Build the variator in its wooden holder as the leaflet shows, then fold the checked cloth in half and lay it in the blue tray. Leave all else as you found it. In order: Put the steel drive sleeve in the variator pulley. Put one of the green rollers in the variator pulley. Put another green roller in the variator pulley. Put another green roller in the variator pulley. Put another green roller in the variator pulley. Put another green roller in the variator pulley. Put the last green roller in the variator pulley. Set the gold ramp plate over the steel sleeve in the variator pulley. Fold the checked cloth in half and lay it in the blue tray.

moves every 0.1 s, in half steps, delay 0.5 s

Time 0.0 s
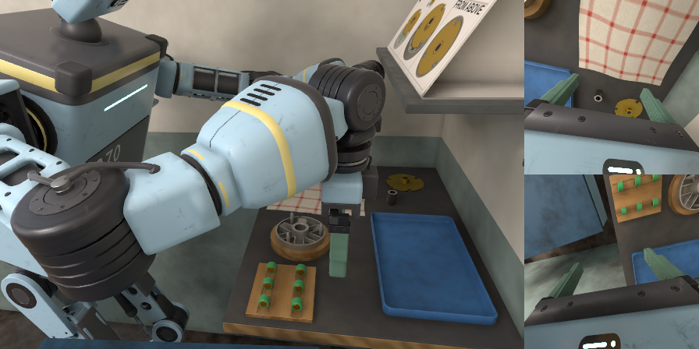C527 R524590361499600499517501599110e461550322 L558611475500600500517500599110e497574520

hold
L502502498
L507506493499502494500
L515514483496504487500e495522493
L526520473495504481500e491536485
L535524466492504475500e488546480
L540528463490504467500e485556480
L545524466490504463500e478560479
L546522474491502461500e474564476
L546518484493498461500e470564477
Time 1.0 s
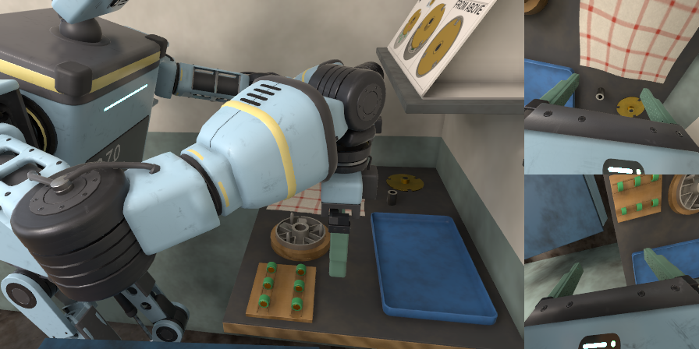C527 R524590361499600499517501599110e461550322 L560613474505600498518501598110e497576520

L540516495496496462500e466562479
L534512507497494468500e466554481
L527510514498494474500e469544485
L518508513501496480500e476534490
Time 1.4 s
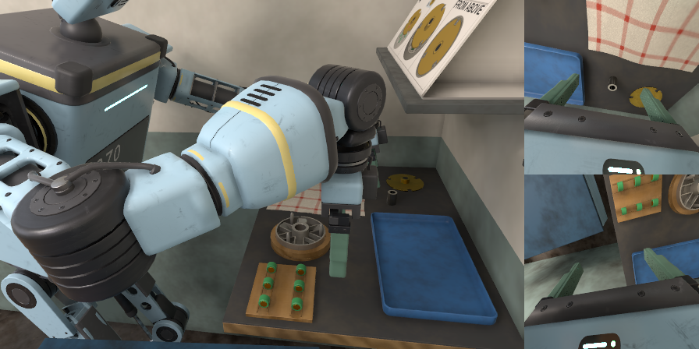C527 R524590361499600499517501599110e461550322 L568618466527596491522503598110e494587515

L512504510502496486500e485522492
L505502507e491512497
hold
hold
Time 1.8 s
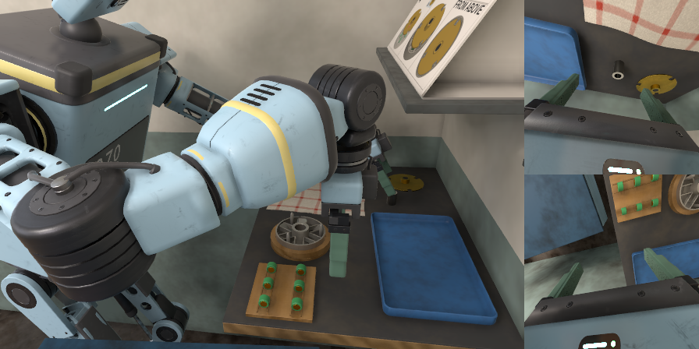C527 R524590361499600499517501599110e461550322 L577621465551585488520502598110e487600510

hold
R490530512500500500460 L502508498500500500460
R478562526500500500460 L502518498500500500460
R467590536500498500460 L501528496500500500460
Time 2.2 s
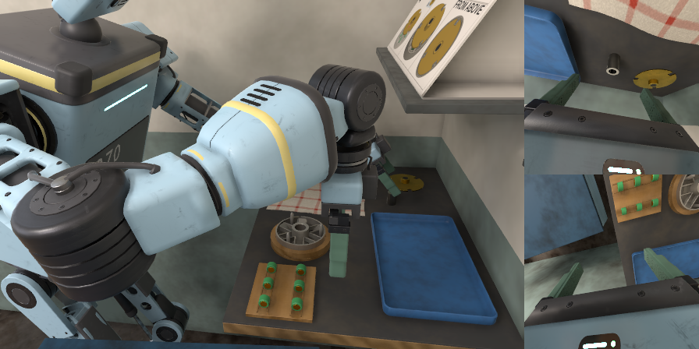C527 R524590361499600499517501599110e461550322 L580622467561579490517500599110e483605508

R463602543502498498460 L502528498500500500460
R457610548502500500460 L502526498500500500471
R459608545502500500461 L500522498
R468588538 L500518500
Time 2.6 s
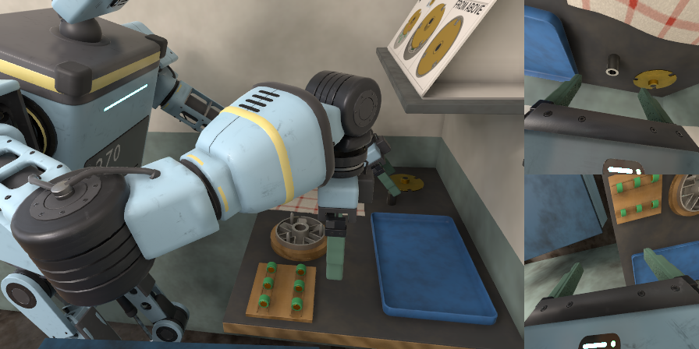C527 R523594363499600499517501599102e461551322 L580623467561579490517500599094e483605508

R474564529 L500516500
R487532516 L500508500
hold
hold
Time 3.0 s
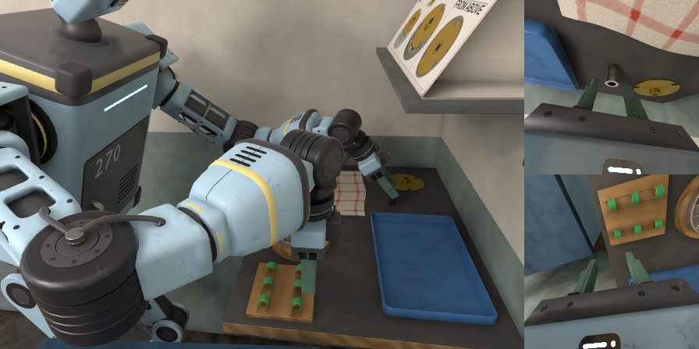C527 R514616373500600500517500599044e459562320 L580629466561579490517500599044e482607508

hold
hold
hold
L500500500500500500476
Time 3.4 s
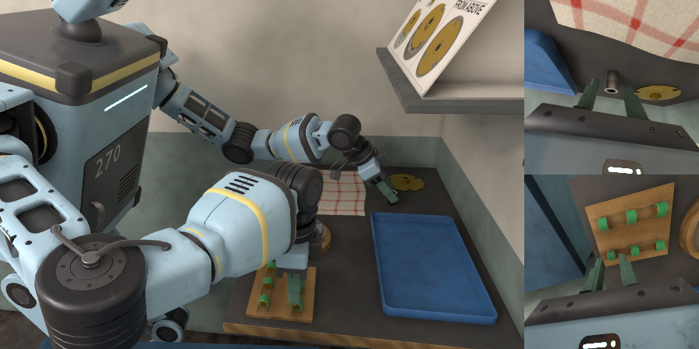C527 R510628378500600500516500599027e458570321 L580632466561579490517500599044e481607508

hold
hold
hold
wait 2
L500500500500500500496
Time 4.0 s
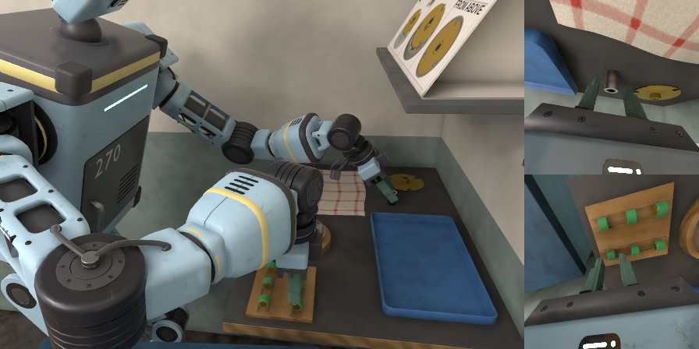C527 R510628377500600500516500599027e458570321 L580632466561579490517500599034e481607508

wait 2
L495472497
L484444490500504500500
L450444470500518500500
L414464447500532500500
L396478436500538500500
L392480435498540502500
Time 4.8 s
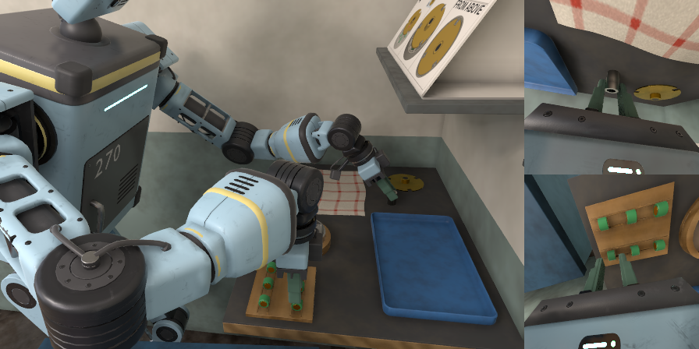C527 R510628377500600500516500599027e458570321 L580632466561579490517500599022e481607508

L392484435498540502500
L392484435500540500500
L390486433500540500500
L390486433500540502500
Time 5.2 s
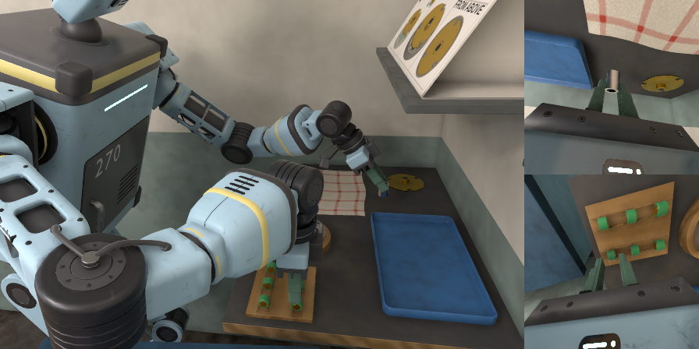C527 R510628377500600500516500599027e458570321 L570621460559579482529500596022e479609510

L390492433500540502500
L396500436500538500500
L423514452500528500500
L455522471498516502500
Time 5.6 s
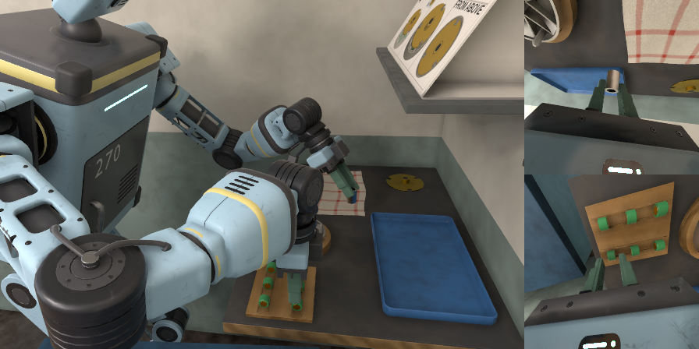C527 R510628377500600500516500599027e458570321 L546617446552578466556500583022e472615513

L480518487498508502500
hold
hold
hold
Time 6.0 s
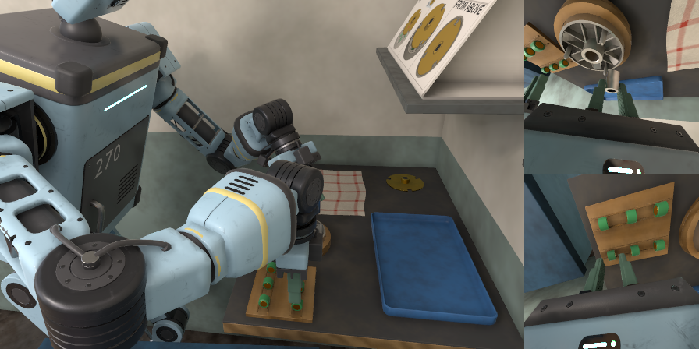C527 R510628377500600500516500599027e458570321 L523616433540579453577500564022e468618512

hold
L500502498
L499504494
L499506494
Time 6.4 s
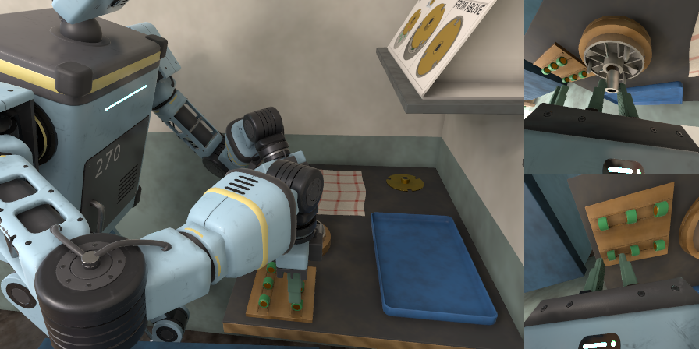C527 R510628377500600500516500599027e458570321 L516619429535579449582501558022e466620511

L499508496
L500510500
L500512500
L500512500
L500510500
L500510500
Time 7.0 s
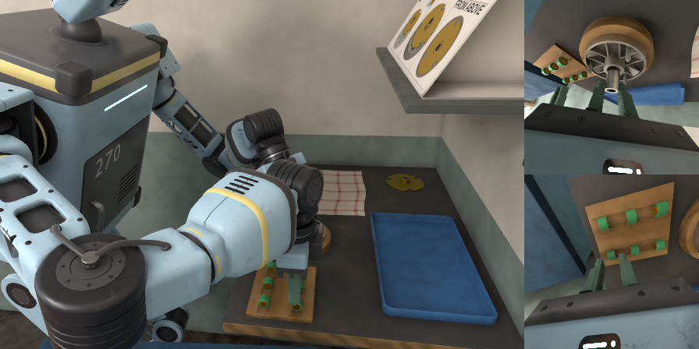C527 R510628377500600500516500599027e458570321 L516620428535579449582501558022e466620511

L500510500
L500510502
L500510502
L500510500500500500510
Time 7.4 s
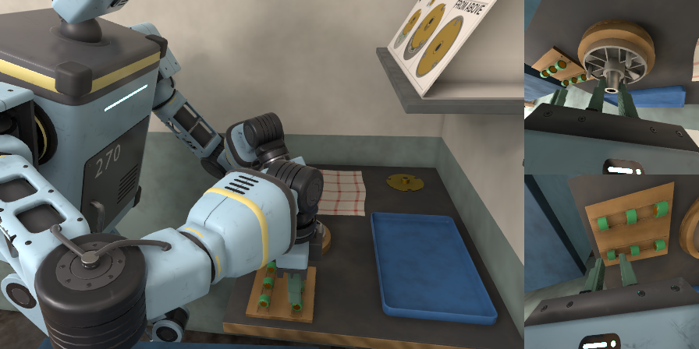C527 R510628377500600500516500599027e458570321 L516622428535579449582501558022e464621511

L500504500502500500508
hold
L500500498500500500500
hold
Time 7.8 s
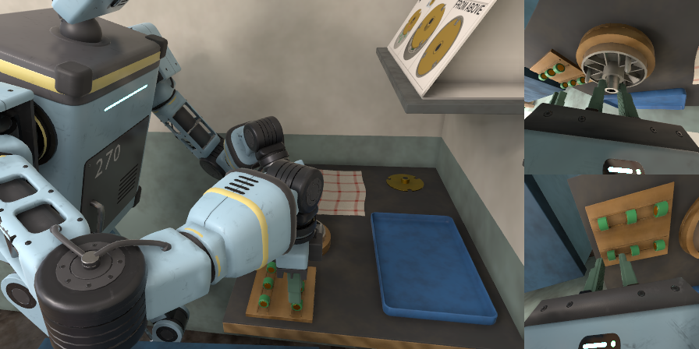C527 R510628377500600500516500599027e458570321 L516624428535579449582501558022e463622512

hold
hold
R502512498 L500492500
R504526497 L500484500
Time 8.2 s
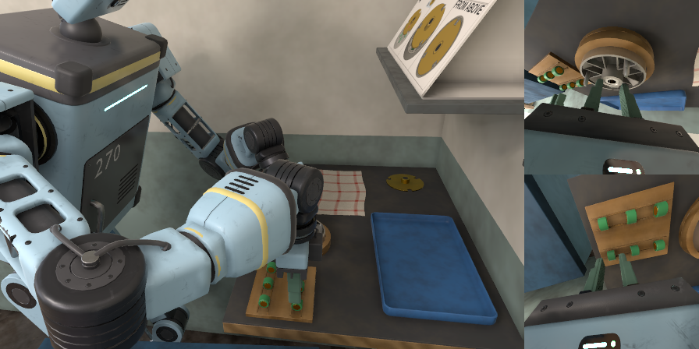C527 R510628377500600500516500599027e458570321 L516625428535579450582500558030e463622512

R502528500 L500476500
R502522500 L505474503500498500500
R500514500 L528484522500488500500
R500506500500500500485 L556498543500476500514
L582504565500466500500
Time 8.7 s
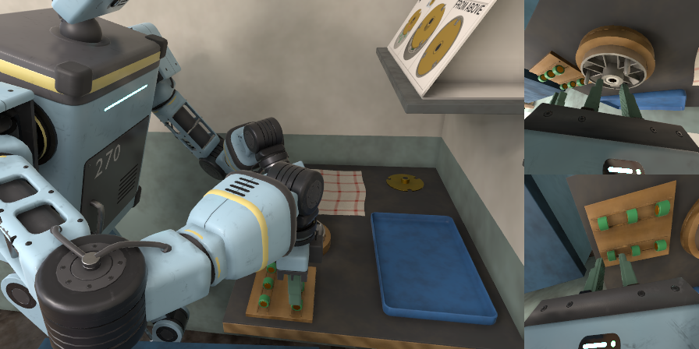C527 R510630377500600500516500599027e458570321 L516624428535579450582500558030e463622512

L598506579500460498500
L606506586500456498500
L606506588500454500500
L604506586500456500500
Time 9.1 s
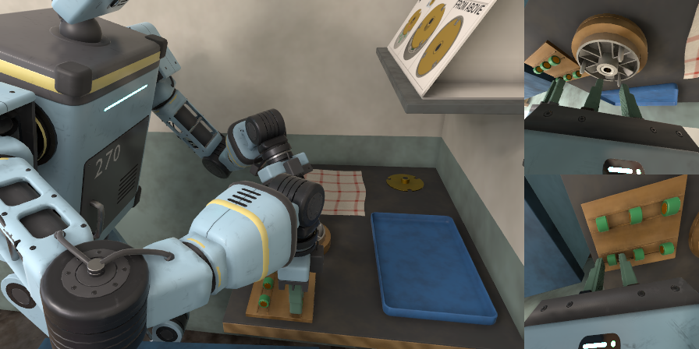C527 R510634377500600500516500599027e458572322 L520620431538579452578500563030e466620512

L604506586500456500500
L604506586502456498500
L601506584502454498500
L599506585500454500500
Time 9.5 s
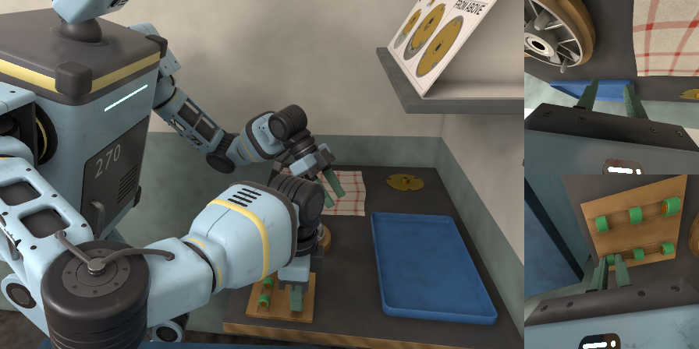C527 R510634377500600500516500599014e458572322 L542622448551579465556501583044e468618515

L601504584500456500500
L601506584502454498500
L597510581502456498500
L575514562500472500500
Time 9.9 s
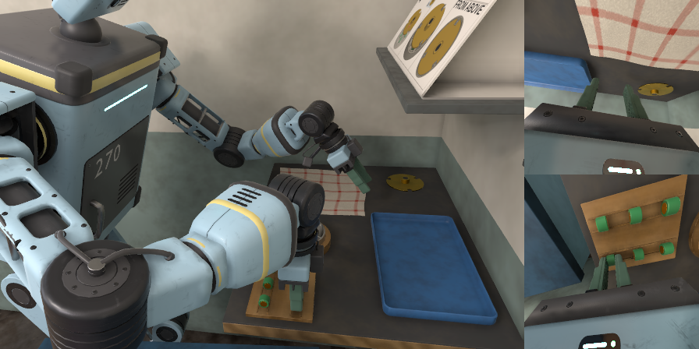C527 R510634377500600500516500599014e458572322 L565623467560579484525500597044e473614515

L552516544500488500500
L528510522
hold
hold
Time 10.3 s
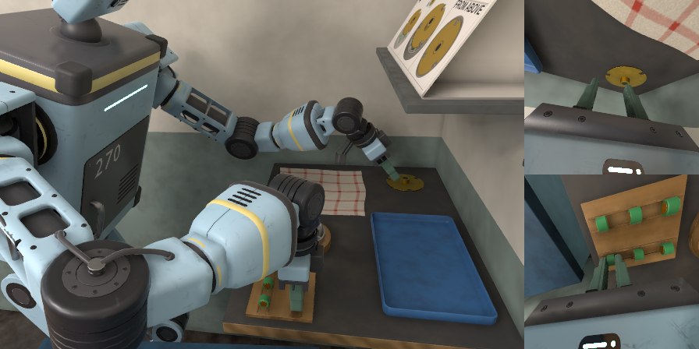C527 R510634377500600500516500599014e458572322 L587625485561579505491500600044e483605511

hold
L500502500
hold
R500482500
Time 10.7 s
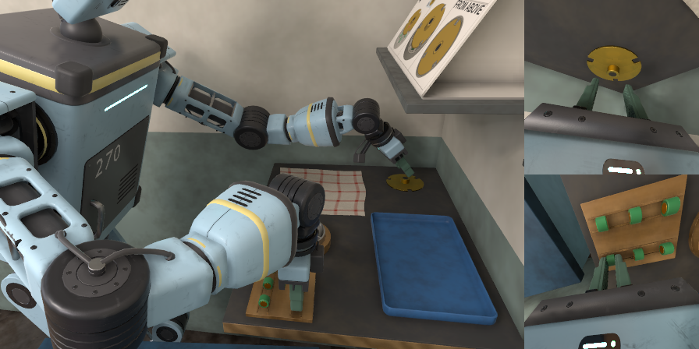C527 R510634377500600500516500599014e458572322 L597627493561579511482500598044e490596507

R500454500
R503438518500512500500
R504444548500536500500
R507462578500558500500
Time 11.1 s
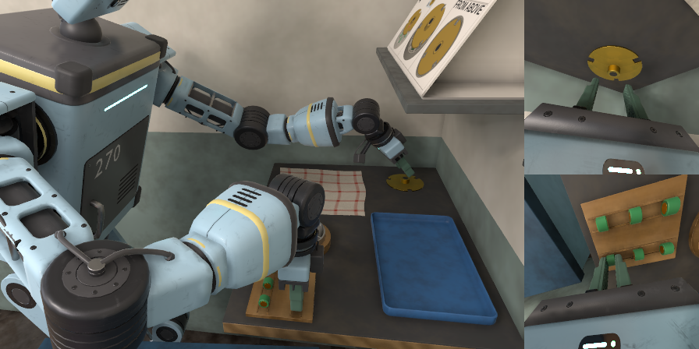C527 R510634377500600500516500599014e458572322 L597627493561579511482500598044e490596507

R510482598500574502500
R512496608500582502500 L500500500
R512502609500584500500
R512500609500584500500
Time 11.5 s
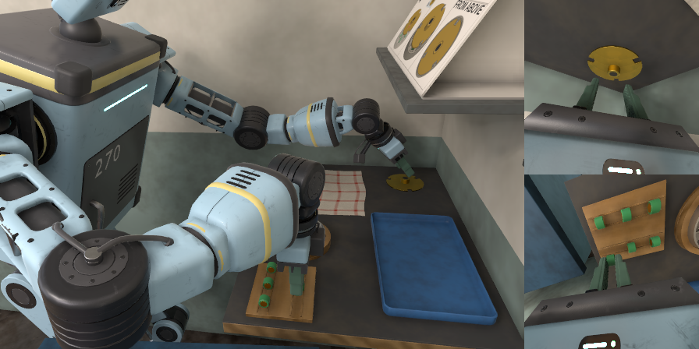C527 R511624380500600500523500597014e459569322 L597627493561579511483500598044e490596507

R512500609502584500500
R512500608502584500500
R510500608502582500500
R509508592500570500500
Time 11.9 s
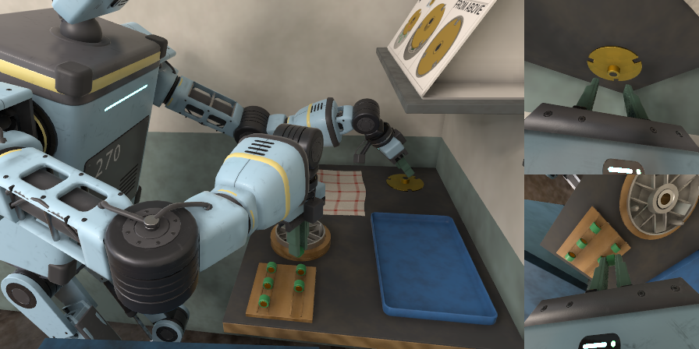C527 R513621401500600500571500570014e469570336 L597627493561579511482500598044e490596507

R506522560500546500500
R503524528500524500500
R501512508
R500504502502502500500
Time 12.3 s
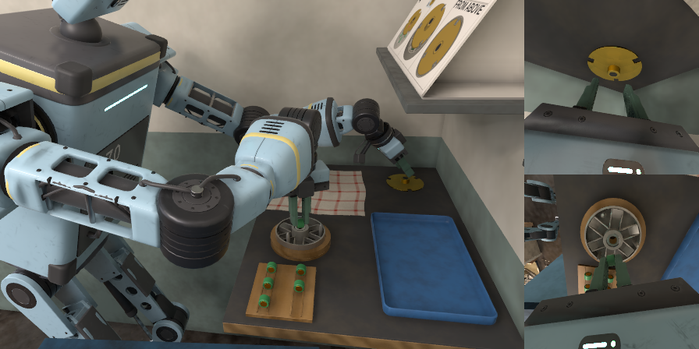C527 R516621425500600500599500515014e476572356 L597627493561579511482500598044e490596507

hold
hold
hold
R502514500
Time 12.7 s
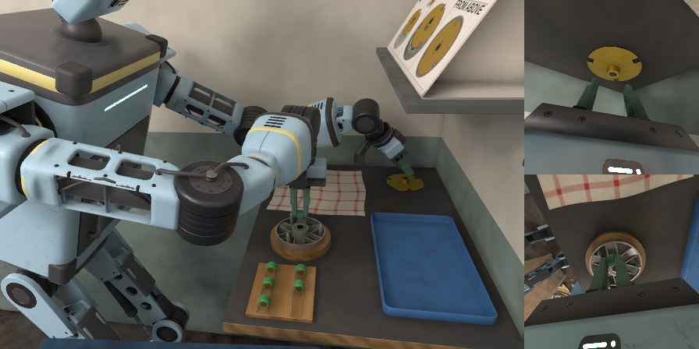C527 R517624436500600499599500485014e478574370 L597627493561579511483500598044e490596507

R504528499500502498500
R502530500
R502522500
R500514500
R500506500500500500503
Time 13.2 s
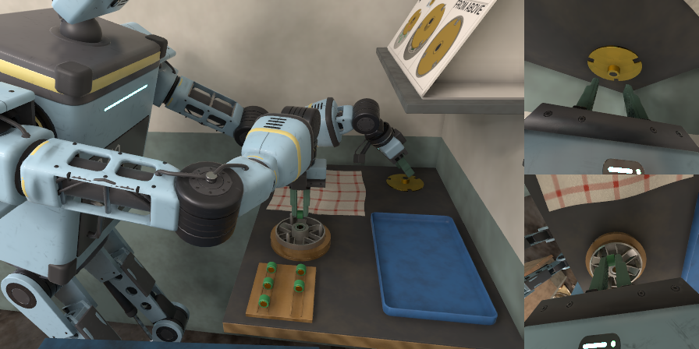C527 R517625436500600500599500485014e478574370 L597627493561579511483500598044e490596507

hold
R500500500
hold
hold
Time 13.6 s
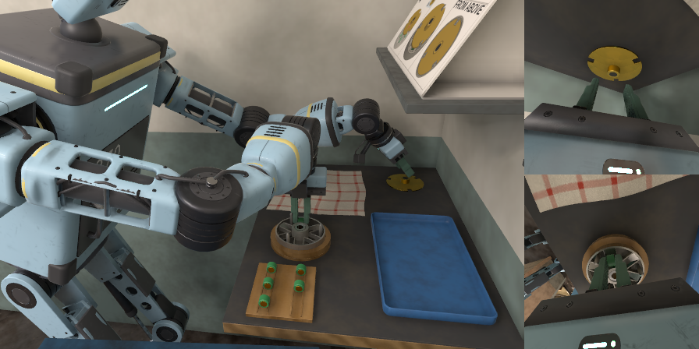C527 R518630436501600500599499484014e477577371 L597627493561579511483500598044e490596507

R500488500
R500474500
R500462500
R497460496500496500500
R498474476500472500500
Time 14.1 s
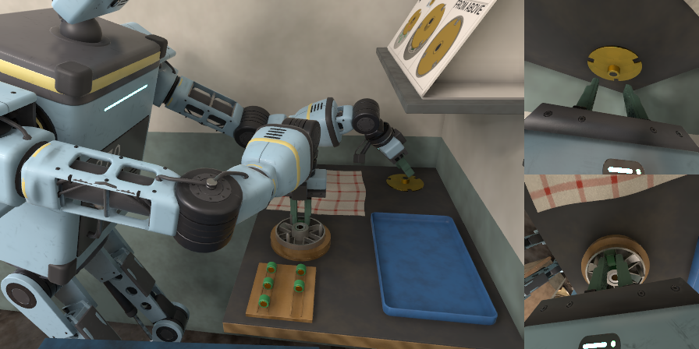C527 R518631436501600500599499484017e477577371 L597627493561579511483500598044e490596507

R496492450498446500510
R494498428498428500500
R493498420500416500500
R490500418500410500500
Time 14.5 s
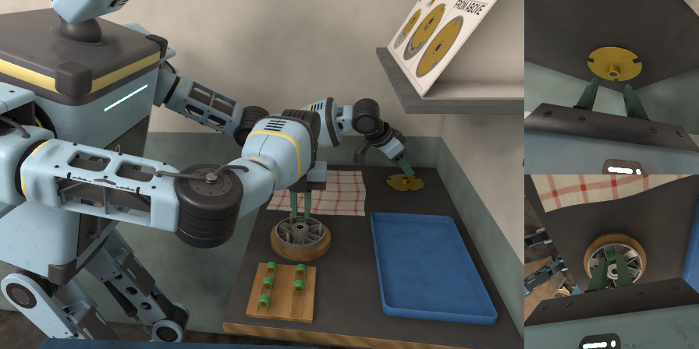C527 R518625436501600500599499484017e478575370 L597627493561579511483500598044e490596507

R490500416498410500500
R490498418498412500500
R492498418500410500500
R493504420500412500500
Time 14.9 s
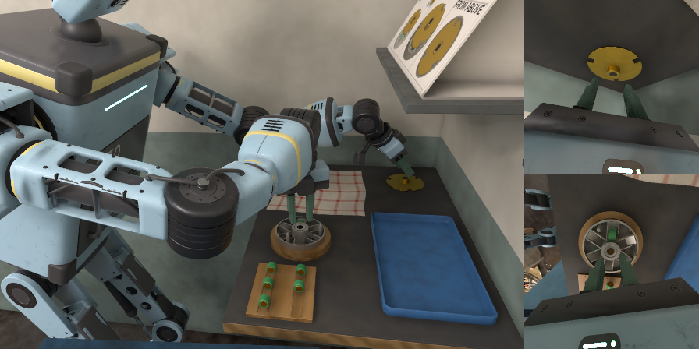C527 R517622424501600500597499526027e477572361 L597627493561579510483500598044e490596507

R493512424498420500500
R493524432498450500500
R493530446500480500500
R497522468
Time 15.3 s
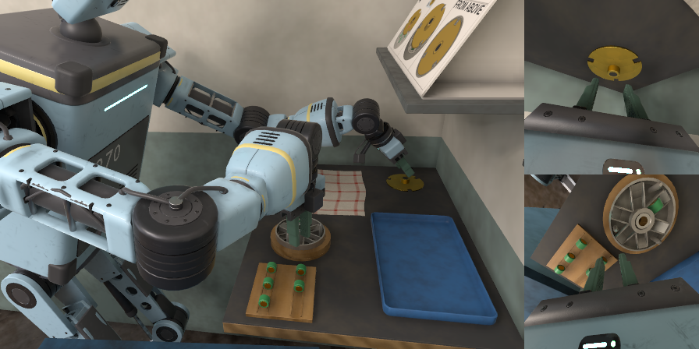C527 R514622407501600500559500581027e473569344 L597627493561579510483500598044e490596507

hold
hold
hold
R500500500
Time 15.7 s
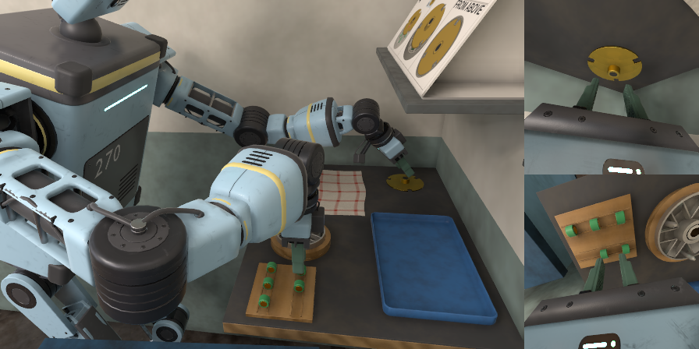C527 R513626391500600500516500599027e466568332 L597627493561579510483500598044e490596507

hold
hold
hold
R500514500500502500500
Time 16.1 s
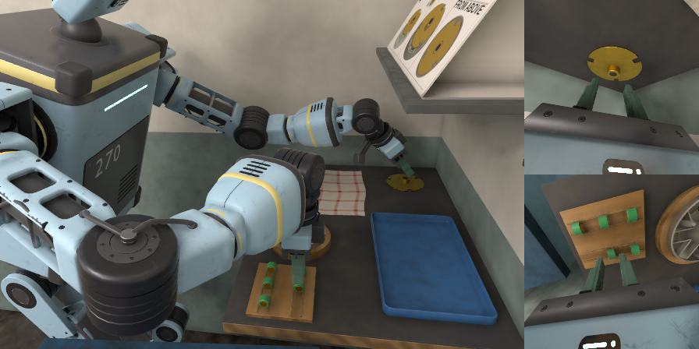C527 R512628389500600500515500599027e464569329 L597627493561579511483500598044e490596507

R500526500
R500530500
R500524500
R500514500
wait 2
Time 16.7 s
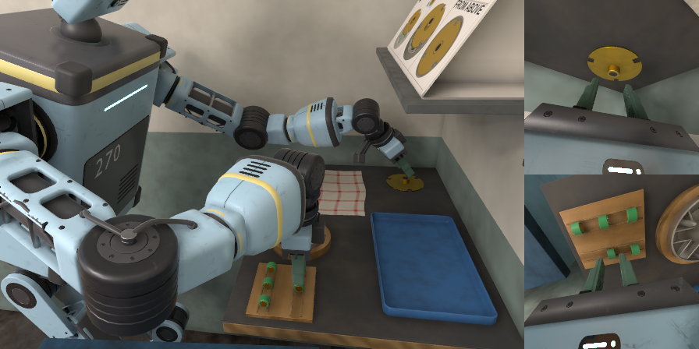C527 R512629388500600500516500599027e464570329 L597627493561579511483500598044e490596507

R500500500498502500485
hold
R500500500500500500500
hold
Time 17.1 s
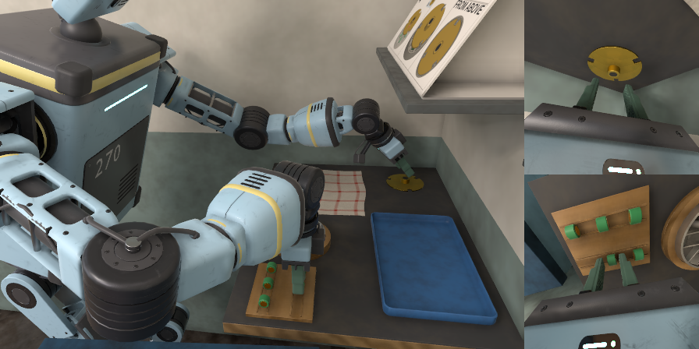C527 R512634388500600500516500599027e464572329 L597627493561579511483500598044e490596507

hold
hold
R500470500
R501440504500504500500
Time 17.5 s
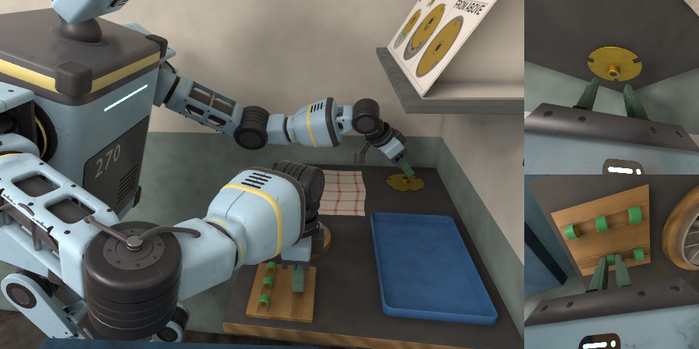C527 R512634388500600499517501599014e464572330 L597627493561579511483500598044e490596507

R503436520500524500500
R500454536500548500500
R504474550500568500500
R505490556502578502500
R504500558502582502500
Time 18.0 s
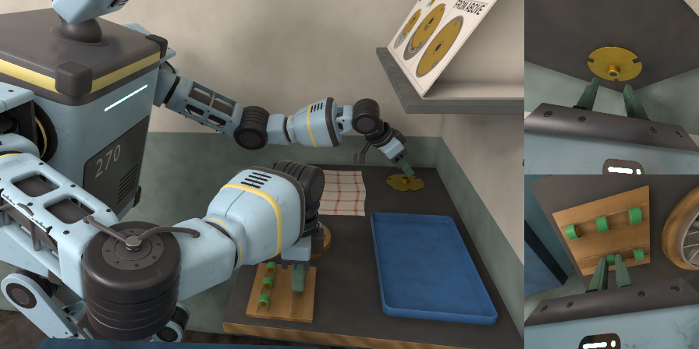C527 R512632388500600500517500599014e464571329 L597627493561579511483500598044e490596507

R504500560500584500500
R504500562500584500500
R504500560502584500500
R506500560502584500500
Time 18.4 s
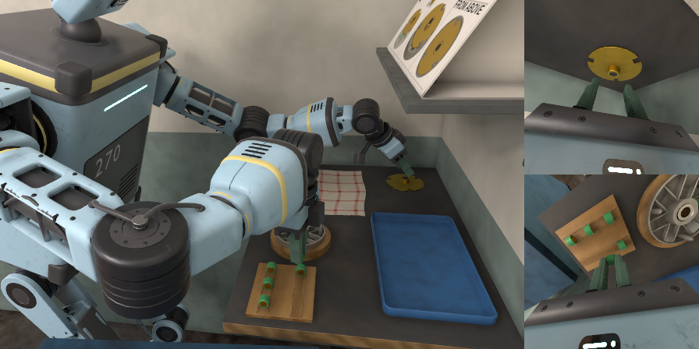C527 R513621395500600499547500588014e468568334 L597627493561579511483500598044e490596507

R505502556500580500500
R503516542500560500500
R502526524500534500500
R502520510500516500500
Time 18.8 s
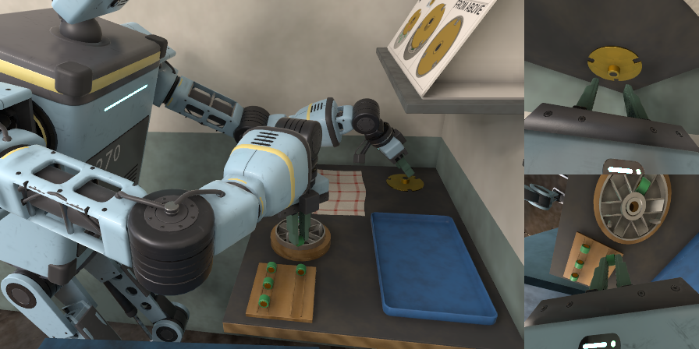C527 R514621408500600500590500544014e473570344 L597627493561579511483500598044e490596507

hold
hold
hold
hold
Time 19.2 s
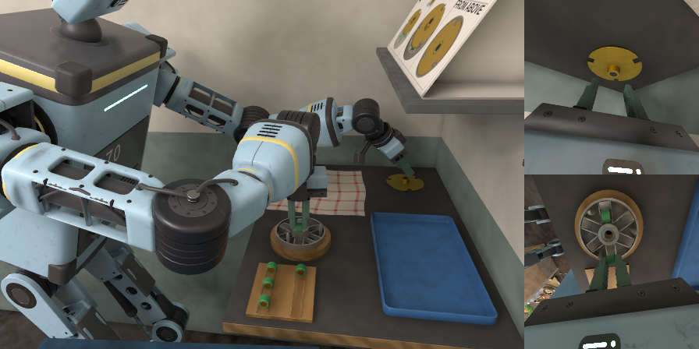C527 R515622420500600499600500490014e476573355 L597627493561579511483500598044e490596507

R500514498502498500500
R500528498
R500532500
R500526500
R498516500
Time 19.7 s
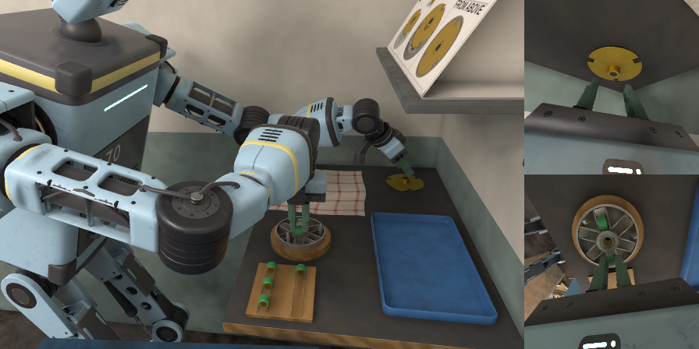C527 R515625421500600499599500483014e476574356 L597627493561579511483500598044e490596507

R500504500500500500503
hold
hold
R500500500
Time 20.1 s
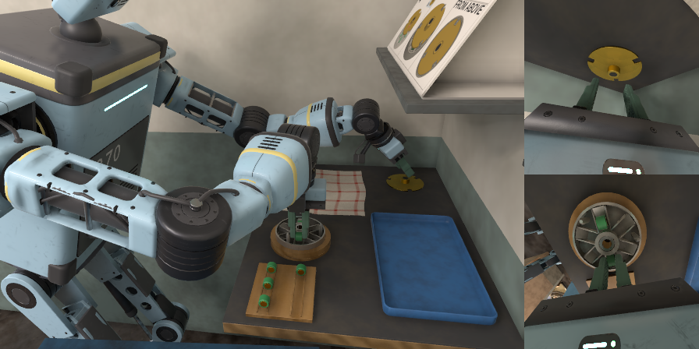C527 R515629421500600500599500484014e475576356 L597627493561579511483500598044e490596507

hold
hold
hold
hold
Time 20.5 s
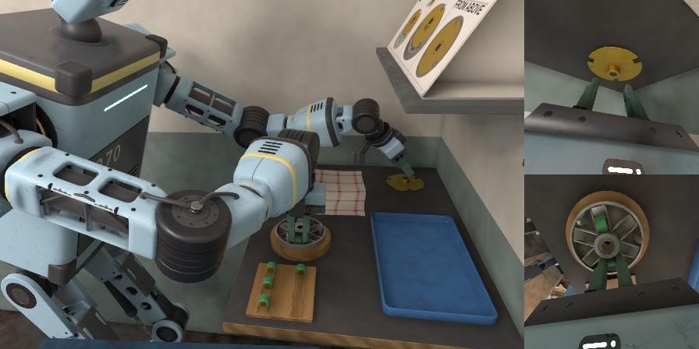C527 R515631421500600500599500484017e475577356 L597627493561579511483500598044e490596507

R500488500
R500474500
R500462500
R500462498500496500500
R500474490500474500500
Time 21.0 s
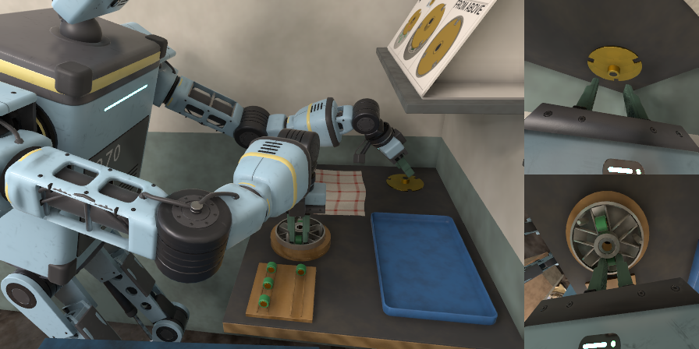C527 R515631421500600500599500484017e475577356 L597627493561579511483500598044e490596507

R499490482500448500510
R498498474500426500500
R499500472500416498500
R499500470500412498500
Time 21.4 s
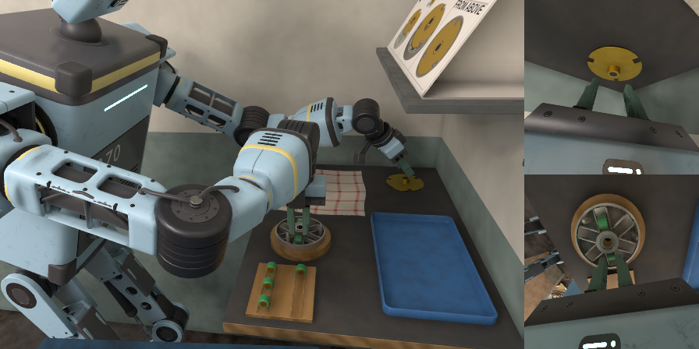C527 R515625421500600500599500484017e475575355 L597627493561579511483500598044e490596507

R499500470498410500500
R499500472498410500500
R497502472500410498500
R497506472500412498500
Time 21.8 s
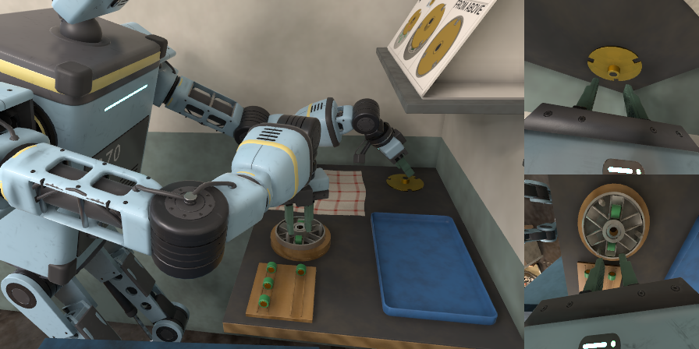C527 R515623417500600501596500527027e475572352 L597627493561579511483500598044e490596507

R499510470500420500500
R499520460500450500500
R498528454500482500500
R499520468
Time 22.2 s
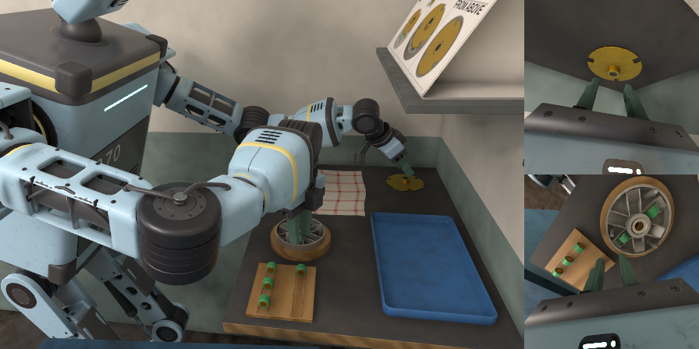C527 R515623410500600500559500581027e474569346 L597627493561579510483500598044e490596507

hold
R500500502
hold
hold
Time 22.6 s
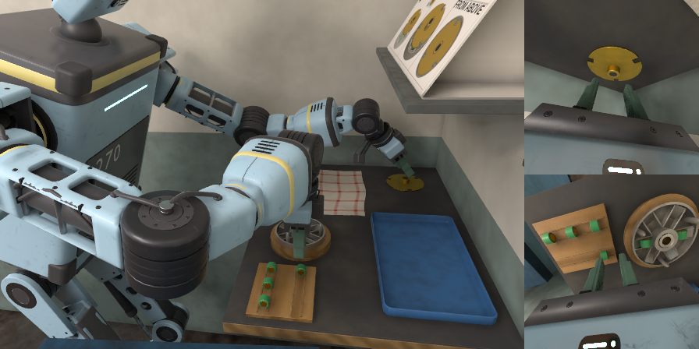C527 R514626402500600501516499599027e471568340 L597627493561579510483500598044e490596507

hold
R502514500498500500500
R502526502
R502530502498502500500
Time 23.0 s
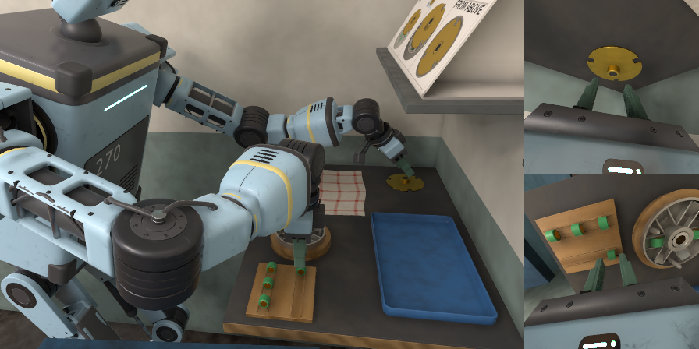C527 R514628400500600501516499599027e469569337 L597627493561579511483500598044e490596507

R502524500
R500514500
hold
hold
R500500500500500500485
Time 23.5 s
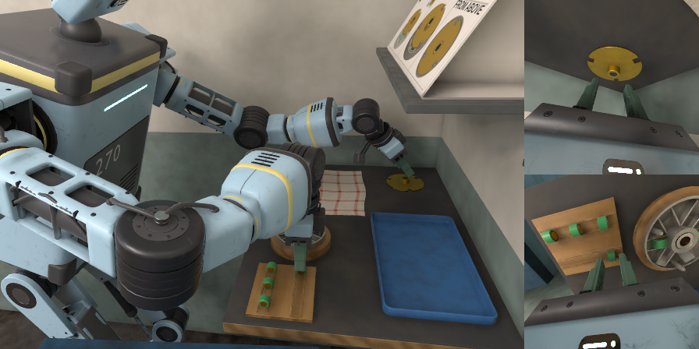C527 R514631400500600500516500599027e470571338 L597627493561579511483500598044e490596507

hold
hold
hold
hold
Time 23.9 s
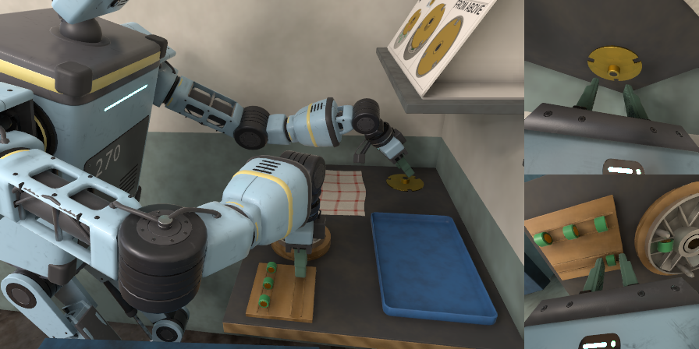C527 R514634400500600499517501599027e469572339 L597627493561579511483500598044e490596507

hold
R500464502
R502434510500496500500
R514434550500476498500
R526460593500454500500
R532480618500442500500
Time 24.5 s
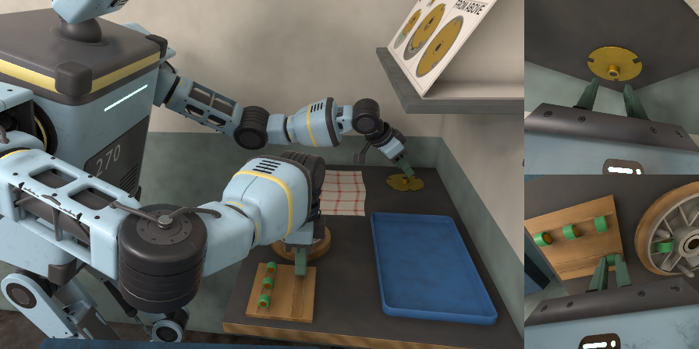C527 R514634400500600499517501599014e469572339 L597627493561579511483500598044e490596507

R532496620500442500500
R526514593500456500500
R515526556500472500500
R508522523500486498500
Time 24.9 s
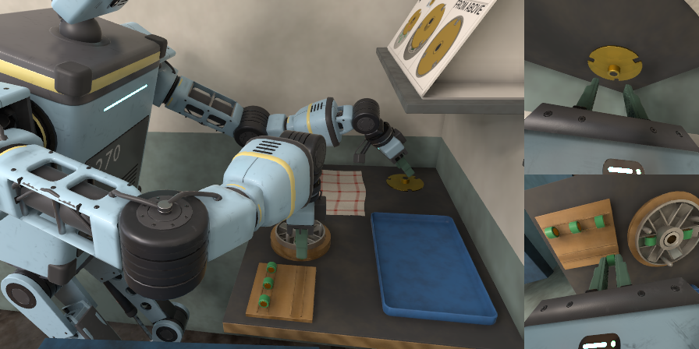C527 R516624404500600500509500600014e472567342 L597627493561579511483500598044e490596507

hold
hold
hold
hold
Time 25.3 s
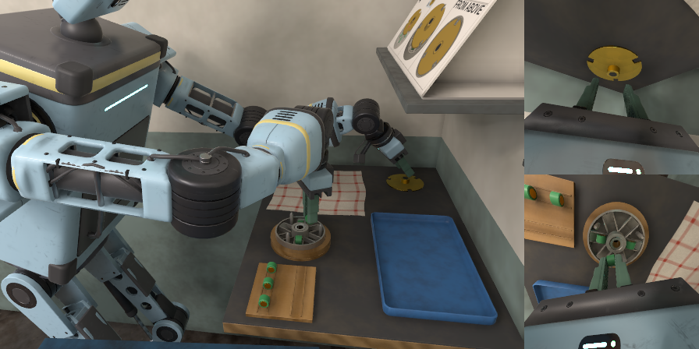C527 R522622428500600500470500596014e479565365 L597627493561579511482500598044e490596507

R500512498
R500524498502500502500
R500528498
R502524500
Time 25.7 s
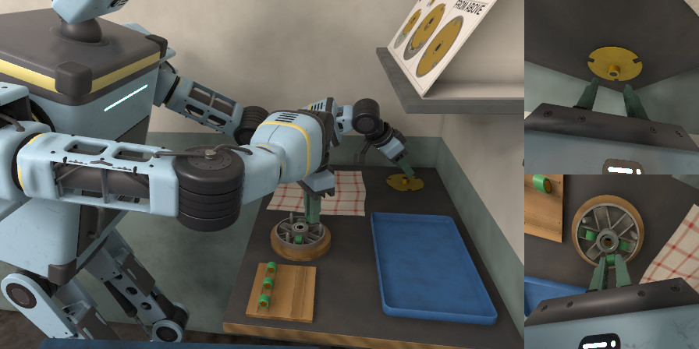C527 R523625431500600499464501593014e480566368 L597627493561579511483500598044e490596507

hold
R500504500500500500503
hold
hold
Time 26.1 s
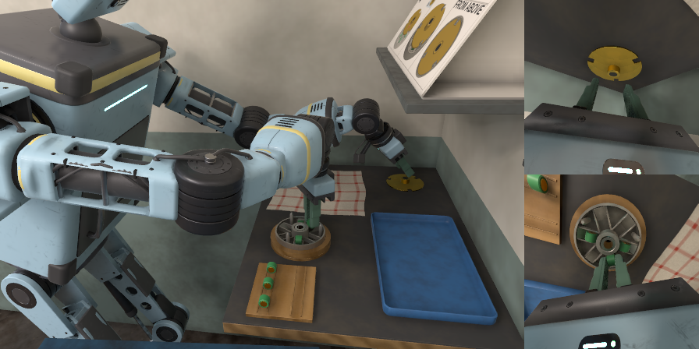C527 R523628431500600500465500594014e479568368 L597627493561579511483500598044e490596507

hold
hold
hold
hold
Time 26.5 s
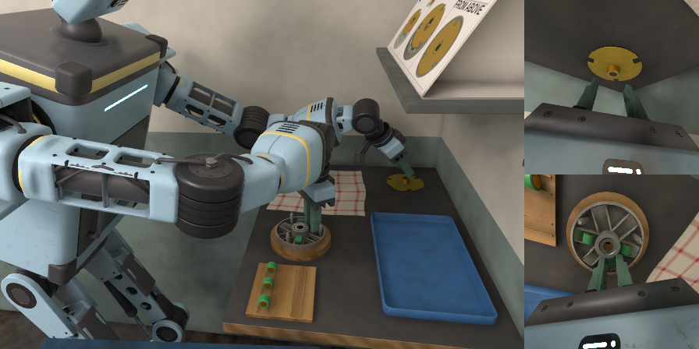C527 R524631431500600501464499593017e479569369 L597627493561579511483500598044e490596507

hold
R500488500
R500474500
R500462500
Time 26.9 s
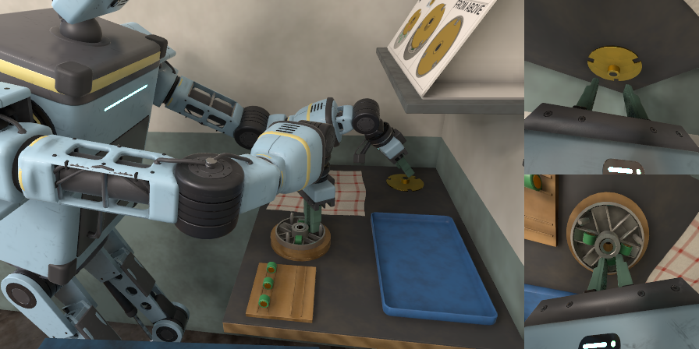C527 R524631431500600501464499593017e479569368 L597627493561579511483500598044e490596507

R497462494500502500500
R483474470500510500500
R467490439500520500510
R452500407500530500500
R441500390500536500500
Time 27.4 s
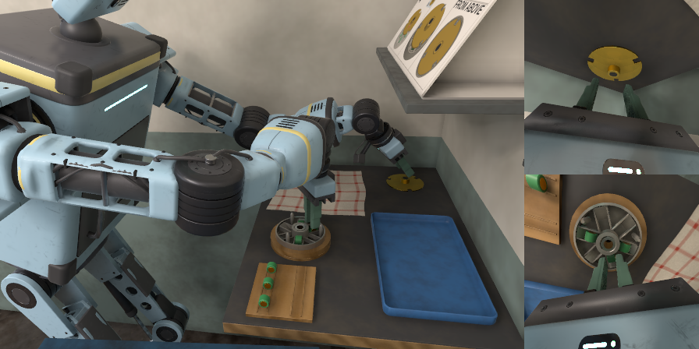C527 R524627431500600500465499594017e479568368 L597627493561579511483500598044e490596507

R436498385500538502500
R436500383500538502500
R436506383498538502500
R439512389498536502500
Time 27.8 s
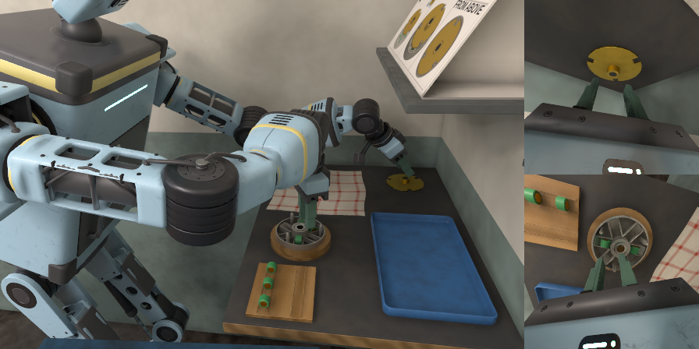C527 R519623422500600500475500597027e478565359 L597627493561579510483500598044e490596507

R453524413500522502500
R468532440500508500500
R485522470
hold
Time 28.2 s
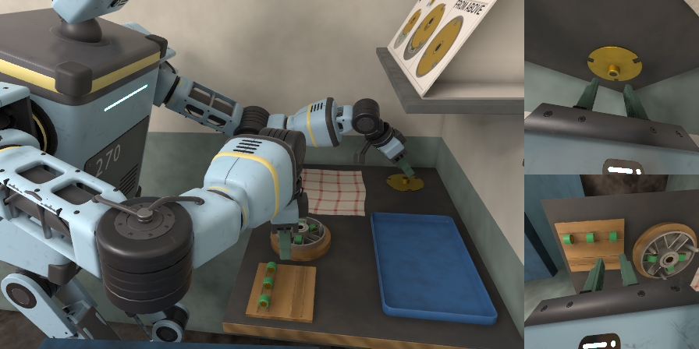C527 R505623397501600501503499600027e468566333 L597627493561579510483500598044e490596507

R500502500
hold
hold
hold
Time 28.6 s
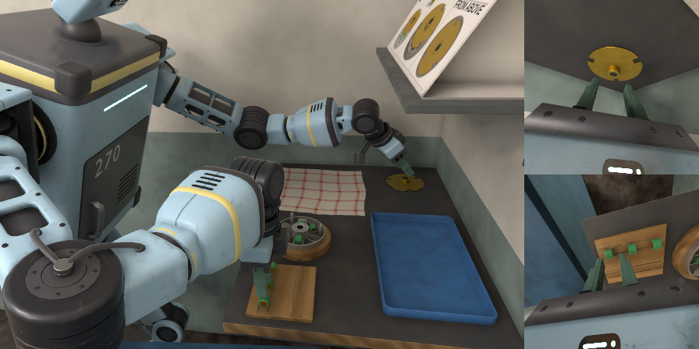C527 R495628380501600500516500599027e454568317 L597627493561579511483500598044e490596507

R500512500
R500526500500500502500
R500528500
R502522502
R500514502
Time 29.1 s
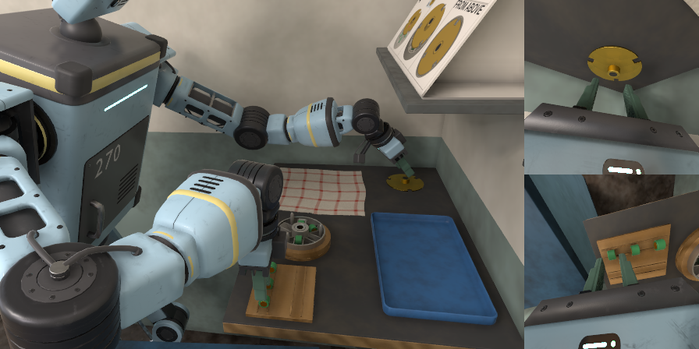C527 R495628380500600500516500599027e453568316 L597627493561579511483500598044e490596507

hold
hold
R502498500500500500485
hold
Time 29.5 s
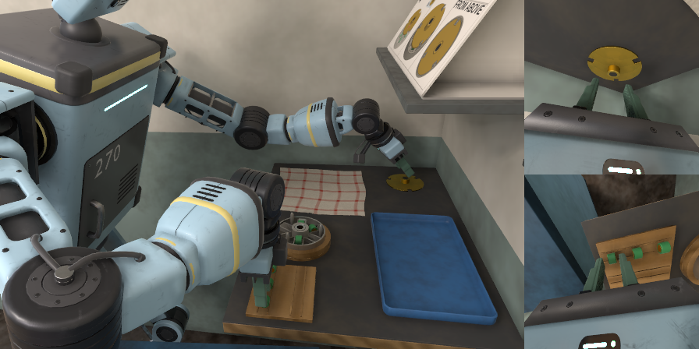C527 R495632380499600500516500599027e453570316 L597627493561579511483500598044e490596507

R500500500
hold
hold
hold
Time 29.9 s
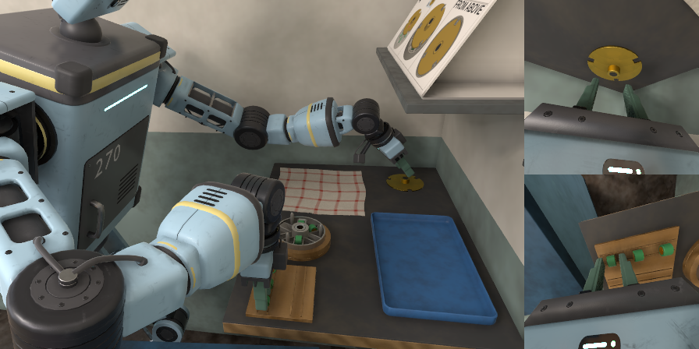C527 R495634380499600500516500599027e453571317 L597627493561579511483500598044e490596507

R500468500
R501440508500502500500
R513436540500512500500
R521452580500524500500
R530472607500530500500
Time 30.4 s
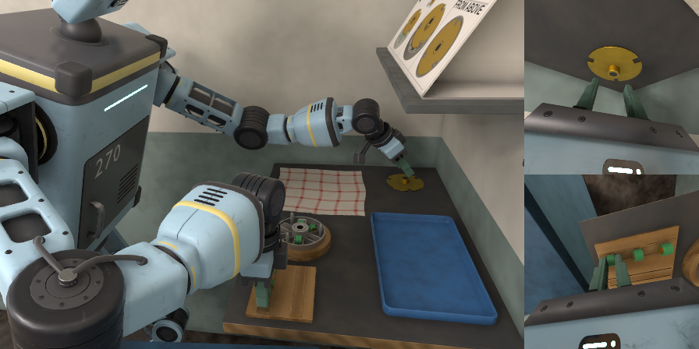C527 R495634380499600500516500599014e453571317 L597627493561579511483500598044e490596507

R534490616500532502500
R534500620500534502500
R534500618500534500500
R532500618500532498500
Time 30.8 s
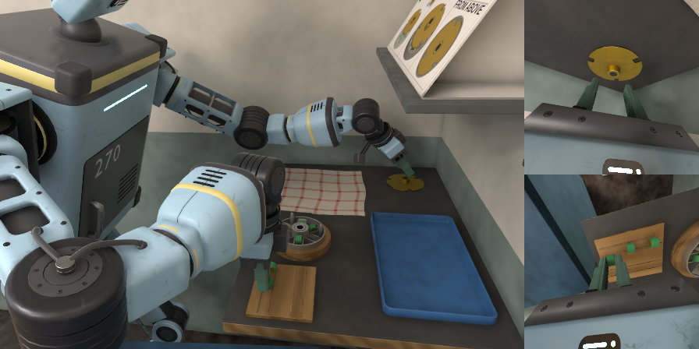C527 R496624383500600500520500598014e456568319 L597627493561579511483500598044e490596507

R531502612500530498500
R524514583500524500500
R514526548502514500500
R507522519
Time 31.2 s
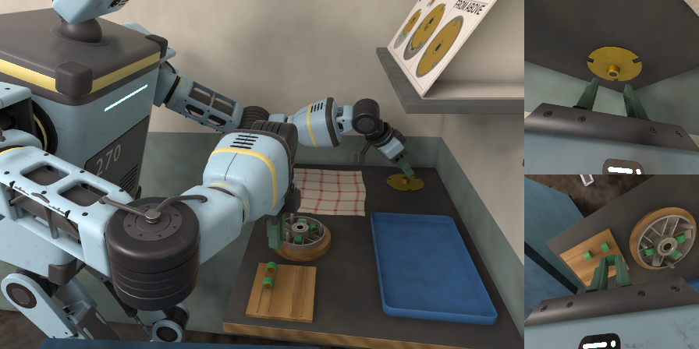C527 R504621408499600500543500590014e470568339 L597627493561579511482500598044e490596507

hold
hold
hold
hold
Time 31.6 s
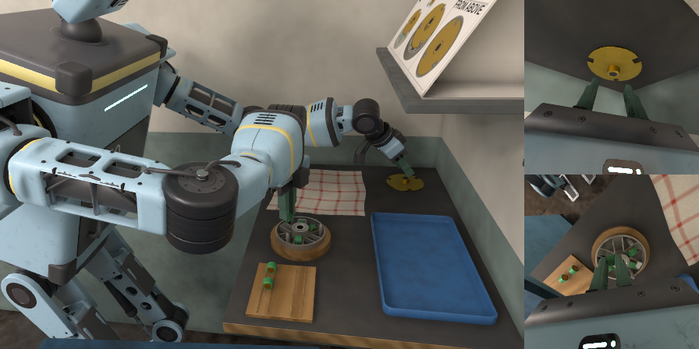C527 R510622430499600499561501579014e478569361 L597627493561579511482500598044e490596507

R500514500500504498500
R498528500
R498532500
R500524500
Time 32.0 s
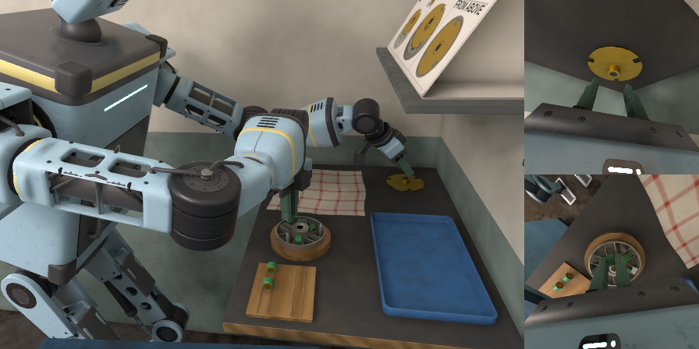C527 R511624433499600500563500578014e478571364 L597627493561579511483500598044e490596507

R500514500
R500504500500502500503
hold
hold
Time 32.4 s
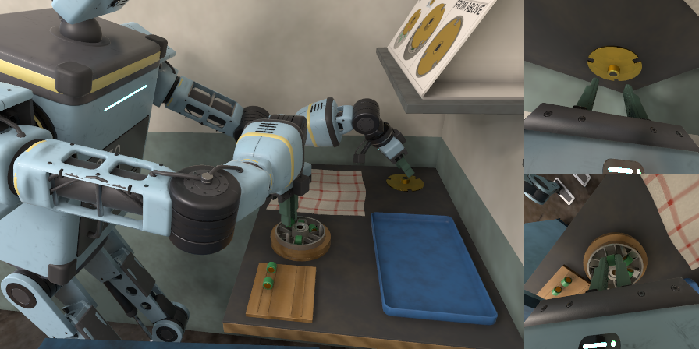C527 R511628433500600500564500576014e478572364 L597627493561579511483500598044e490596507

hold
hold
R500488500
R500474500
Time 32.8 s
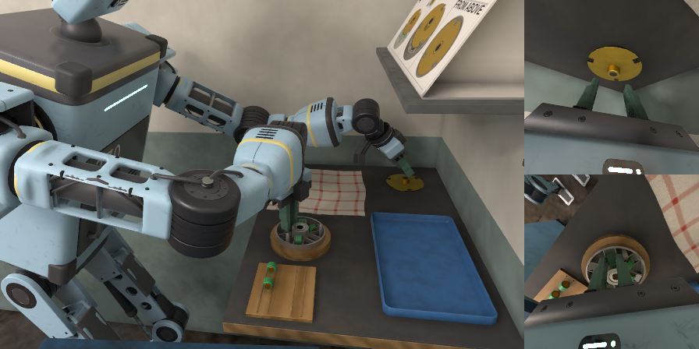C527 R511631433500600500565500576017e477574364 L597627493561579511483500598044e490596507

R500464500
R497462494500496500500
R488474465500484500500
R480490430500472500510
R469498400500460500500
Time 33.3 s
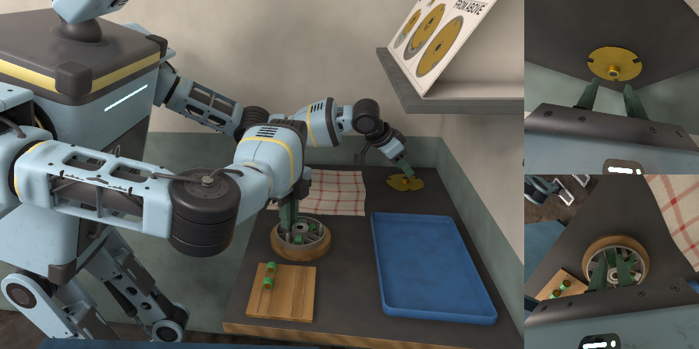C527 R511629433500600500565500576017e477573364 L597627493561579511483500598044e490596507

R464500380498450500500
R461504375498446500500
R462510379500448500500
R470524404500468500500
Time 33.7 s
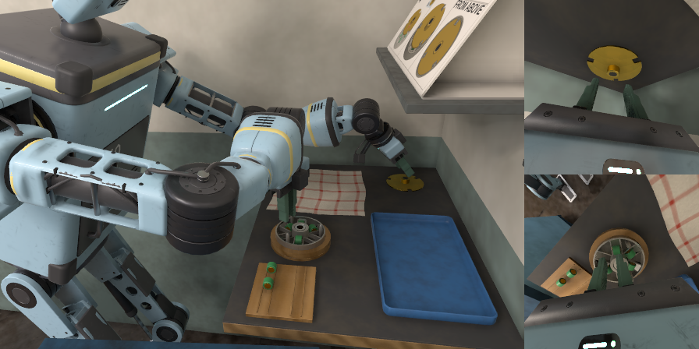C527 R509623428500600500559500581017e478570360 L597627493561579510483500598044e490596507

R481532436498488500500
R491522469
R498506490
R500500500
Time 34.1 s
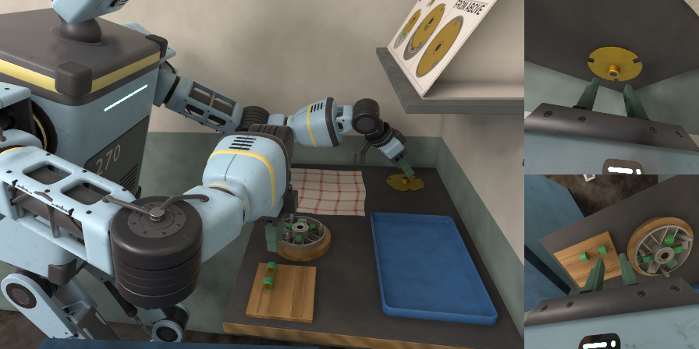C527 R501623403501600500526500597027e469568337 L597627493561579510483500598044e490596507

hold
hold
R502514500
R502528502502502502500
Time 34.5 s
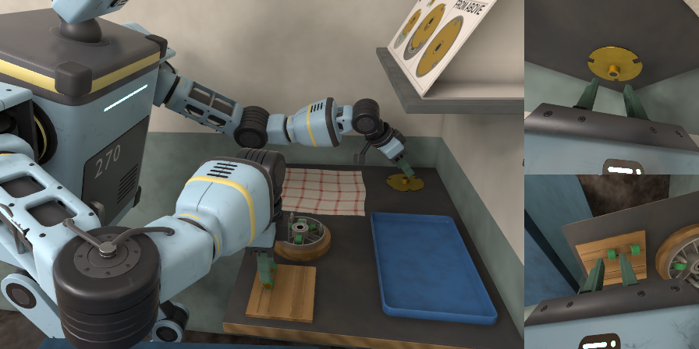C527 R497628391500600500516500599027e460569324 L597627493561579511483500598044e490596507

R500530502
R500522500
R500512500
hold
hold
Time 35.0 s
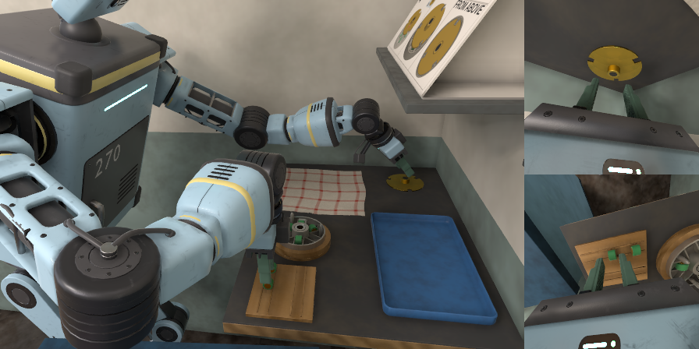C527 R497630391500600500516500599027e460570324 L597627493561579511483500598044e490596507

R500502500500500500485
hold
R500500500
hold
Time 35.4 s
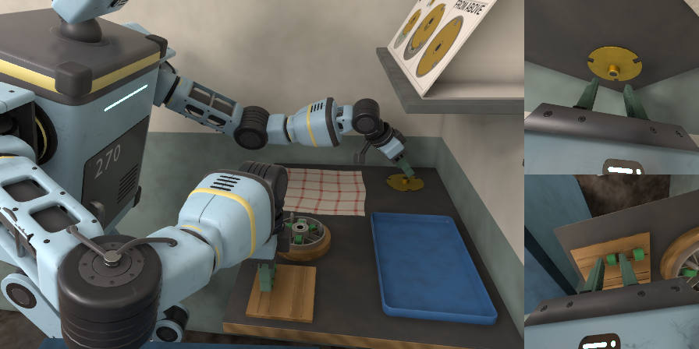C527 R497634391500600501517500599027e460573324 L597627493561579511483500598044e490596507

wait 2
R500470502
R505440507500502500500
R526436532500516500500
R549452563500530500500
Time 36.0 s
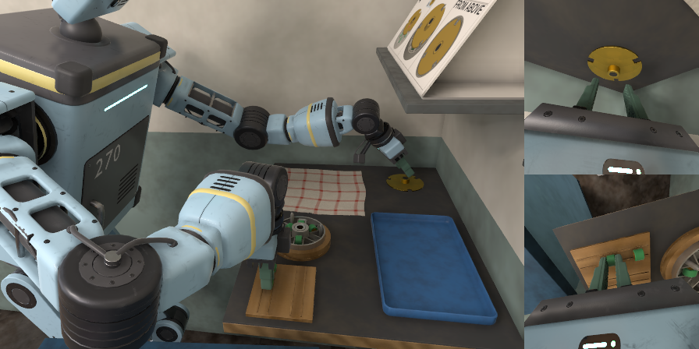C527 R497634391500600501517500599014e460573324 L597627493561579511483500598044e490596507

R565472584500540500500
R570490594500546502500
R573498595500546500500
R570502592500544500500
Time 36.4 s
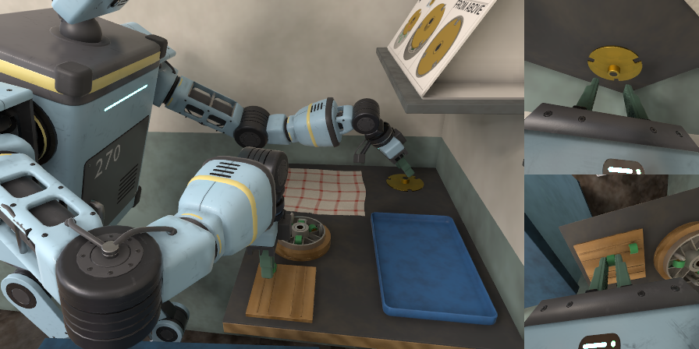C527 R499626392500600501519499598014e461570324 L597627493561579511483500598044e490596507

R552514566500532500500
R531526539500518498500
R515522516500508498500
hold
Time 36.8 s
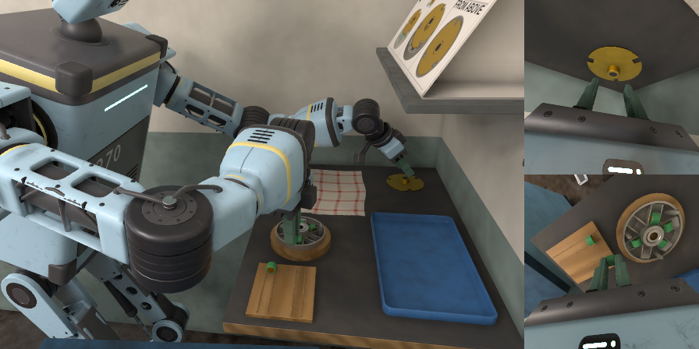C527 R513621410499600500548500588014e472568342 L597627493561579511482500598044e490596507

hold
hold
hold
R498514500502500500500
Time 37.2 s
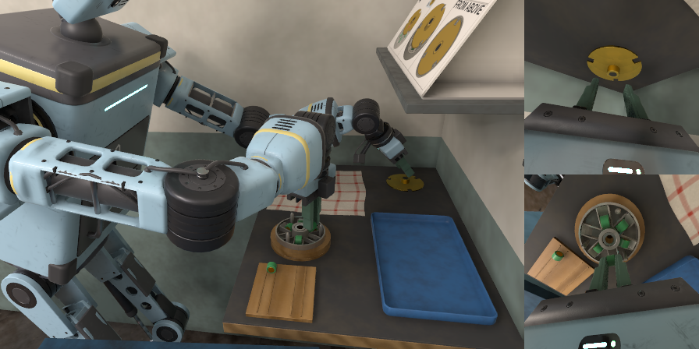C527 R522624423499600500564501576014e478568360 L597627493561579511482500598044e490596507

R496528501502502498500
R496532501
R498526500500500500500
R500514502
R500506500500500500503
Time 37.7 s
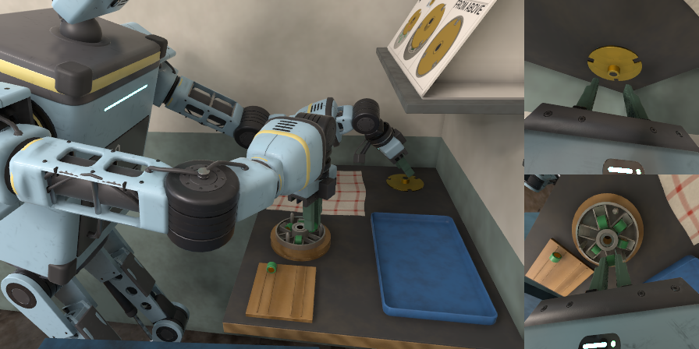C527 R523625423500600500565500576014e478569361 L597627493561579511483500598044e490596507

R500500500
hold
hold
R500500500
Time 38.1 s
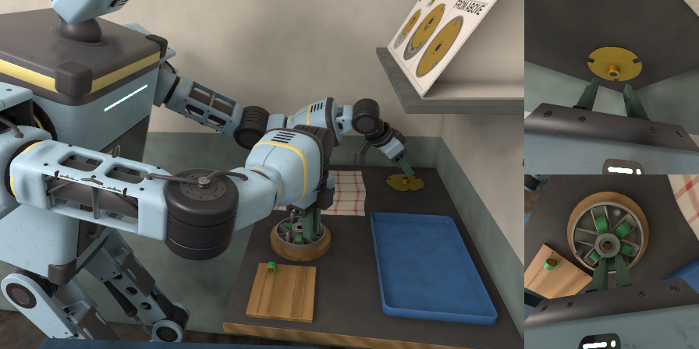C527 R522631423500600501565499576014e477572361 L597627493561579511483500598044e490596507

R500494500
R500482500
R500468500
R500460500
R490466489500492500500
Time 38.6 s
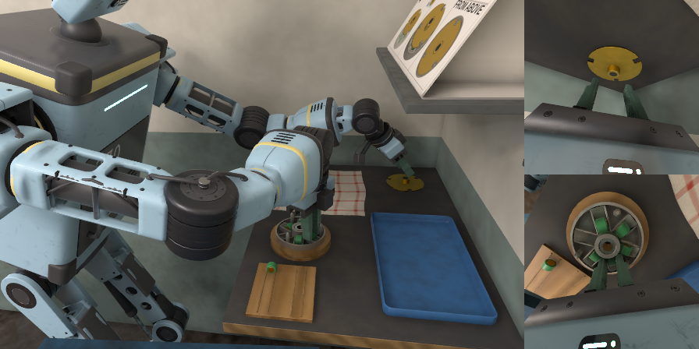C527 R522631423500600501566499576017e477572361 L597627493561579511483500598044e490596507

R474484476500478500500
R454496457500462500510
R438498441500448500500
R430504433500442500500
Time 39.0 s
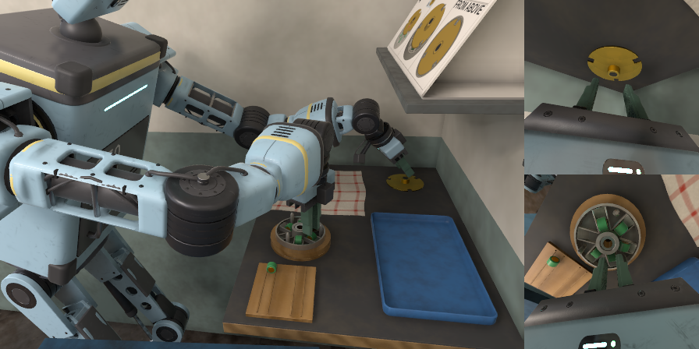C527 R522626423500600501566499576017e478570360 L597627493561579511483500598044e490596507

R430514433498446500500
R440522445498462500500
R460526464500482500500
R476524480
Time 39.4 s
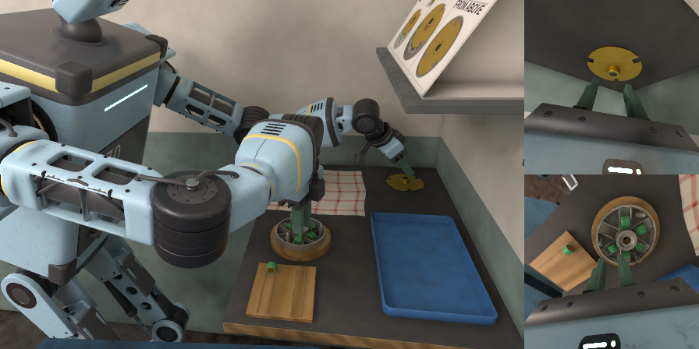C527 R515623417501600501548499587027e476568353 L597627493561579510483500598044e490596507

hold
hold
hold
R500500500
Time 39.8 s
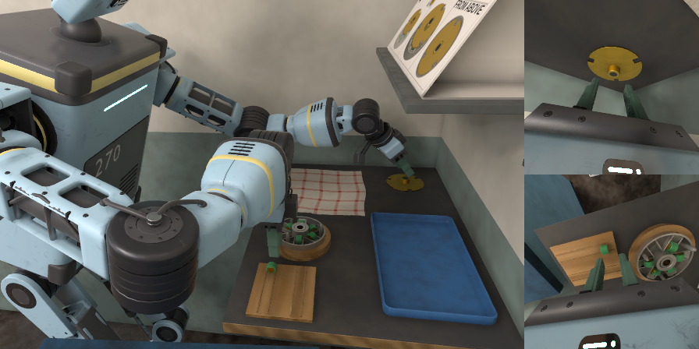C527 R501626404501600501517499599027e469569336 L597627493561579510483500598044e490596507

hold
hold
R502512500498500500500
R504526499
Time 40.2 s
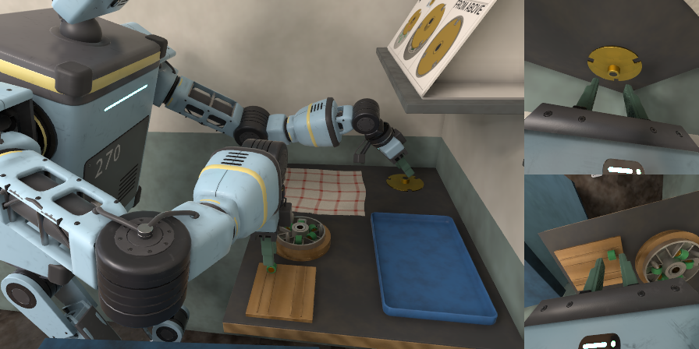C527 R499628402500600501516499599027e466571333 L597627493561579511483500598044e490596507

R502528502
R500524500
R500514500
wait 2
R500500500500500502485
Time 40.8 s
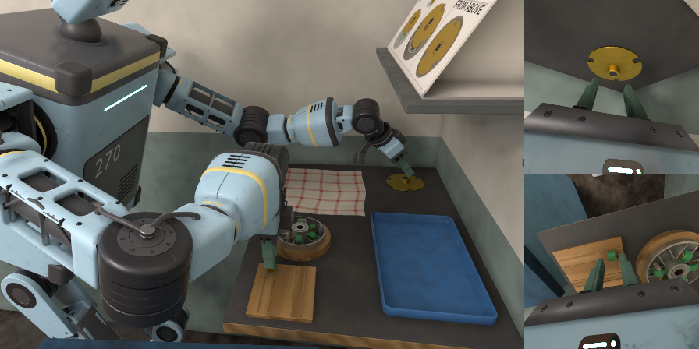C527 R500631402500600500516500599027e466572333 L597627493561579511483500598044e490596507

hold
R500500500500500500500
hold
hold
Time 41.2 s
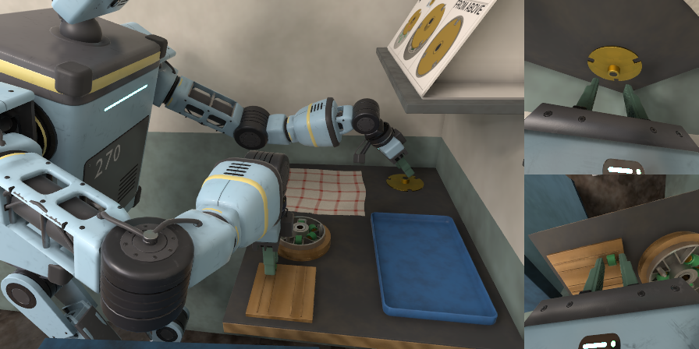C527 R500634402500600500516500599027e466573334 L597627493561579511483500598044e490596507

hold
R500470500
R503442506500496500500
R514438534500480500500
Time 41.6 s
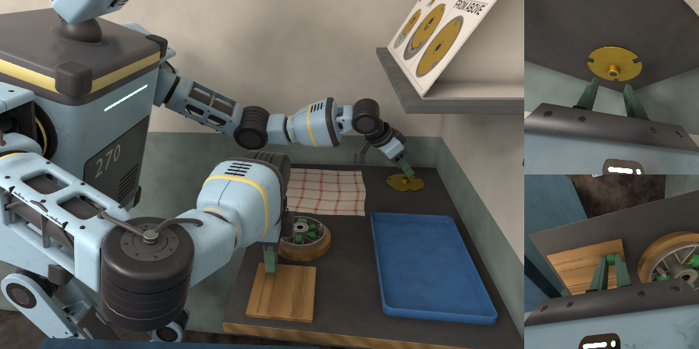C527 R500634402500600500516500599014e466573334 L597627493561579511483500598044e490596507

R525450567500460500500
R537470589498444500500
R540492597498440500500
R529514574500456500500
R517526542502474498500
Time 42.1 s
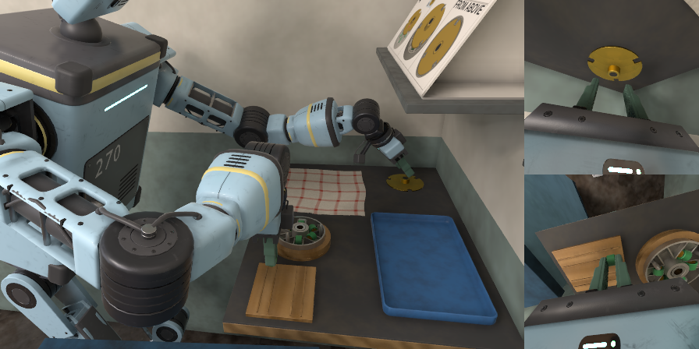C527 R500628403500600500515500599014e467570334 L597627493561579511483500598044e490596507

R507520515502488498500
R503508504
hold
hold
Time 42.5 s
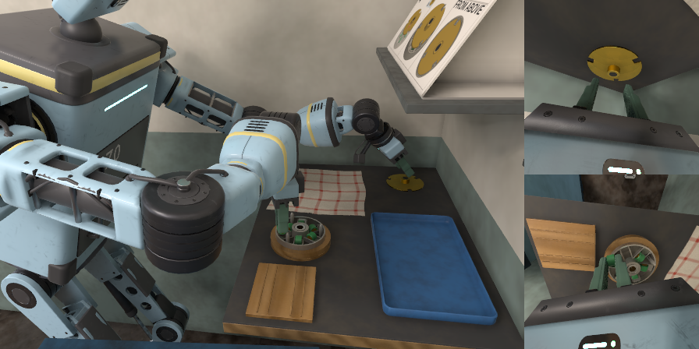C527 R507621420499600499478500598014e476566351 L597627493561579511482500598044e490596507

hold
hold
R498514500
R498528500
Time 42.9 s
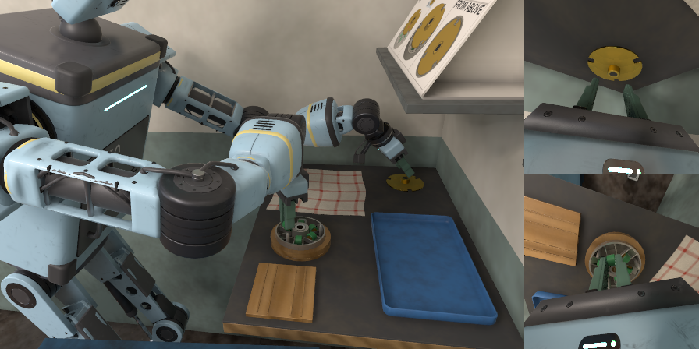C527 R509624426500600500466500594014e477567356 L597627493561579511483500598044e490596507

R500532500
R500524500
R500514500
R500504500500500500503
hold
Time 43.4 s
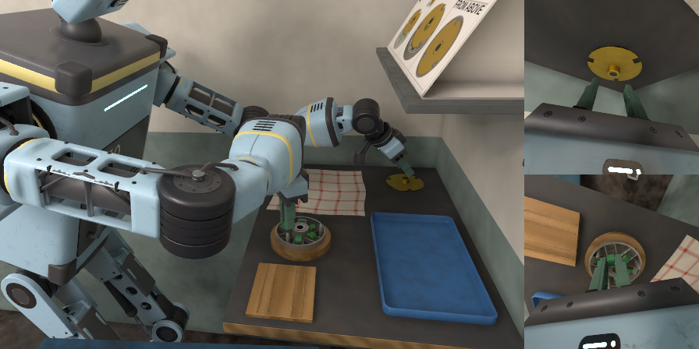C527 R509626426500600500467500594014e477568356 L597627493561579511483500598044e490596507

hold
R500500500
hold
hold
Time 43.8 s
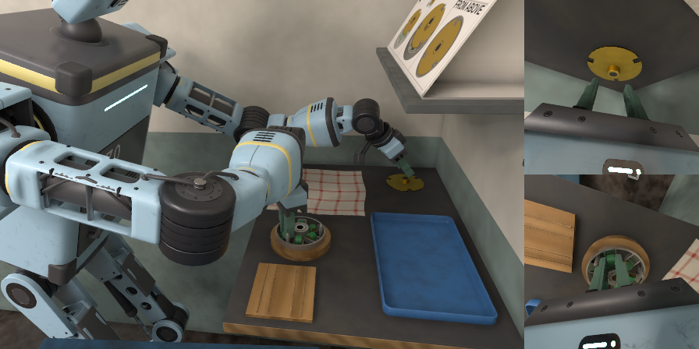C527 R509631426500600500467500594014e477571356 L597627493561579511483500598044e490596507

hold
hold
hold
R500488500 L504516501
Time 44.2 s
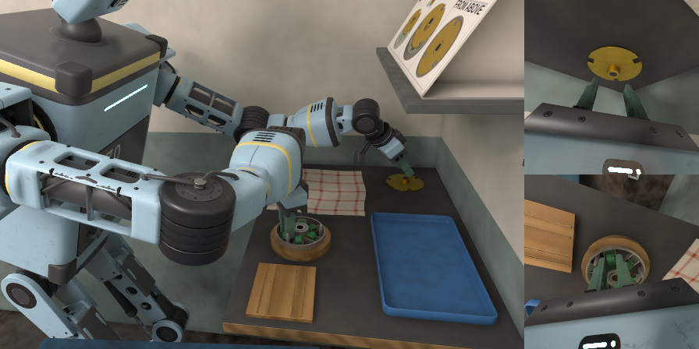C527 R509631426500600500467500594017e477571356 L597627493561579511483500598044e490596507

R500474500 L506532501
R500462500 L504536499
R499460494500502500500 L502530500
R499470468500512500500 L500518502502498500500
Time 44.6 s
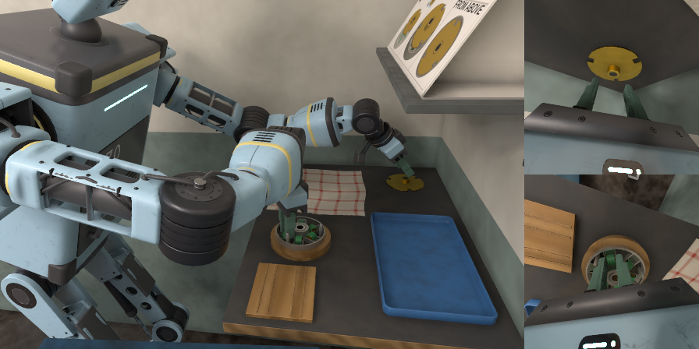C527 R509631426500600500467500594017e477571356 L597627493561579511483500598044e490596507

R497482434500524500510
R496484401500536500500 L500500498500500500500
R494484381500546502500
R493486373500550502500
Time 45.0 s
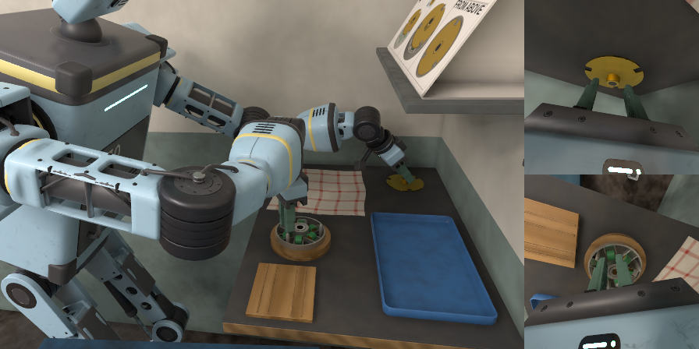C527 R509625426500600500467500594017e477568356 L598633493561579510483500598044e490596506

R492488378500546500500
R494498402498530500500
R494508430498514500500
R498510466
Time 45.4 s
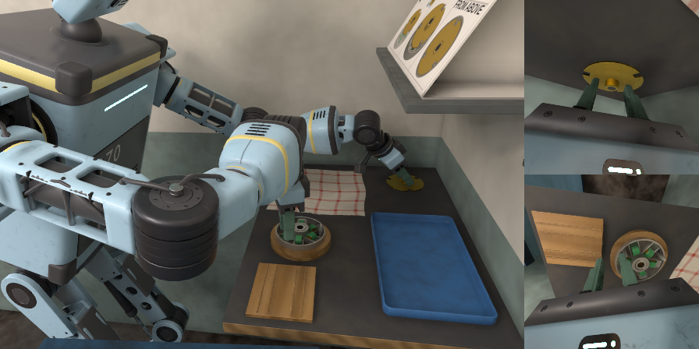C527 R508620409500600500487500599027e474566344 L598635493561579511482500598044e490596505

R500504490
hold
hold
L500498500500500500475
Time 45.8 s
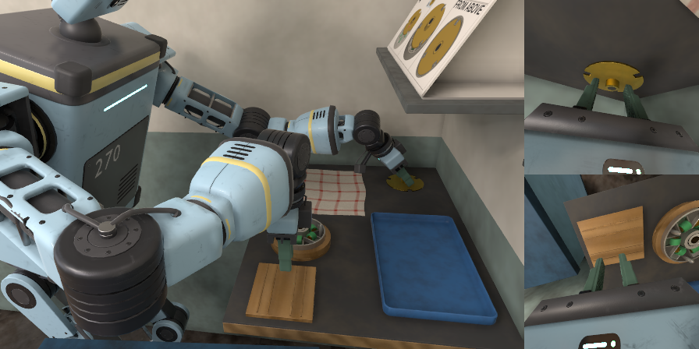C527 R507619386500600500516500599027e462564325 L598635493561579511482500598044e490596506

hold
hold
hold
hold
hold
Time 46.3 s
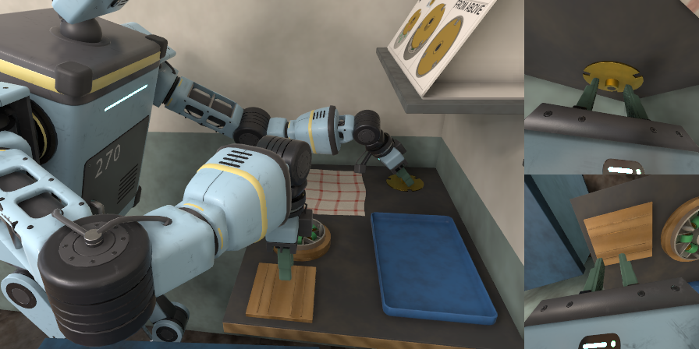C527 R506620383500600499516501599027e460565322 L598635493561579511482500598044e490596506

L500500500500500500495
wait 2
L495470497
L486444486500504500500
L458446464500512500500e481524521
L427468441500518500500e464546524
L411480426500522500500
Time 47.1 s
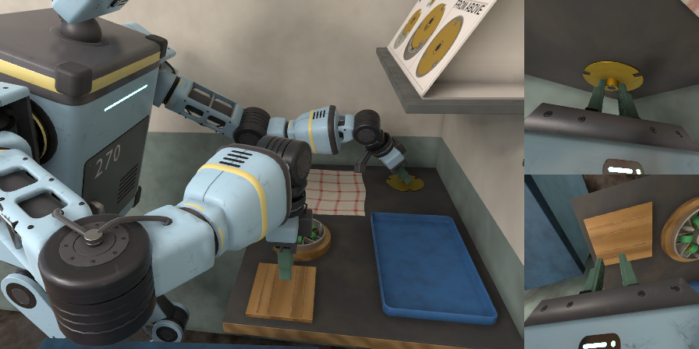C527 R506620383500600499516501599027e460565322 L598634493561579511482500598023e490596506

L406484422500524500500
L403488419500524500500
L403488419500524500500
L403488419500524500500
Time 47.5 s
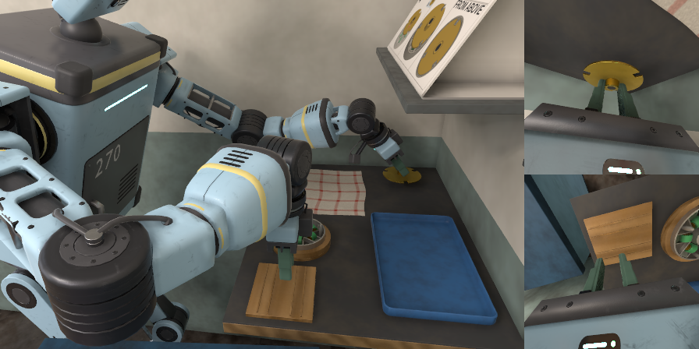C527 R506620383500600499516501599027e460565322 L591626488561579508488500599023e488599508

L403488417500524500500
L401488417500524502500
L401488417498524502500
L401490417498524500500e479520483
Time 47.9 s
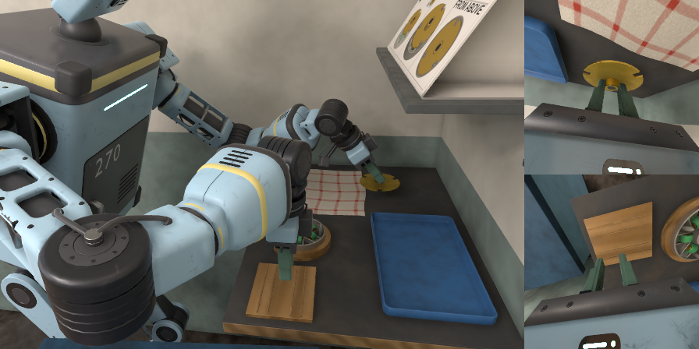C527 R506620383500600499516501599027e460565322 L570622471562579497505500600023e478610511

L401494417500524500500
L401498417500524500500
L403498419500524500500
L420504432500520500500
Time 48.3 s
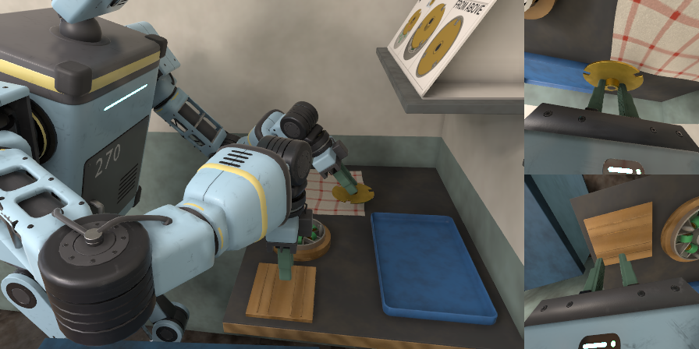C527 R506620383500600499516501599027e460565322 L549619454560579486523500597023e471617509

L441508451500514500500
L469508475
L490504491
hold
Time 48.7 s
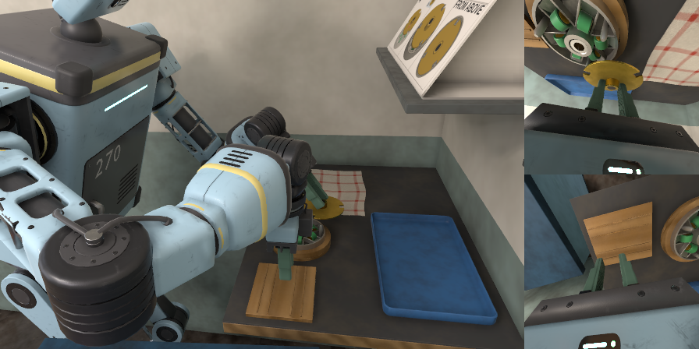C527 R506620383500600499516501599027e460565322 L527618437557579476539500592023e466621504

L500498500500502500500
L500498500
hold
hold
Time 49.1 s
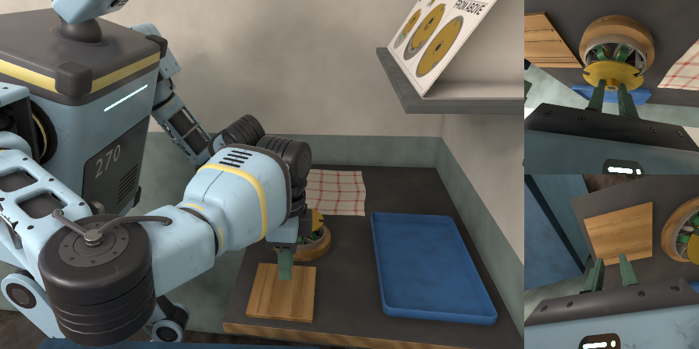C527 R506620383500600499516501599027e460565322 L516620428555579471547500588023e462624500

L500500500
L500502500500496500500
L500506500
L498508500
L500510500
L500510500
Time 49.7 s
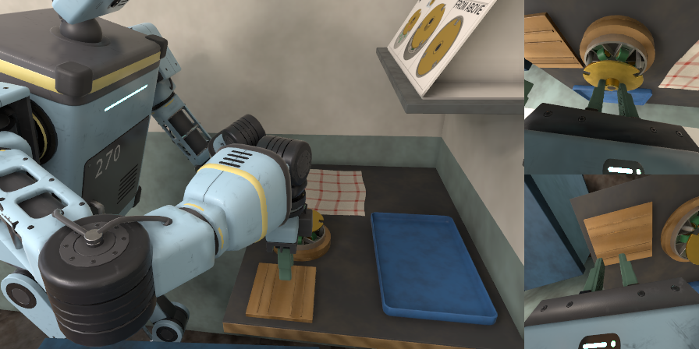C527 R506620383500600499516501599027e460565322 L517620428554579471548500588023e462624500

L500510502
L500512502
L500512500500500500510
L500506500500500500507
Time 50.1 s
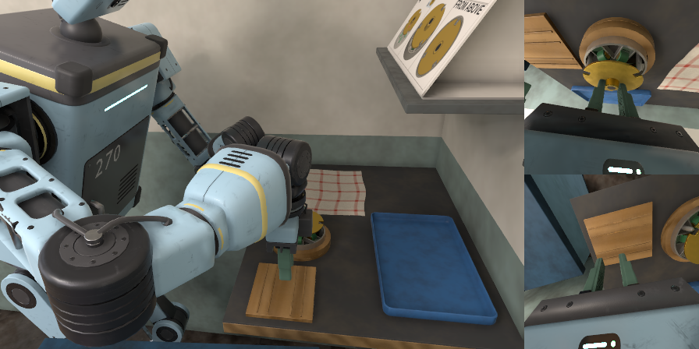C527 R506620383500600499516501599027e460565322 L516621428555579472546500589023e461624500

L500502500
hold
hold
hold
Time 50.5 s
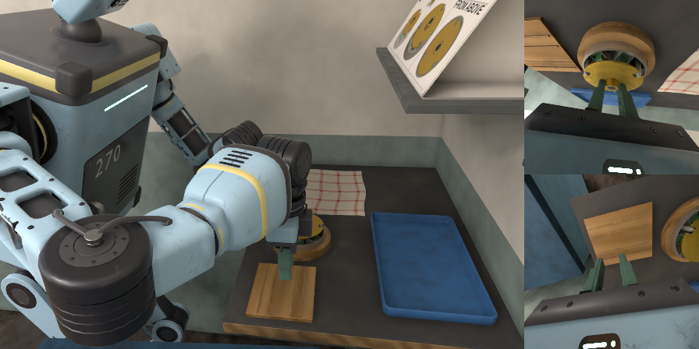C527 R506620383500600499516501599027e460565322 L517623428555579472546500589023e460625501

L498490500
L498482500
L500474498
L503474506498496500506
L513484532492476503500
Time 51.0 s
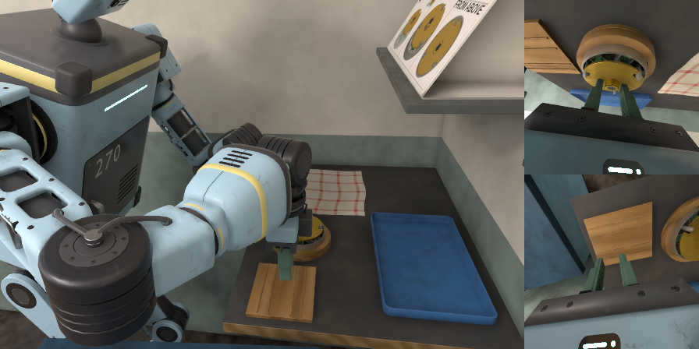C527 R506620383500600499516501599027e460565322 L517624428555579472546500589030e460625501

R501500506502504502509 L523498565487452508500
R508500535508520501500 L530506594482434511500
R518500572514540502500 L535508610478422512500e477512510
R527500603522560500500 L536508618478418512500
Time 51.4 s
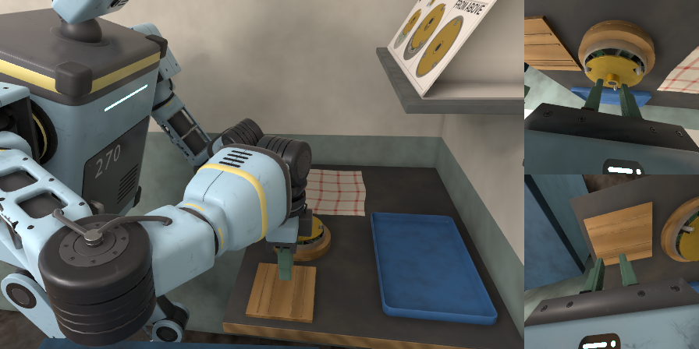C527 R506620383500600499516501599027e460565322 L516621428555579472546500589030e461624500

R533500624527572502500e537520561 L536508618478416514500
R536500632529576501500 L534510616478416514500
R538500632529576501500 L534508616478416514500
R538500628529576501500 L533508612478418512500e511494470
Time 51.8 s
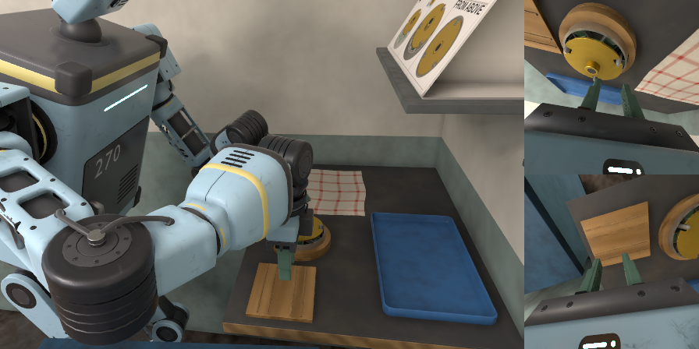C527 R507620386500600502522498597036e461566324 L521619441558580482516510598036e458626500

R538500628531574501500 L532506608480418512500e511488435
R539500625530574499500 L528512607480420513500e521478417
R539500625529576501500 L524516608483424517500e535468431
R536522620523564514500 L515528613494450527500e549460451
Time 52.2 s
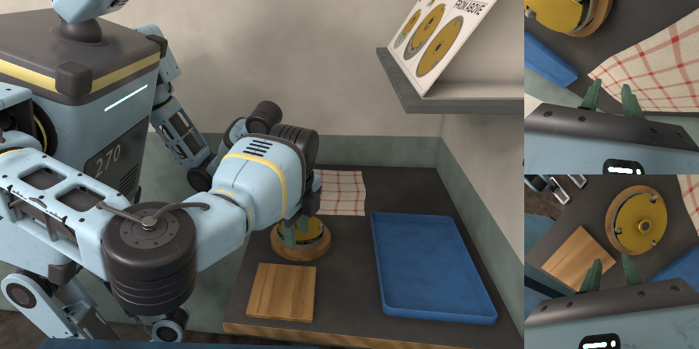C527 R514620411504598519566483573036e469570337 L529621466553584503455525586036e455627500

R530546608519548529500 L507536614504482538500e555458475
R521560578514528536500 L502536595506498537500e549466500
R512556547508510533500 L501526569505502528500e537476514
R505536519505502519500 L500512538505502515500e520486511
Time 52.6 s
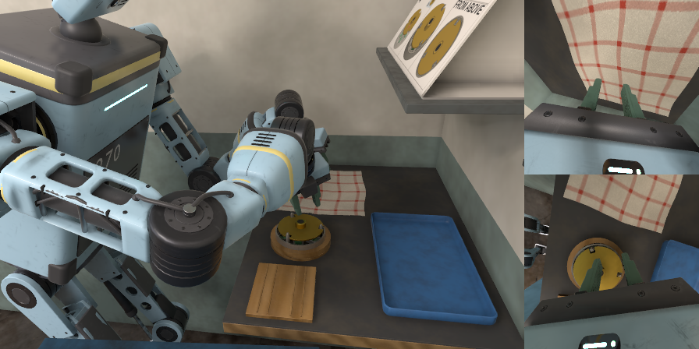C527 R522620439519593533594473522036e474576354 L536623490538591517412529538036e458624488

R501514506 L500502514
hold
hold
hold
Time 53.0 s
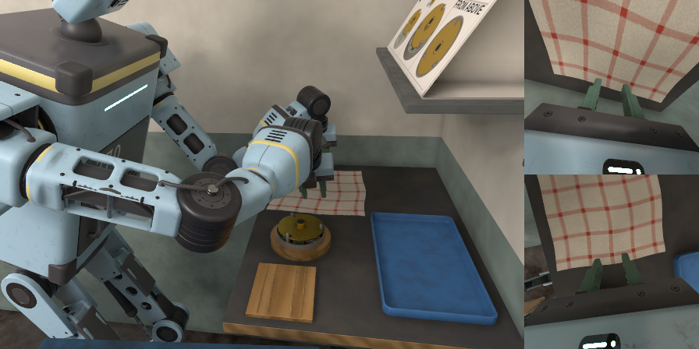C527 R529628461515591538598491483036e476581378 L538630514510597522402507516036e469616482

R499508496498502500500 L506506501500504500500
R499516492 L512514502500506498500
R501518492498504500500 L512516502500506498500
R501516494 L510516500500504500500
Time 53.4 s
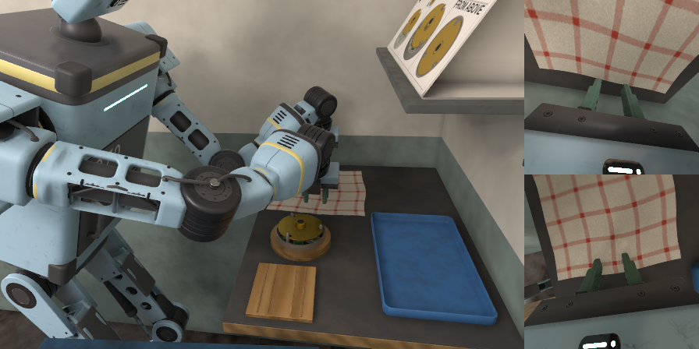C527 R529633464507591541598500482036e475582384 L538632518504597524401500517036e472615484

R499514496 L506516501
R500514498 L502514500
hold
hold
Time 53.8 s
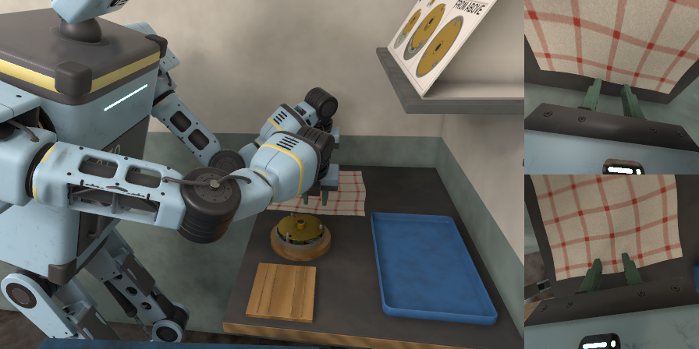C527 R529635463508591540598500481036e475583383 L540633519505597524402500519036e472615484

hold
R504506499500500500490 L502506500500500500490
R506506499500500500490 L504506499500500500490
R504506499500500500490 L502506500500500502490
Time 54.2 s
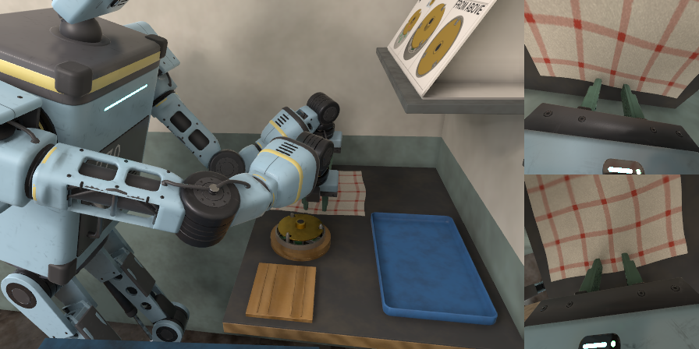C527 R529638462508592539598500480036e474584383 L541636519505597524402500521036e471615485

R502506500500500500490 L500506500500500502490
R502506500500500500490 L500506500498500502490
R502506500498500500491 L498506500498500502492
R502506500498500500494 L498506500500500502493
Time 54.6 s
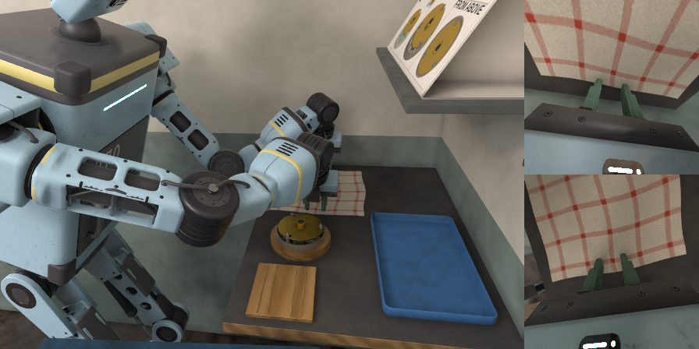C527 R529638462508591540598500480027e474584383 L541636519506597524402501521027e471615485

hold
L498506500500500500495
L498504500
R500502500 L498500500
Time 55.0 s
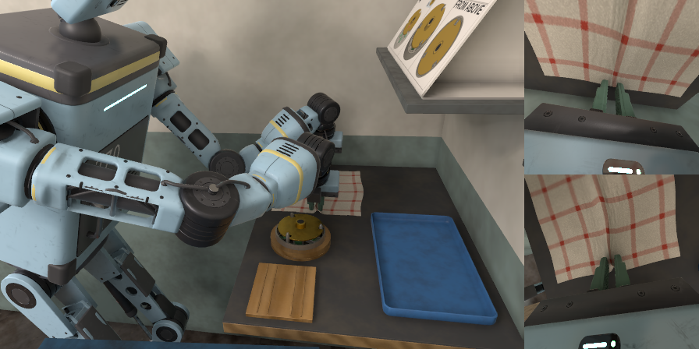C527 R530638462508591540598500480007e474584383 L542636519506597523402501521009e472615485

R500496500 L500496500
R500494500 L500494500
R500492500 L500492500
hold
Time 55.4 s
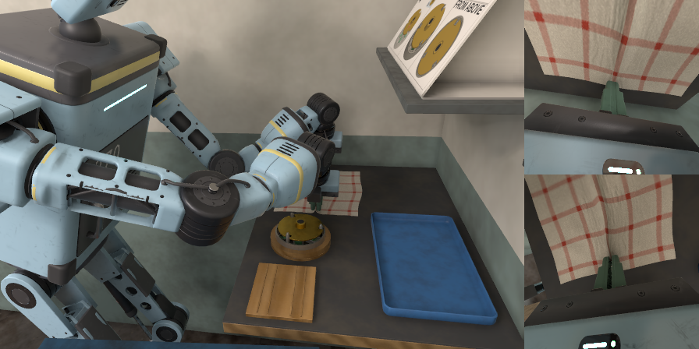C527 R530638462508591540598500480004e474584383 L542636519506597524402501521000e471615485

hold
L500500500
hold
L500498500500500500536
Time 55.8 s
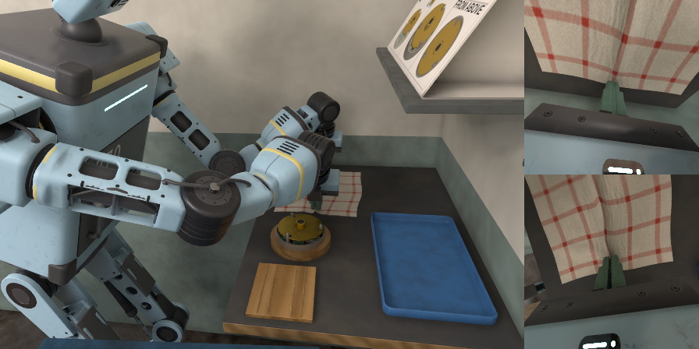C527 R530637462508592539598500480003e475584383 L541636519506597524402500521000e472615485

L500494500
L500490498
L496490487500500502500
L492494475
L493496481
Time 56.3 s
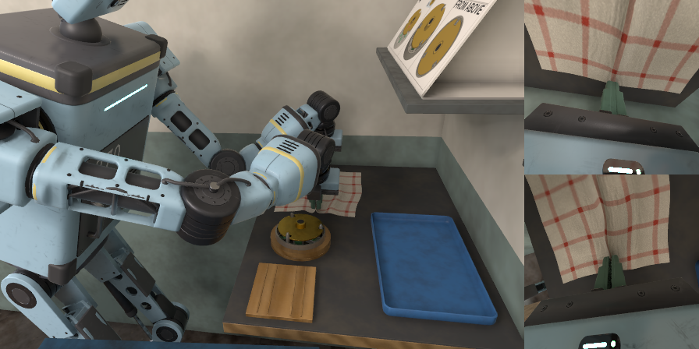C527 R530636462508592539598500480003e475583383 L541635519506597524402501521000e472615485

hold
L500500500
hold
hold
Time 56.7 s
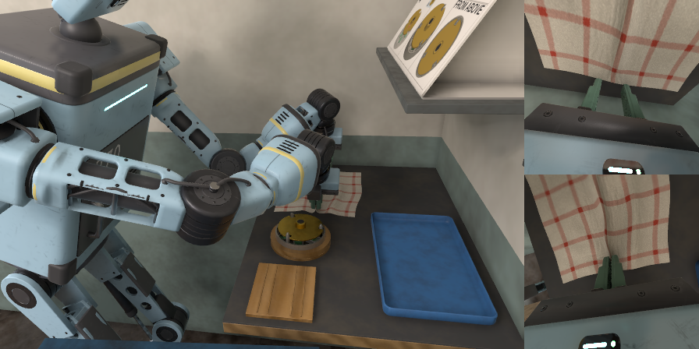C527 R530636462508592539598500480003e475583383 L541633518505597524402500521036e472614484

hold
L500506500
L500512500
L500516500
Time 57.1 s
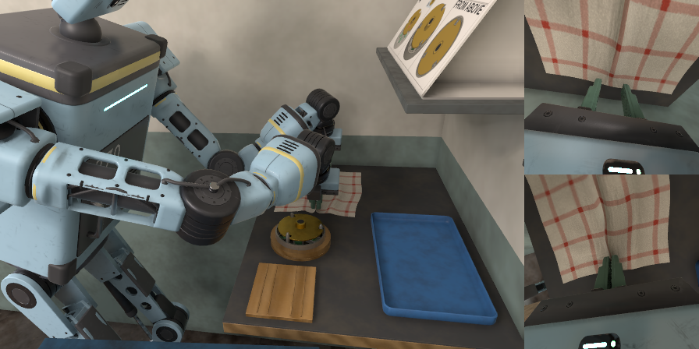C527 R530636462508592539598500480003e475583383 L540633515505597524402500521036e472614482

L500514500
L500512500
L500510500
hold
hold
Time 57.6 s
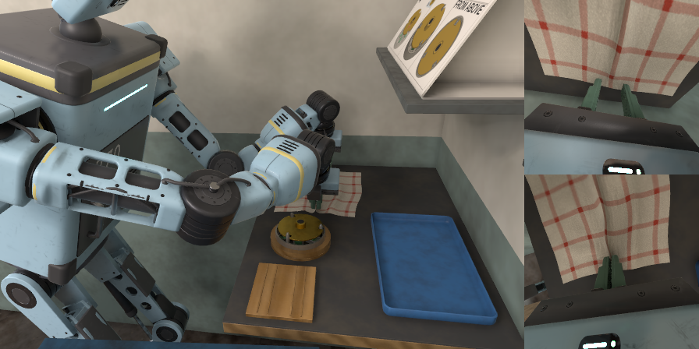C527 R530636462508592539598500480003e475583383 L540634515505597524402500521036e471614482

hold
L502504498500500500490
L504504497500500500490
L502504500500500502490
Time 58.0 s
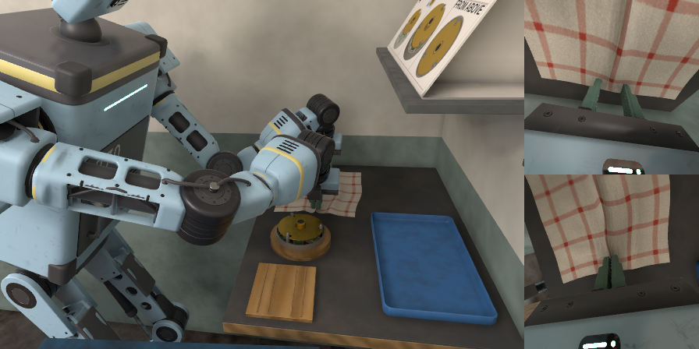C527 R530636462508592539598500480003e475583383 L540636515505597524402500521036e470615482

L500504500500500502490
R502500500 L500504500500500500491
L500504500498500500492
L500504500498502500495
hold
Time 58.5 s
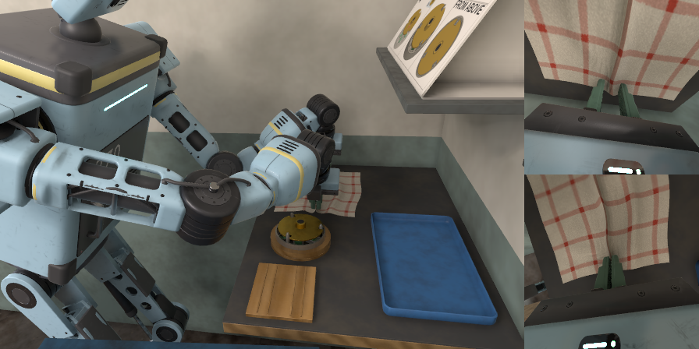C527 R530636462508592539598500480003e475583383 L541636515505597524402500521026e470615482

L500504500500500500500
hold
L500500500
L500496500
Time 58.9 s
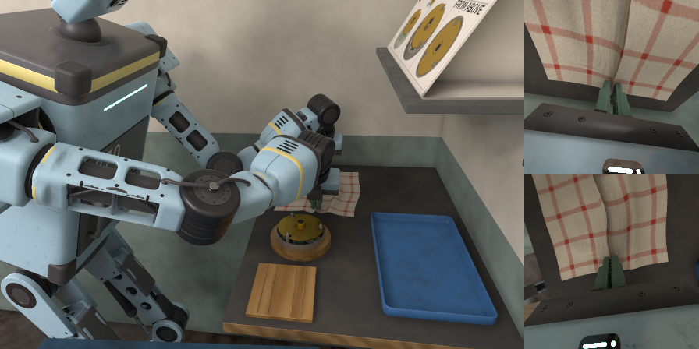C527 R530636462508592539598500480003e475583383 L541636515505597524402500521007e471615482

L502494500
L500492500
hold
L500498500
hold
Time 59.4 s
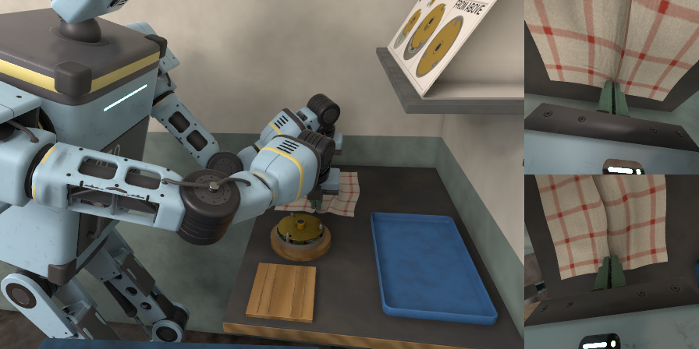C527 R530636462508592539598500480003e475583383 L541636515505597524402500521002e471615482

hold
hold
R500498500
hold
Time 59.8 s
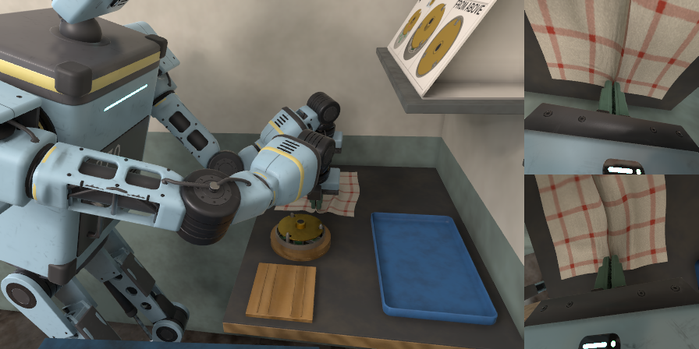C527 R530636462508592539598500480003e475583383 L541635515505597523402500521002e471615482

R500498500
hold
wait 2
R505474495499502492500 L507472495499500492500
R510448488499502482500 L514446488497500482500
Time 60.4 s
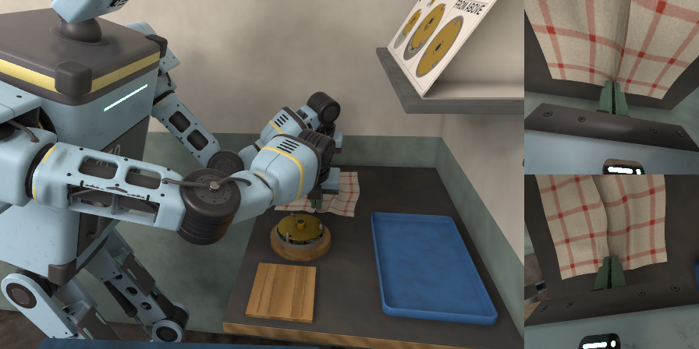C527 R530636462508592539598500480003e475583383 L541635515505597523402500521002e471614482

R517432481496500474495 L521430480494500475500
R524432476493500471500 L526432475493500471500
R532434472494500466500 L532434474495500468500
R537442469494500466500 L536442470494498466500
R539444467492498467500 L539444467492498465500
R539446465492498465500 L541448465492500465500
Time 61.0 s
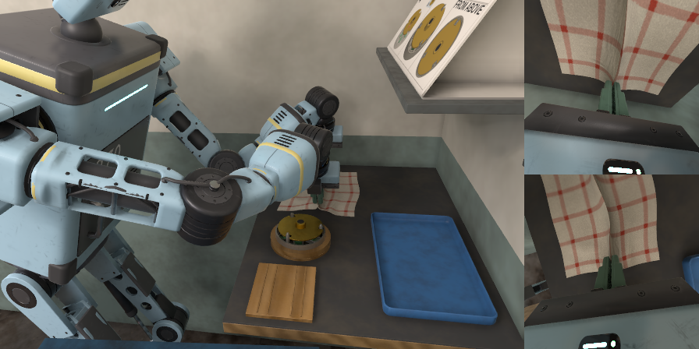C527 R531630461514591539598493479003e476581379 L542629514511597522402507521002e472613481

R538452459492500465500 L538452461494500464500e491502483
R536460451494500466500 L535460454494498464500e486514500
R537470433495500470500 L536468435495498470500e486520514
R540476412496500474500 L536476415496500476500e489516520
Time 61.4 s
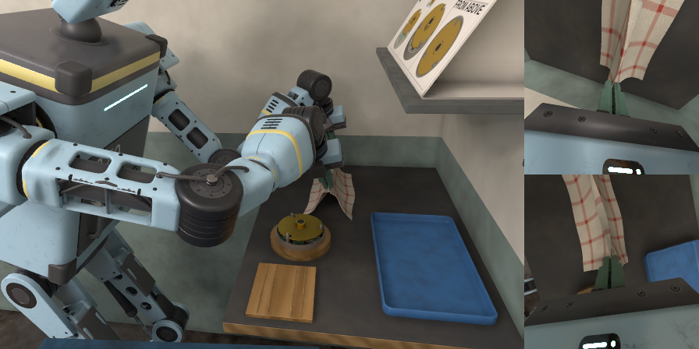C527 R538616455536587535593470480002e478575371 L549615508533593518407530520002e473610476

R538486398495500481500 L534488401497500480500e490514516
R533496395497498482500 L531498395497498480500e489512510
R529500394497498480500 L529502394497498480500e492508501
R531498391497500480500 L527500394497500480500e498502500
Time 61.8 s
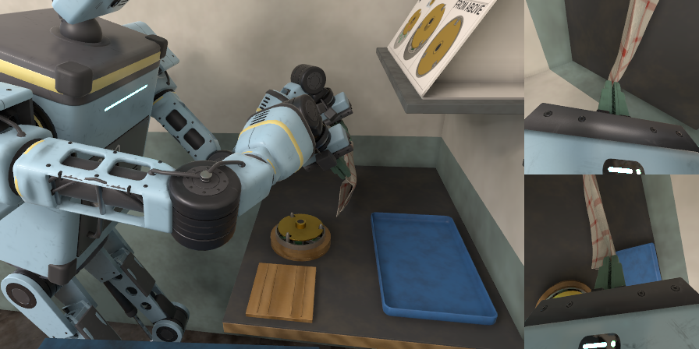C527 R546606446556577530583446483002e478571363 L557604499556582513418554517002e472611473

R531500393497500480500 L527500394497500480500e504496501
R531500393497498480500 L529500394497500480500e507490495
R531500393495498481500 L529500394495500481500e512484490
R535502397495500483500 L534500397495500481500e518478485
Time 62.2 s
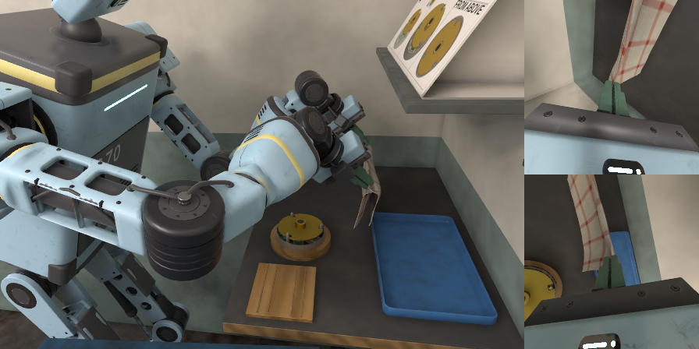C527 R554603426568568529573433486002e474570347 L564601479568572512427567514002e470613476

R552504408497500482500 L550504409497498482500e524468476
R570508423497500482500 L568508424497500482500e537454480
R584512447497500484500 L583510450497500484500e550444494
R589512473498500488500 L591510473498500488500e552432495
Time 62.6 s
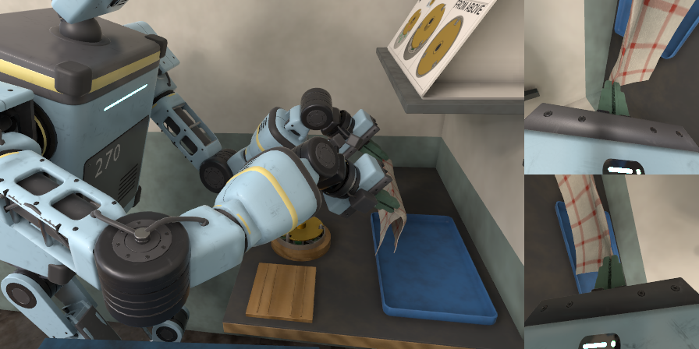C527 R560602402577558528562423488002e465571331 L570601455578562510437577512002e470612475

R579514489499500492500 L583512486499500492500
R565506491499502492500 L565506491499502492500
R526512498500502498500 L526512498500502498500
R485520505501500504500 L485520505501500504500
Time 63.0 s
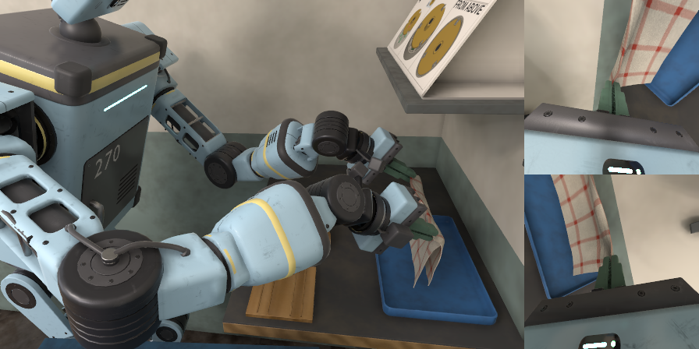C527 R571603382584548527552415491002e461572326 L580602435585551509448585509002e476605471

R461528507501500508500 L461528509501500508500
R457530507502500510500 L457530509502500510500
R457534509503500516500 L457534509505500515500
R455542510504500524500 L457542509506498521500
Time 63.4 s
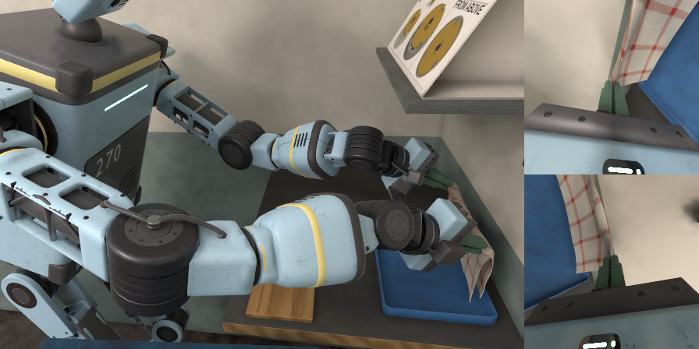C527 R588606377587542526545411492002e469570337 L597604430589545509454589508002e485591468

R455546510505498528500 L455546508505498528500
R455546510505498530500 L455546508505500530500
R455546510505500530500 L455544508505500530500
R455548508505500530500 L455546508505500530500
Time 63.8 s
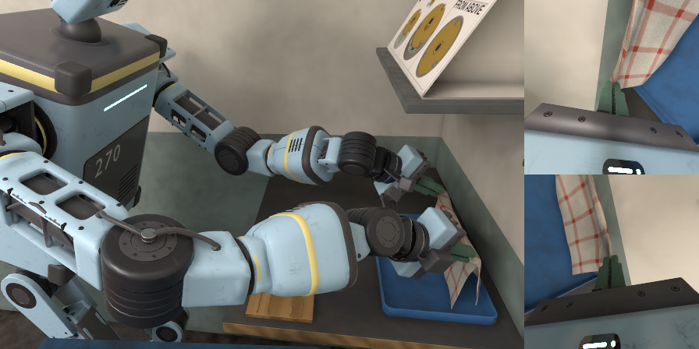C527 R582611378585546526550414491002e466573334 L591609431586550508450586509002e482598470

R455546508505500530500 L455546508505500530500
R455546508505500530500 L455546508505498530500
R461540509504500526500 L459540507504500526500e498502500
R468530505504498522510 L468528505504500522510e500502502
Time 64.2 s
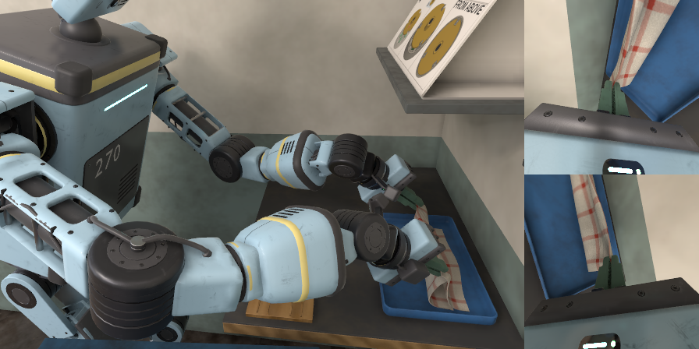C527 R572620380575560528565425488002e464573330 L581619433576564511435575512002e478602469

R480516503502500514500 L481516505502500514500e502500500
R492510501 L492510501
R500502500500500500500 L500502500
hold
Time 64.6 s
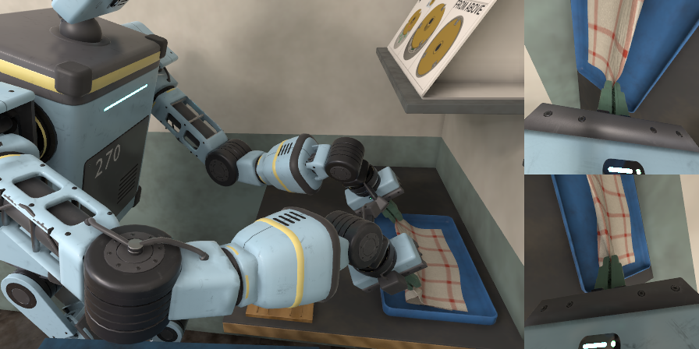C527 R562630382560574531580441485002e463573330 L572629435560579514420559514002e476604468

hold
R498480500 L498480500
R492458501 L492458501
R476442504 L476442504
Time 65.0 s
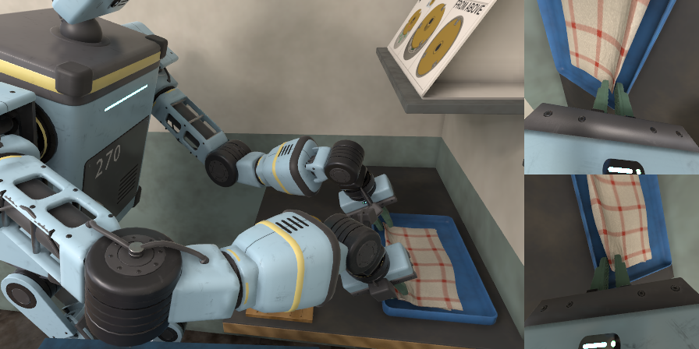C527 R558635383552579532585450484012e463574330 L567633436552584515415550515012e476604469

R457442507 L457442507
R441446510 L443448510
R435458511500500500538 L437460511500500500538
R447472509 L447472509
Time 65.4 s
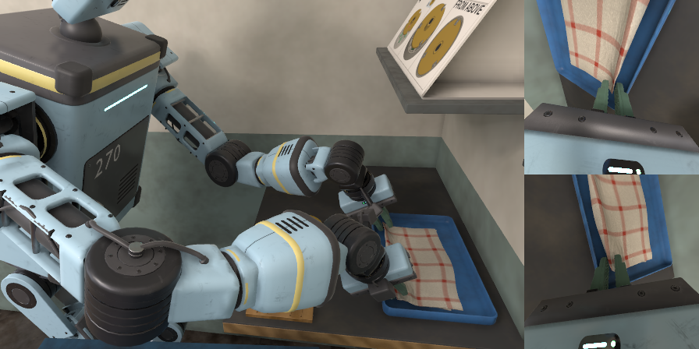C527 R557634383552579532585450485012e463574329 L567632436552584515414550515012e476604469

R464482506e487484482 L463482506
R483492505 L482490503
hold
L500500500
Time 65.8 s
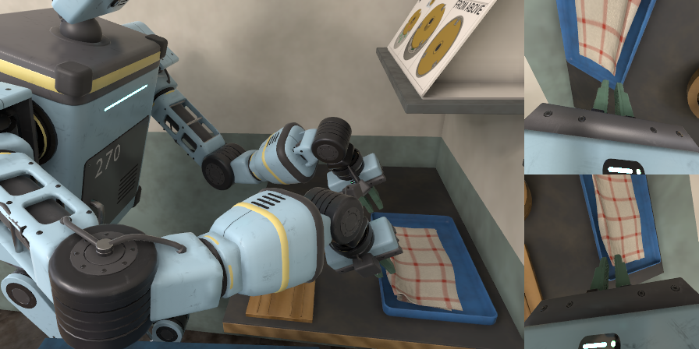C527 R549622384552579532585450485012e459568322 L558620437552584515415550515012e473607468

hold
hold
hold
hold
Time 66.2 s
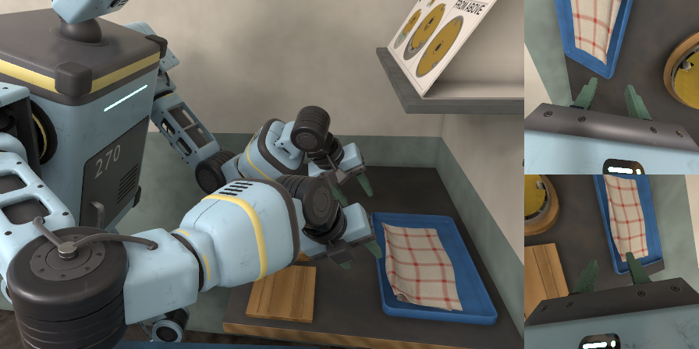C527 R541617386552579532585450484050e455565317 L550615439552584515415550515050e469611469

hold
hold
hold
hold
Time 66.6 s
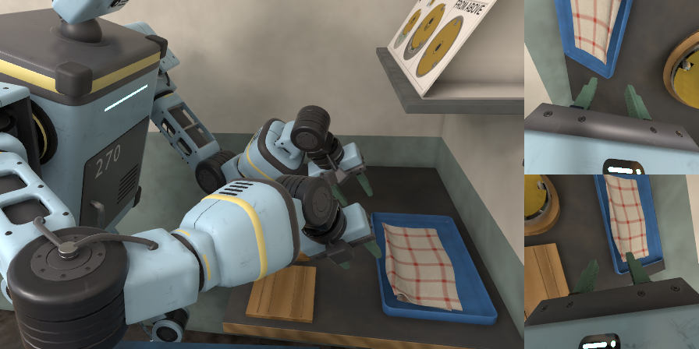C527 R541617386552579532585450484050e455565317 L550615439552584515415550515050e469611469

hold
hold
hold
hold
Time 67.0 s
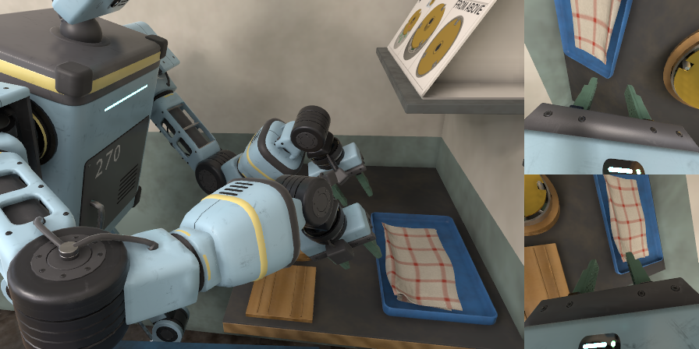C527 R541617386552579532585450484050e455565317 L550615439552584515415550515050e469611469

done
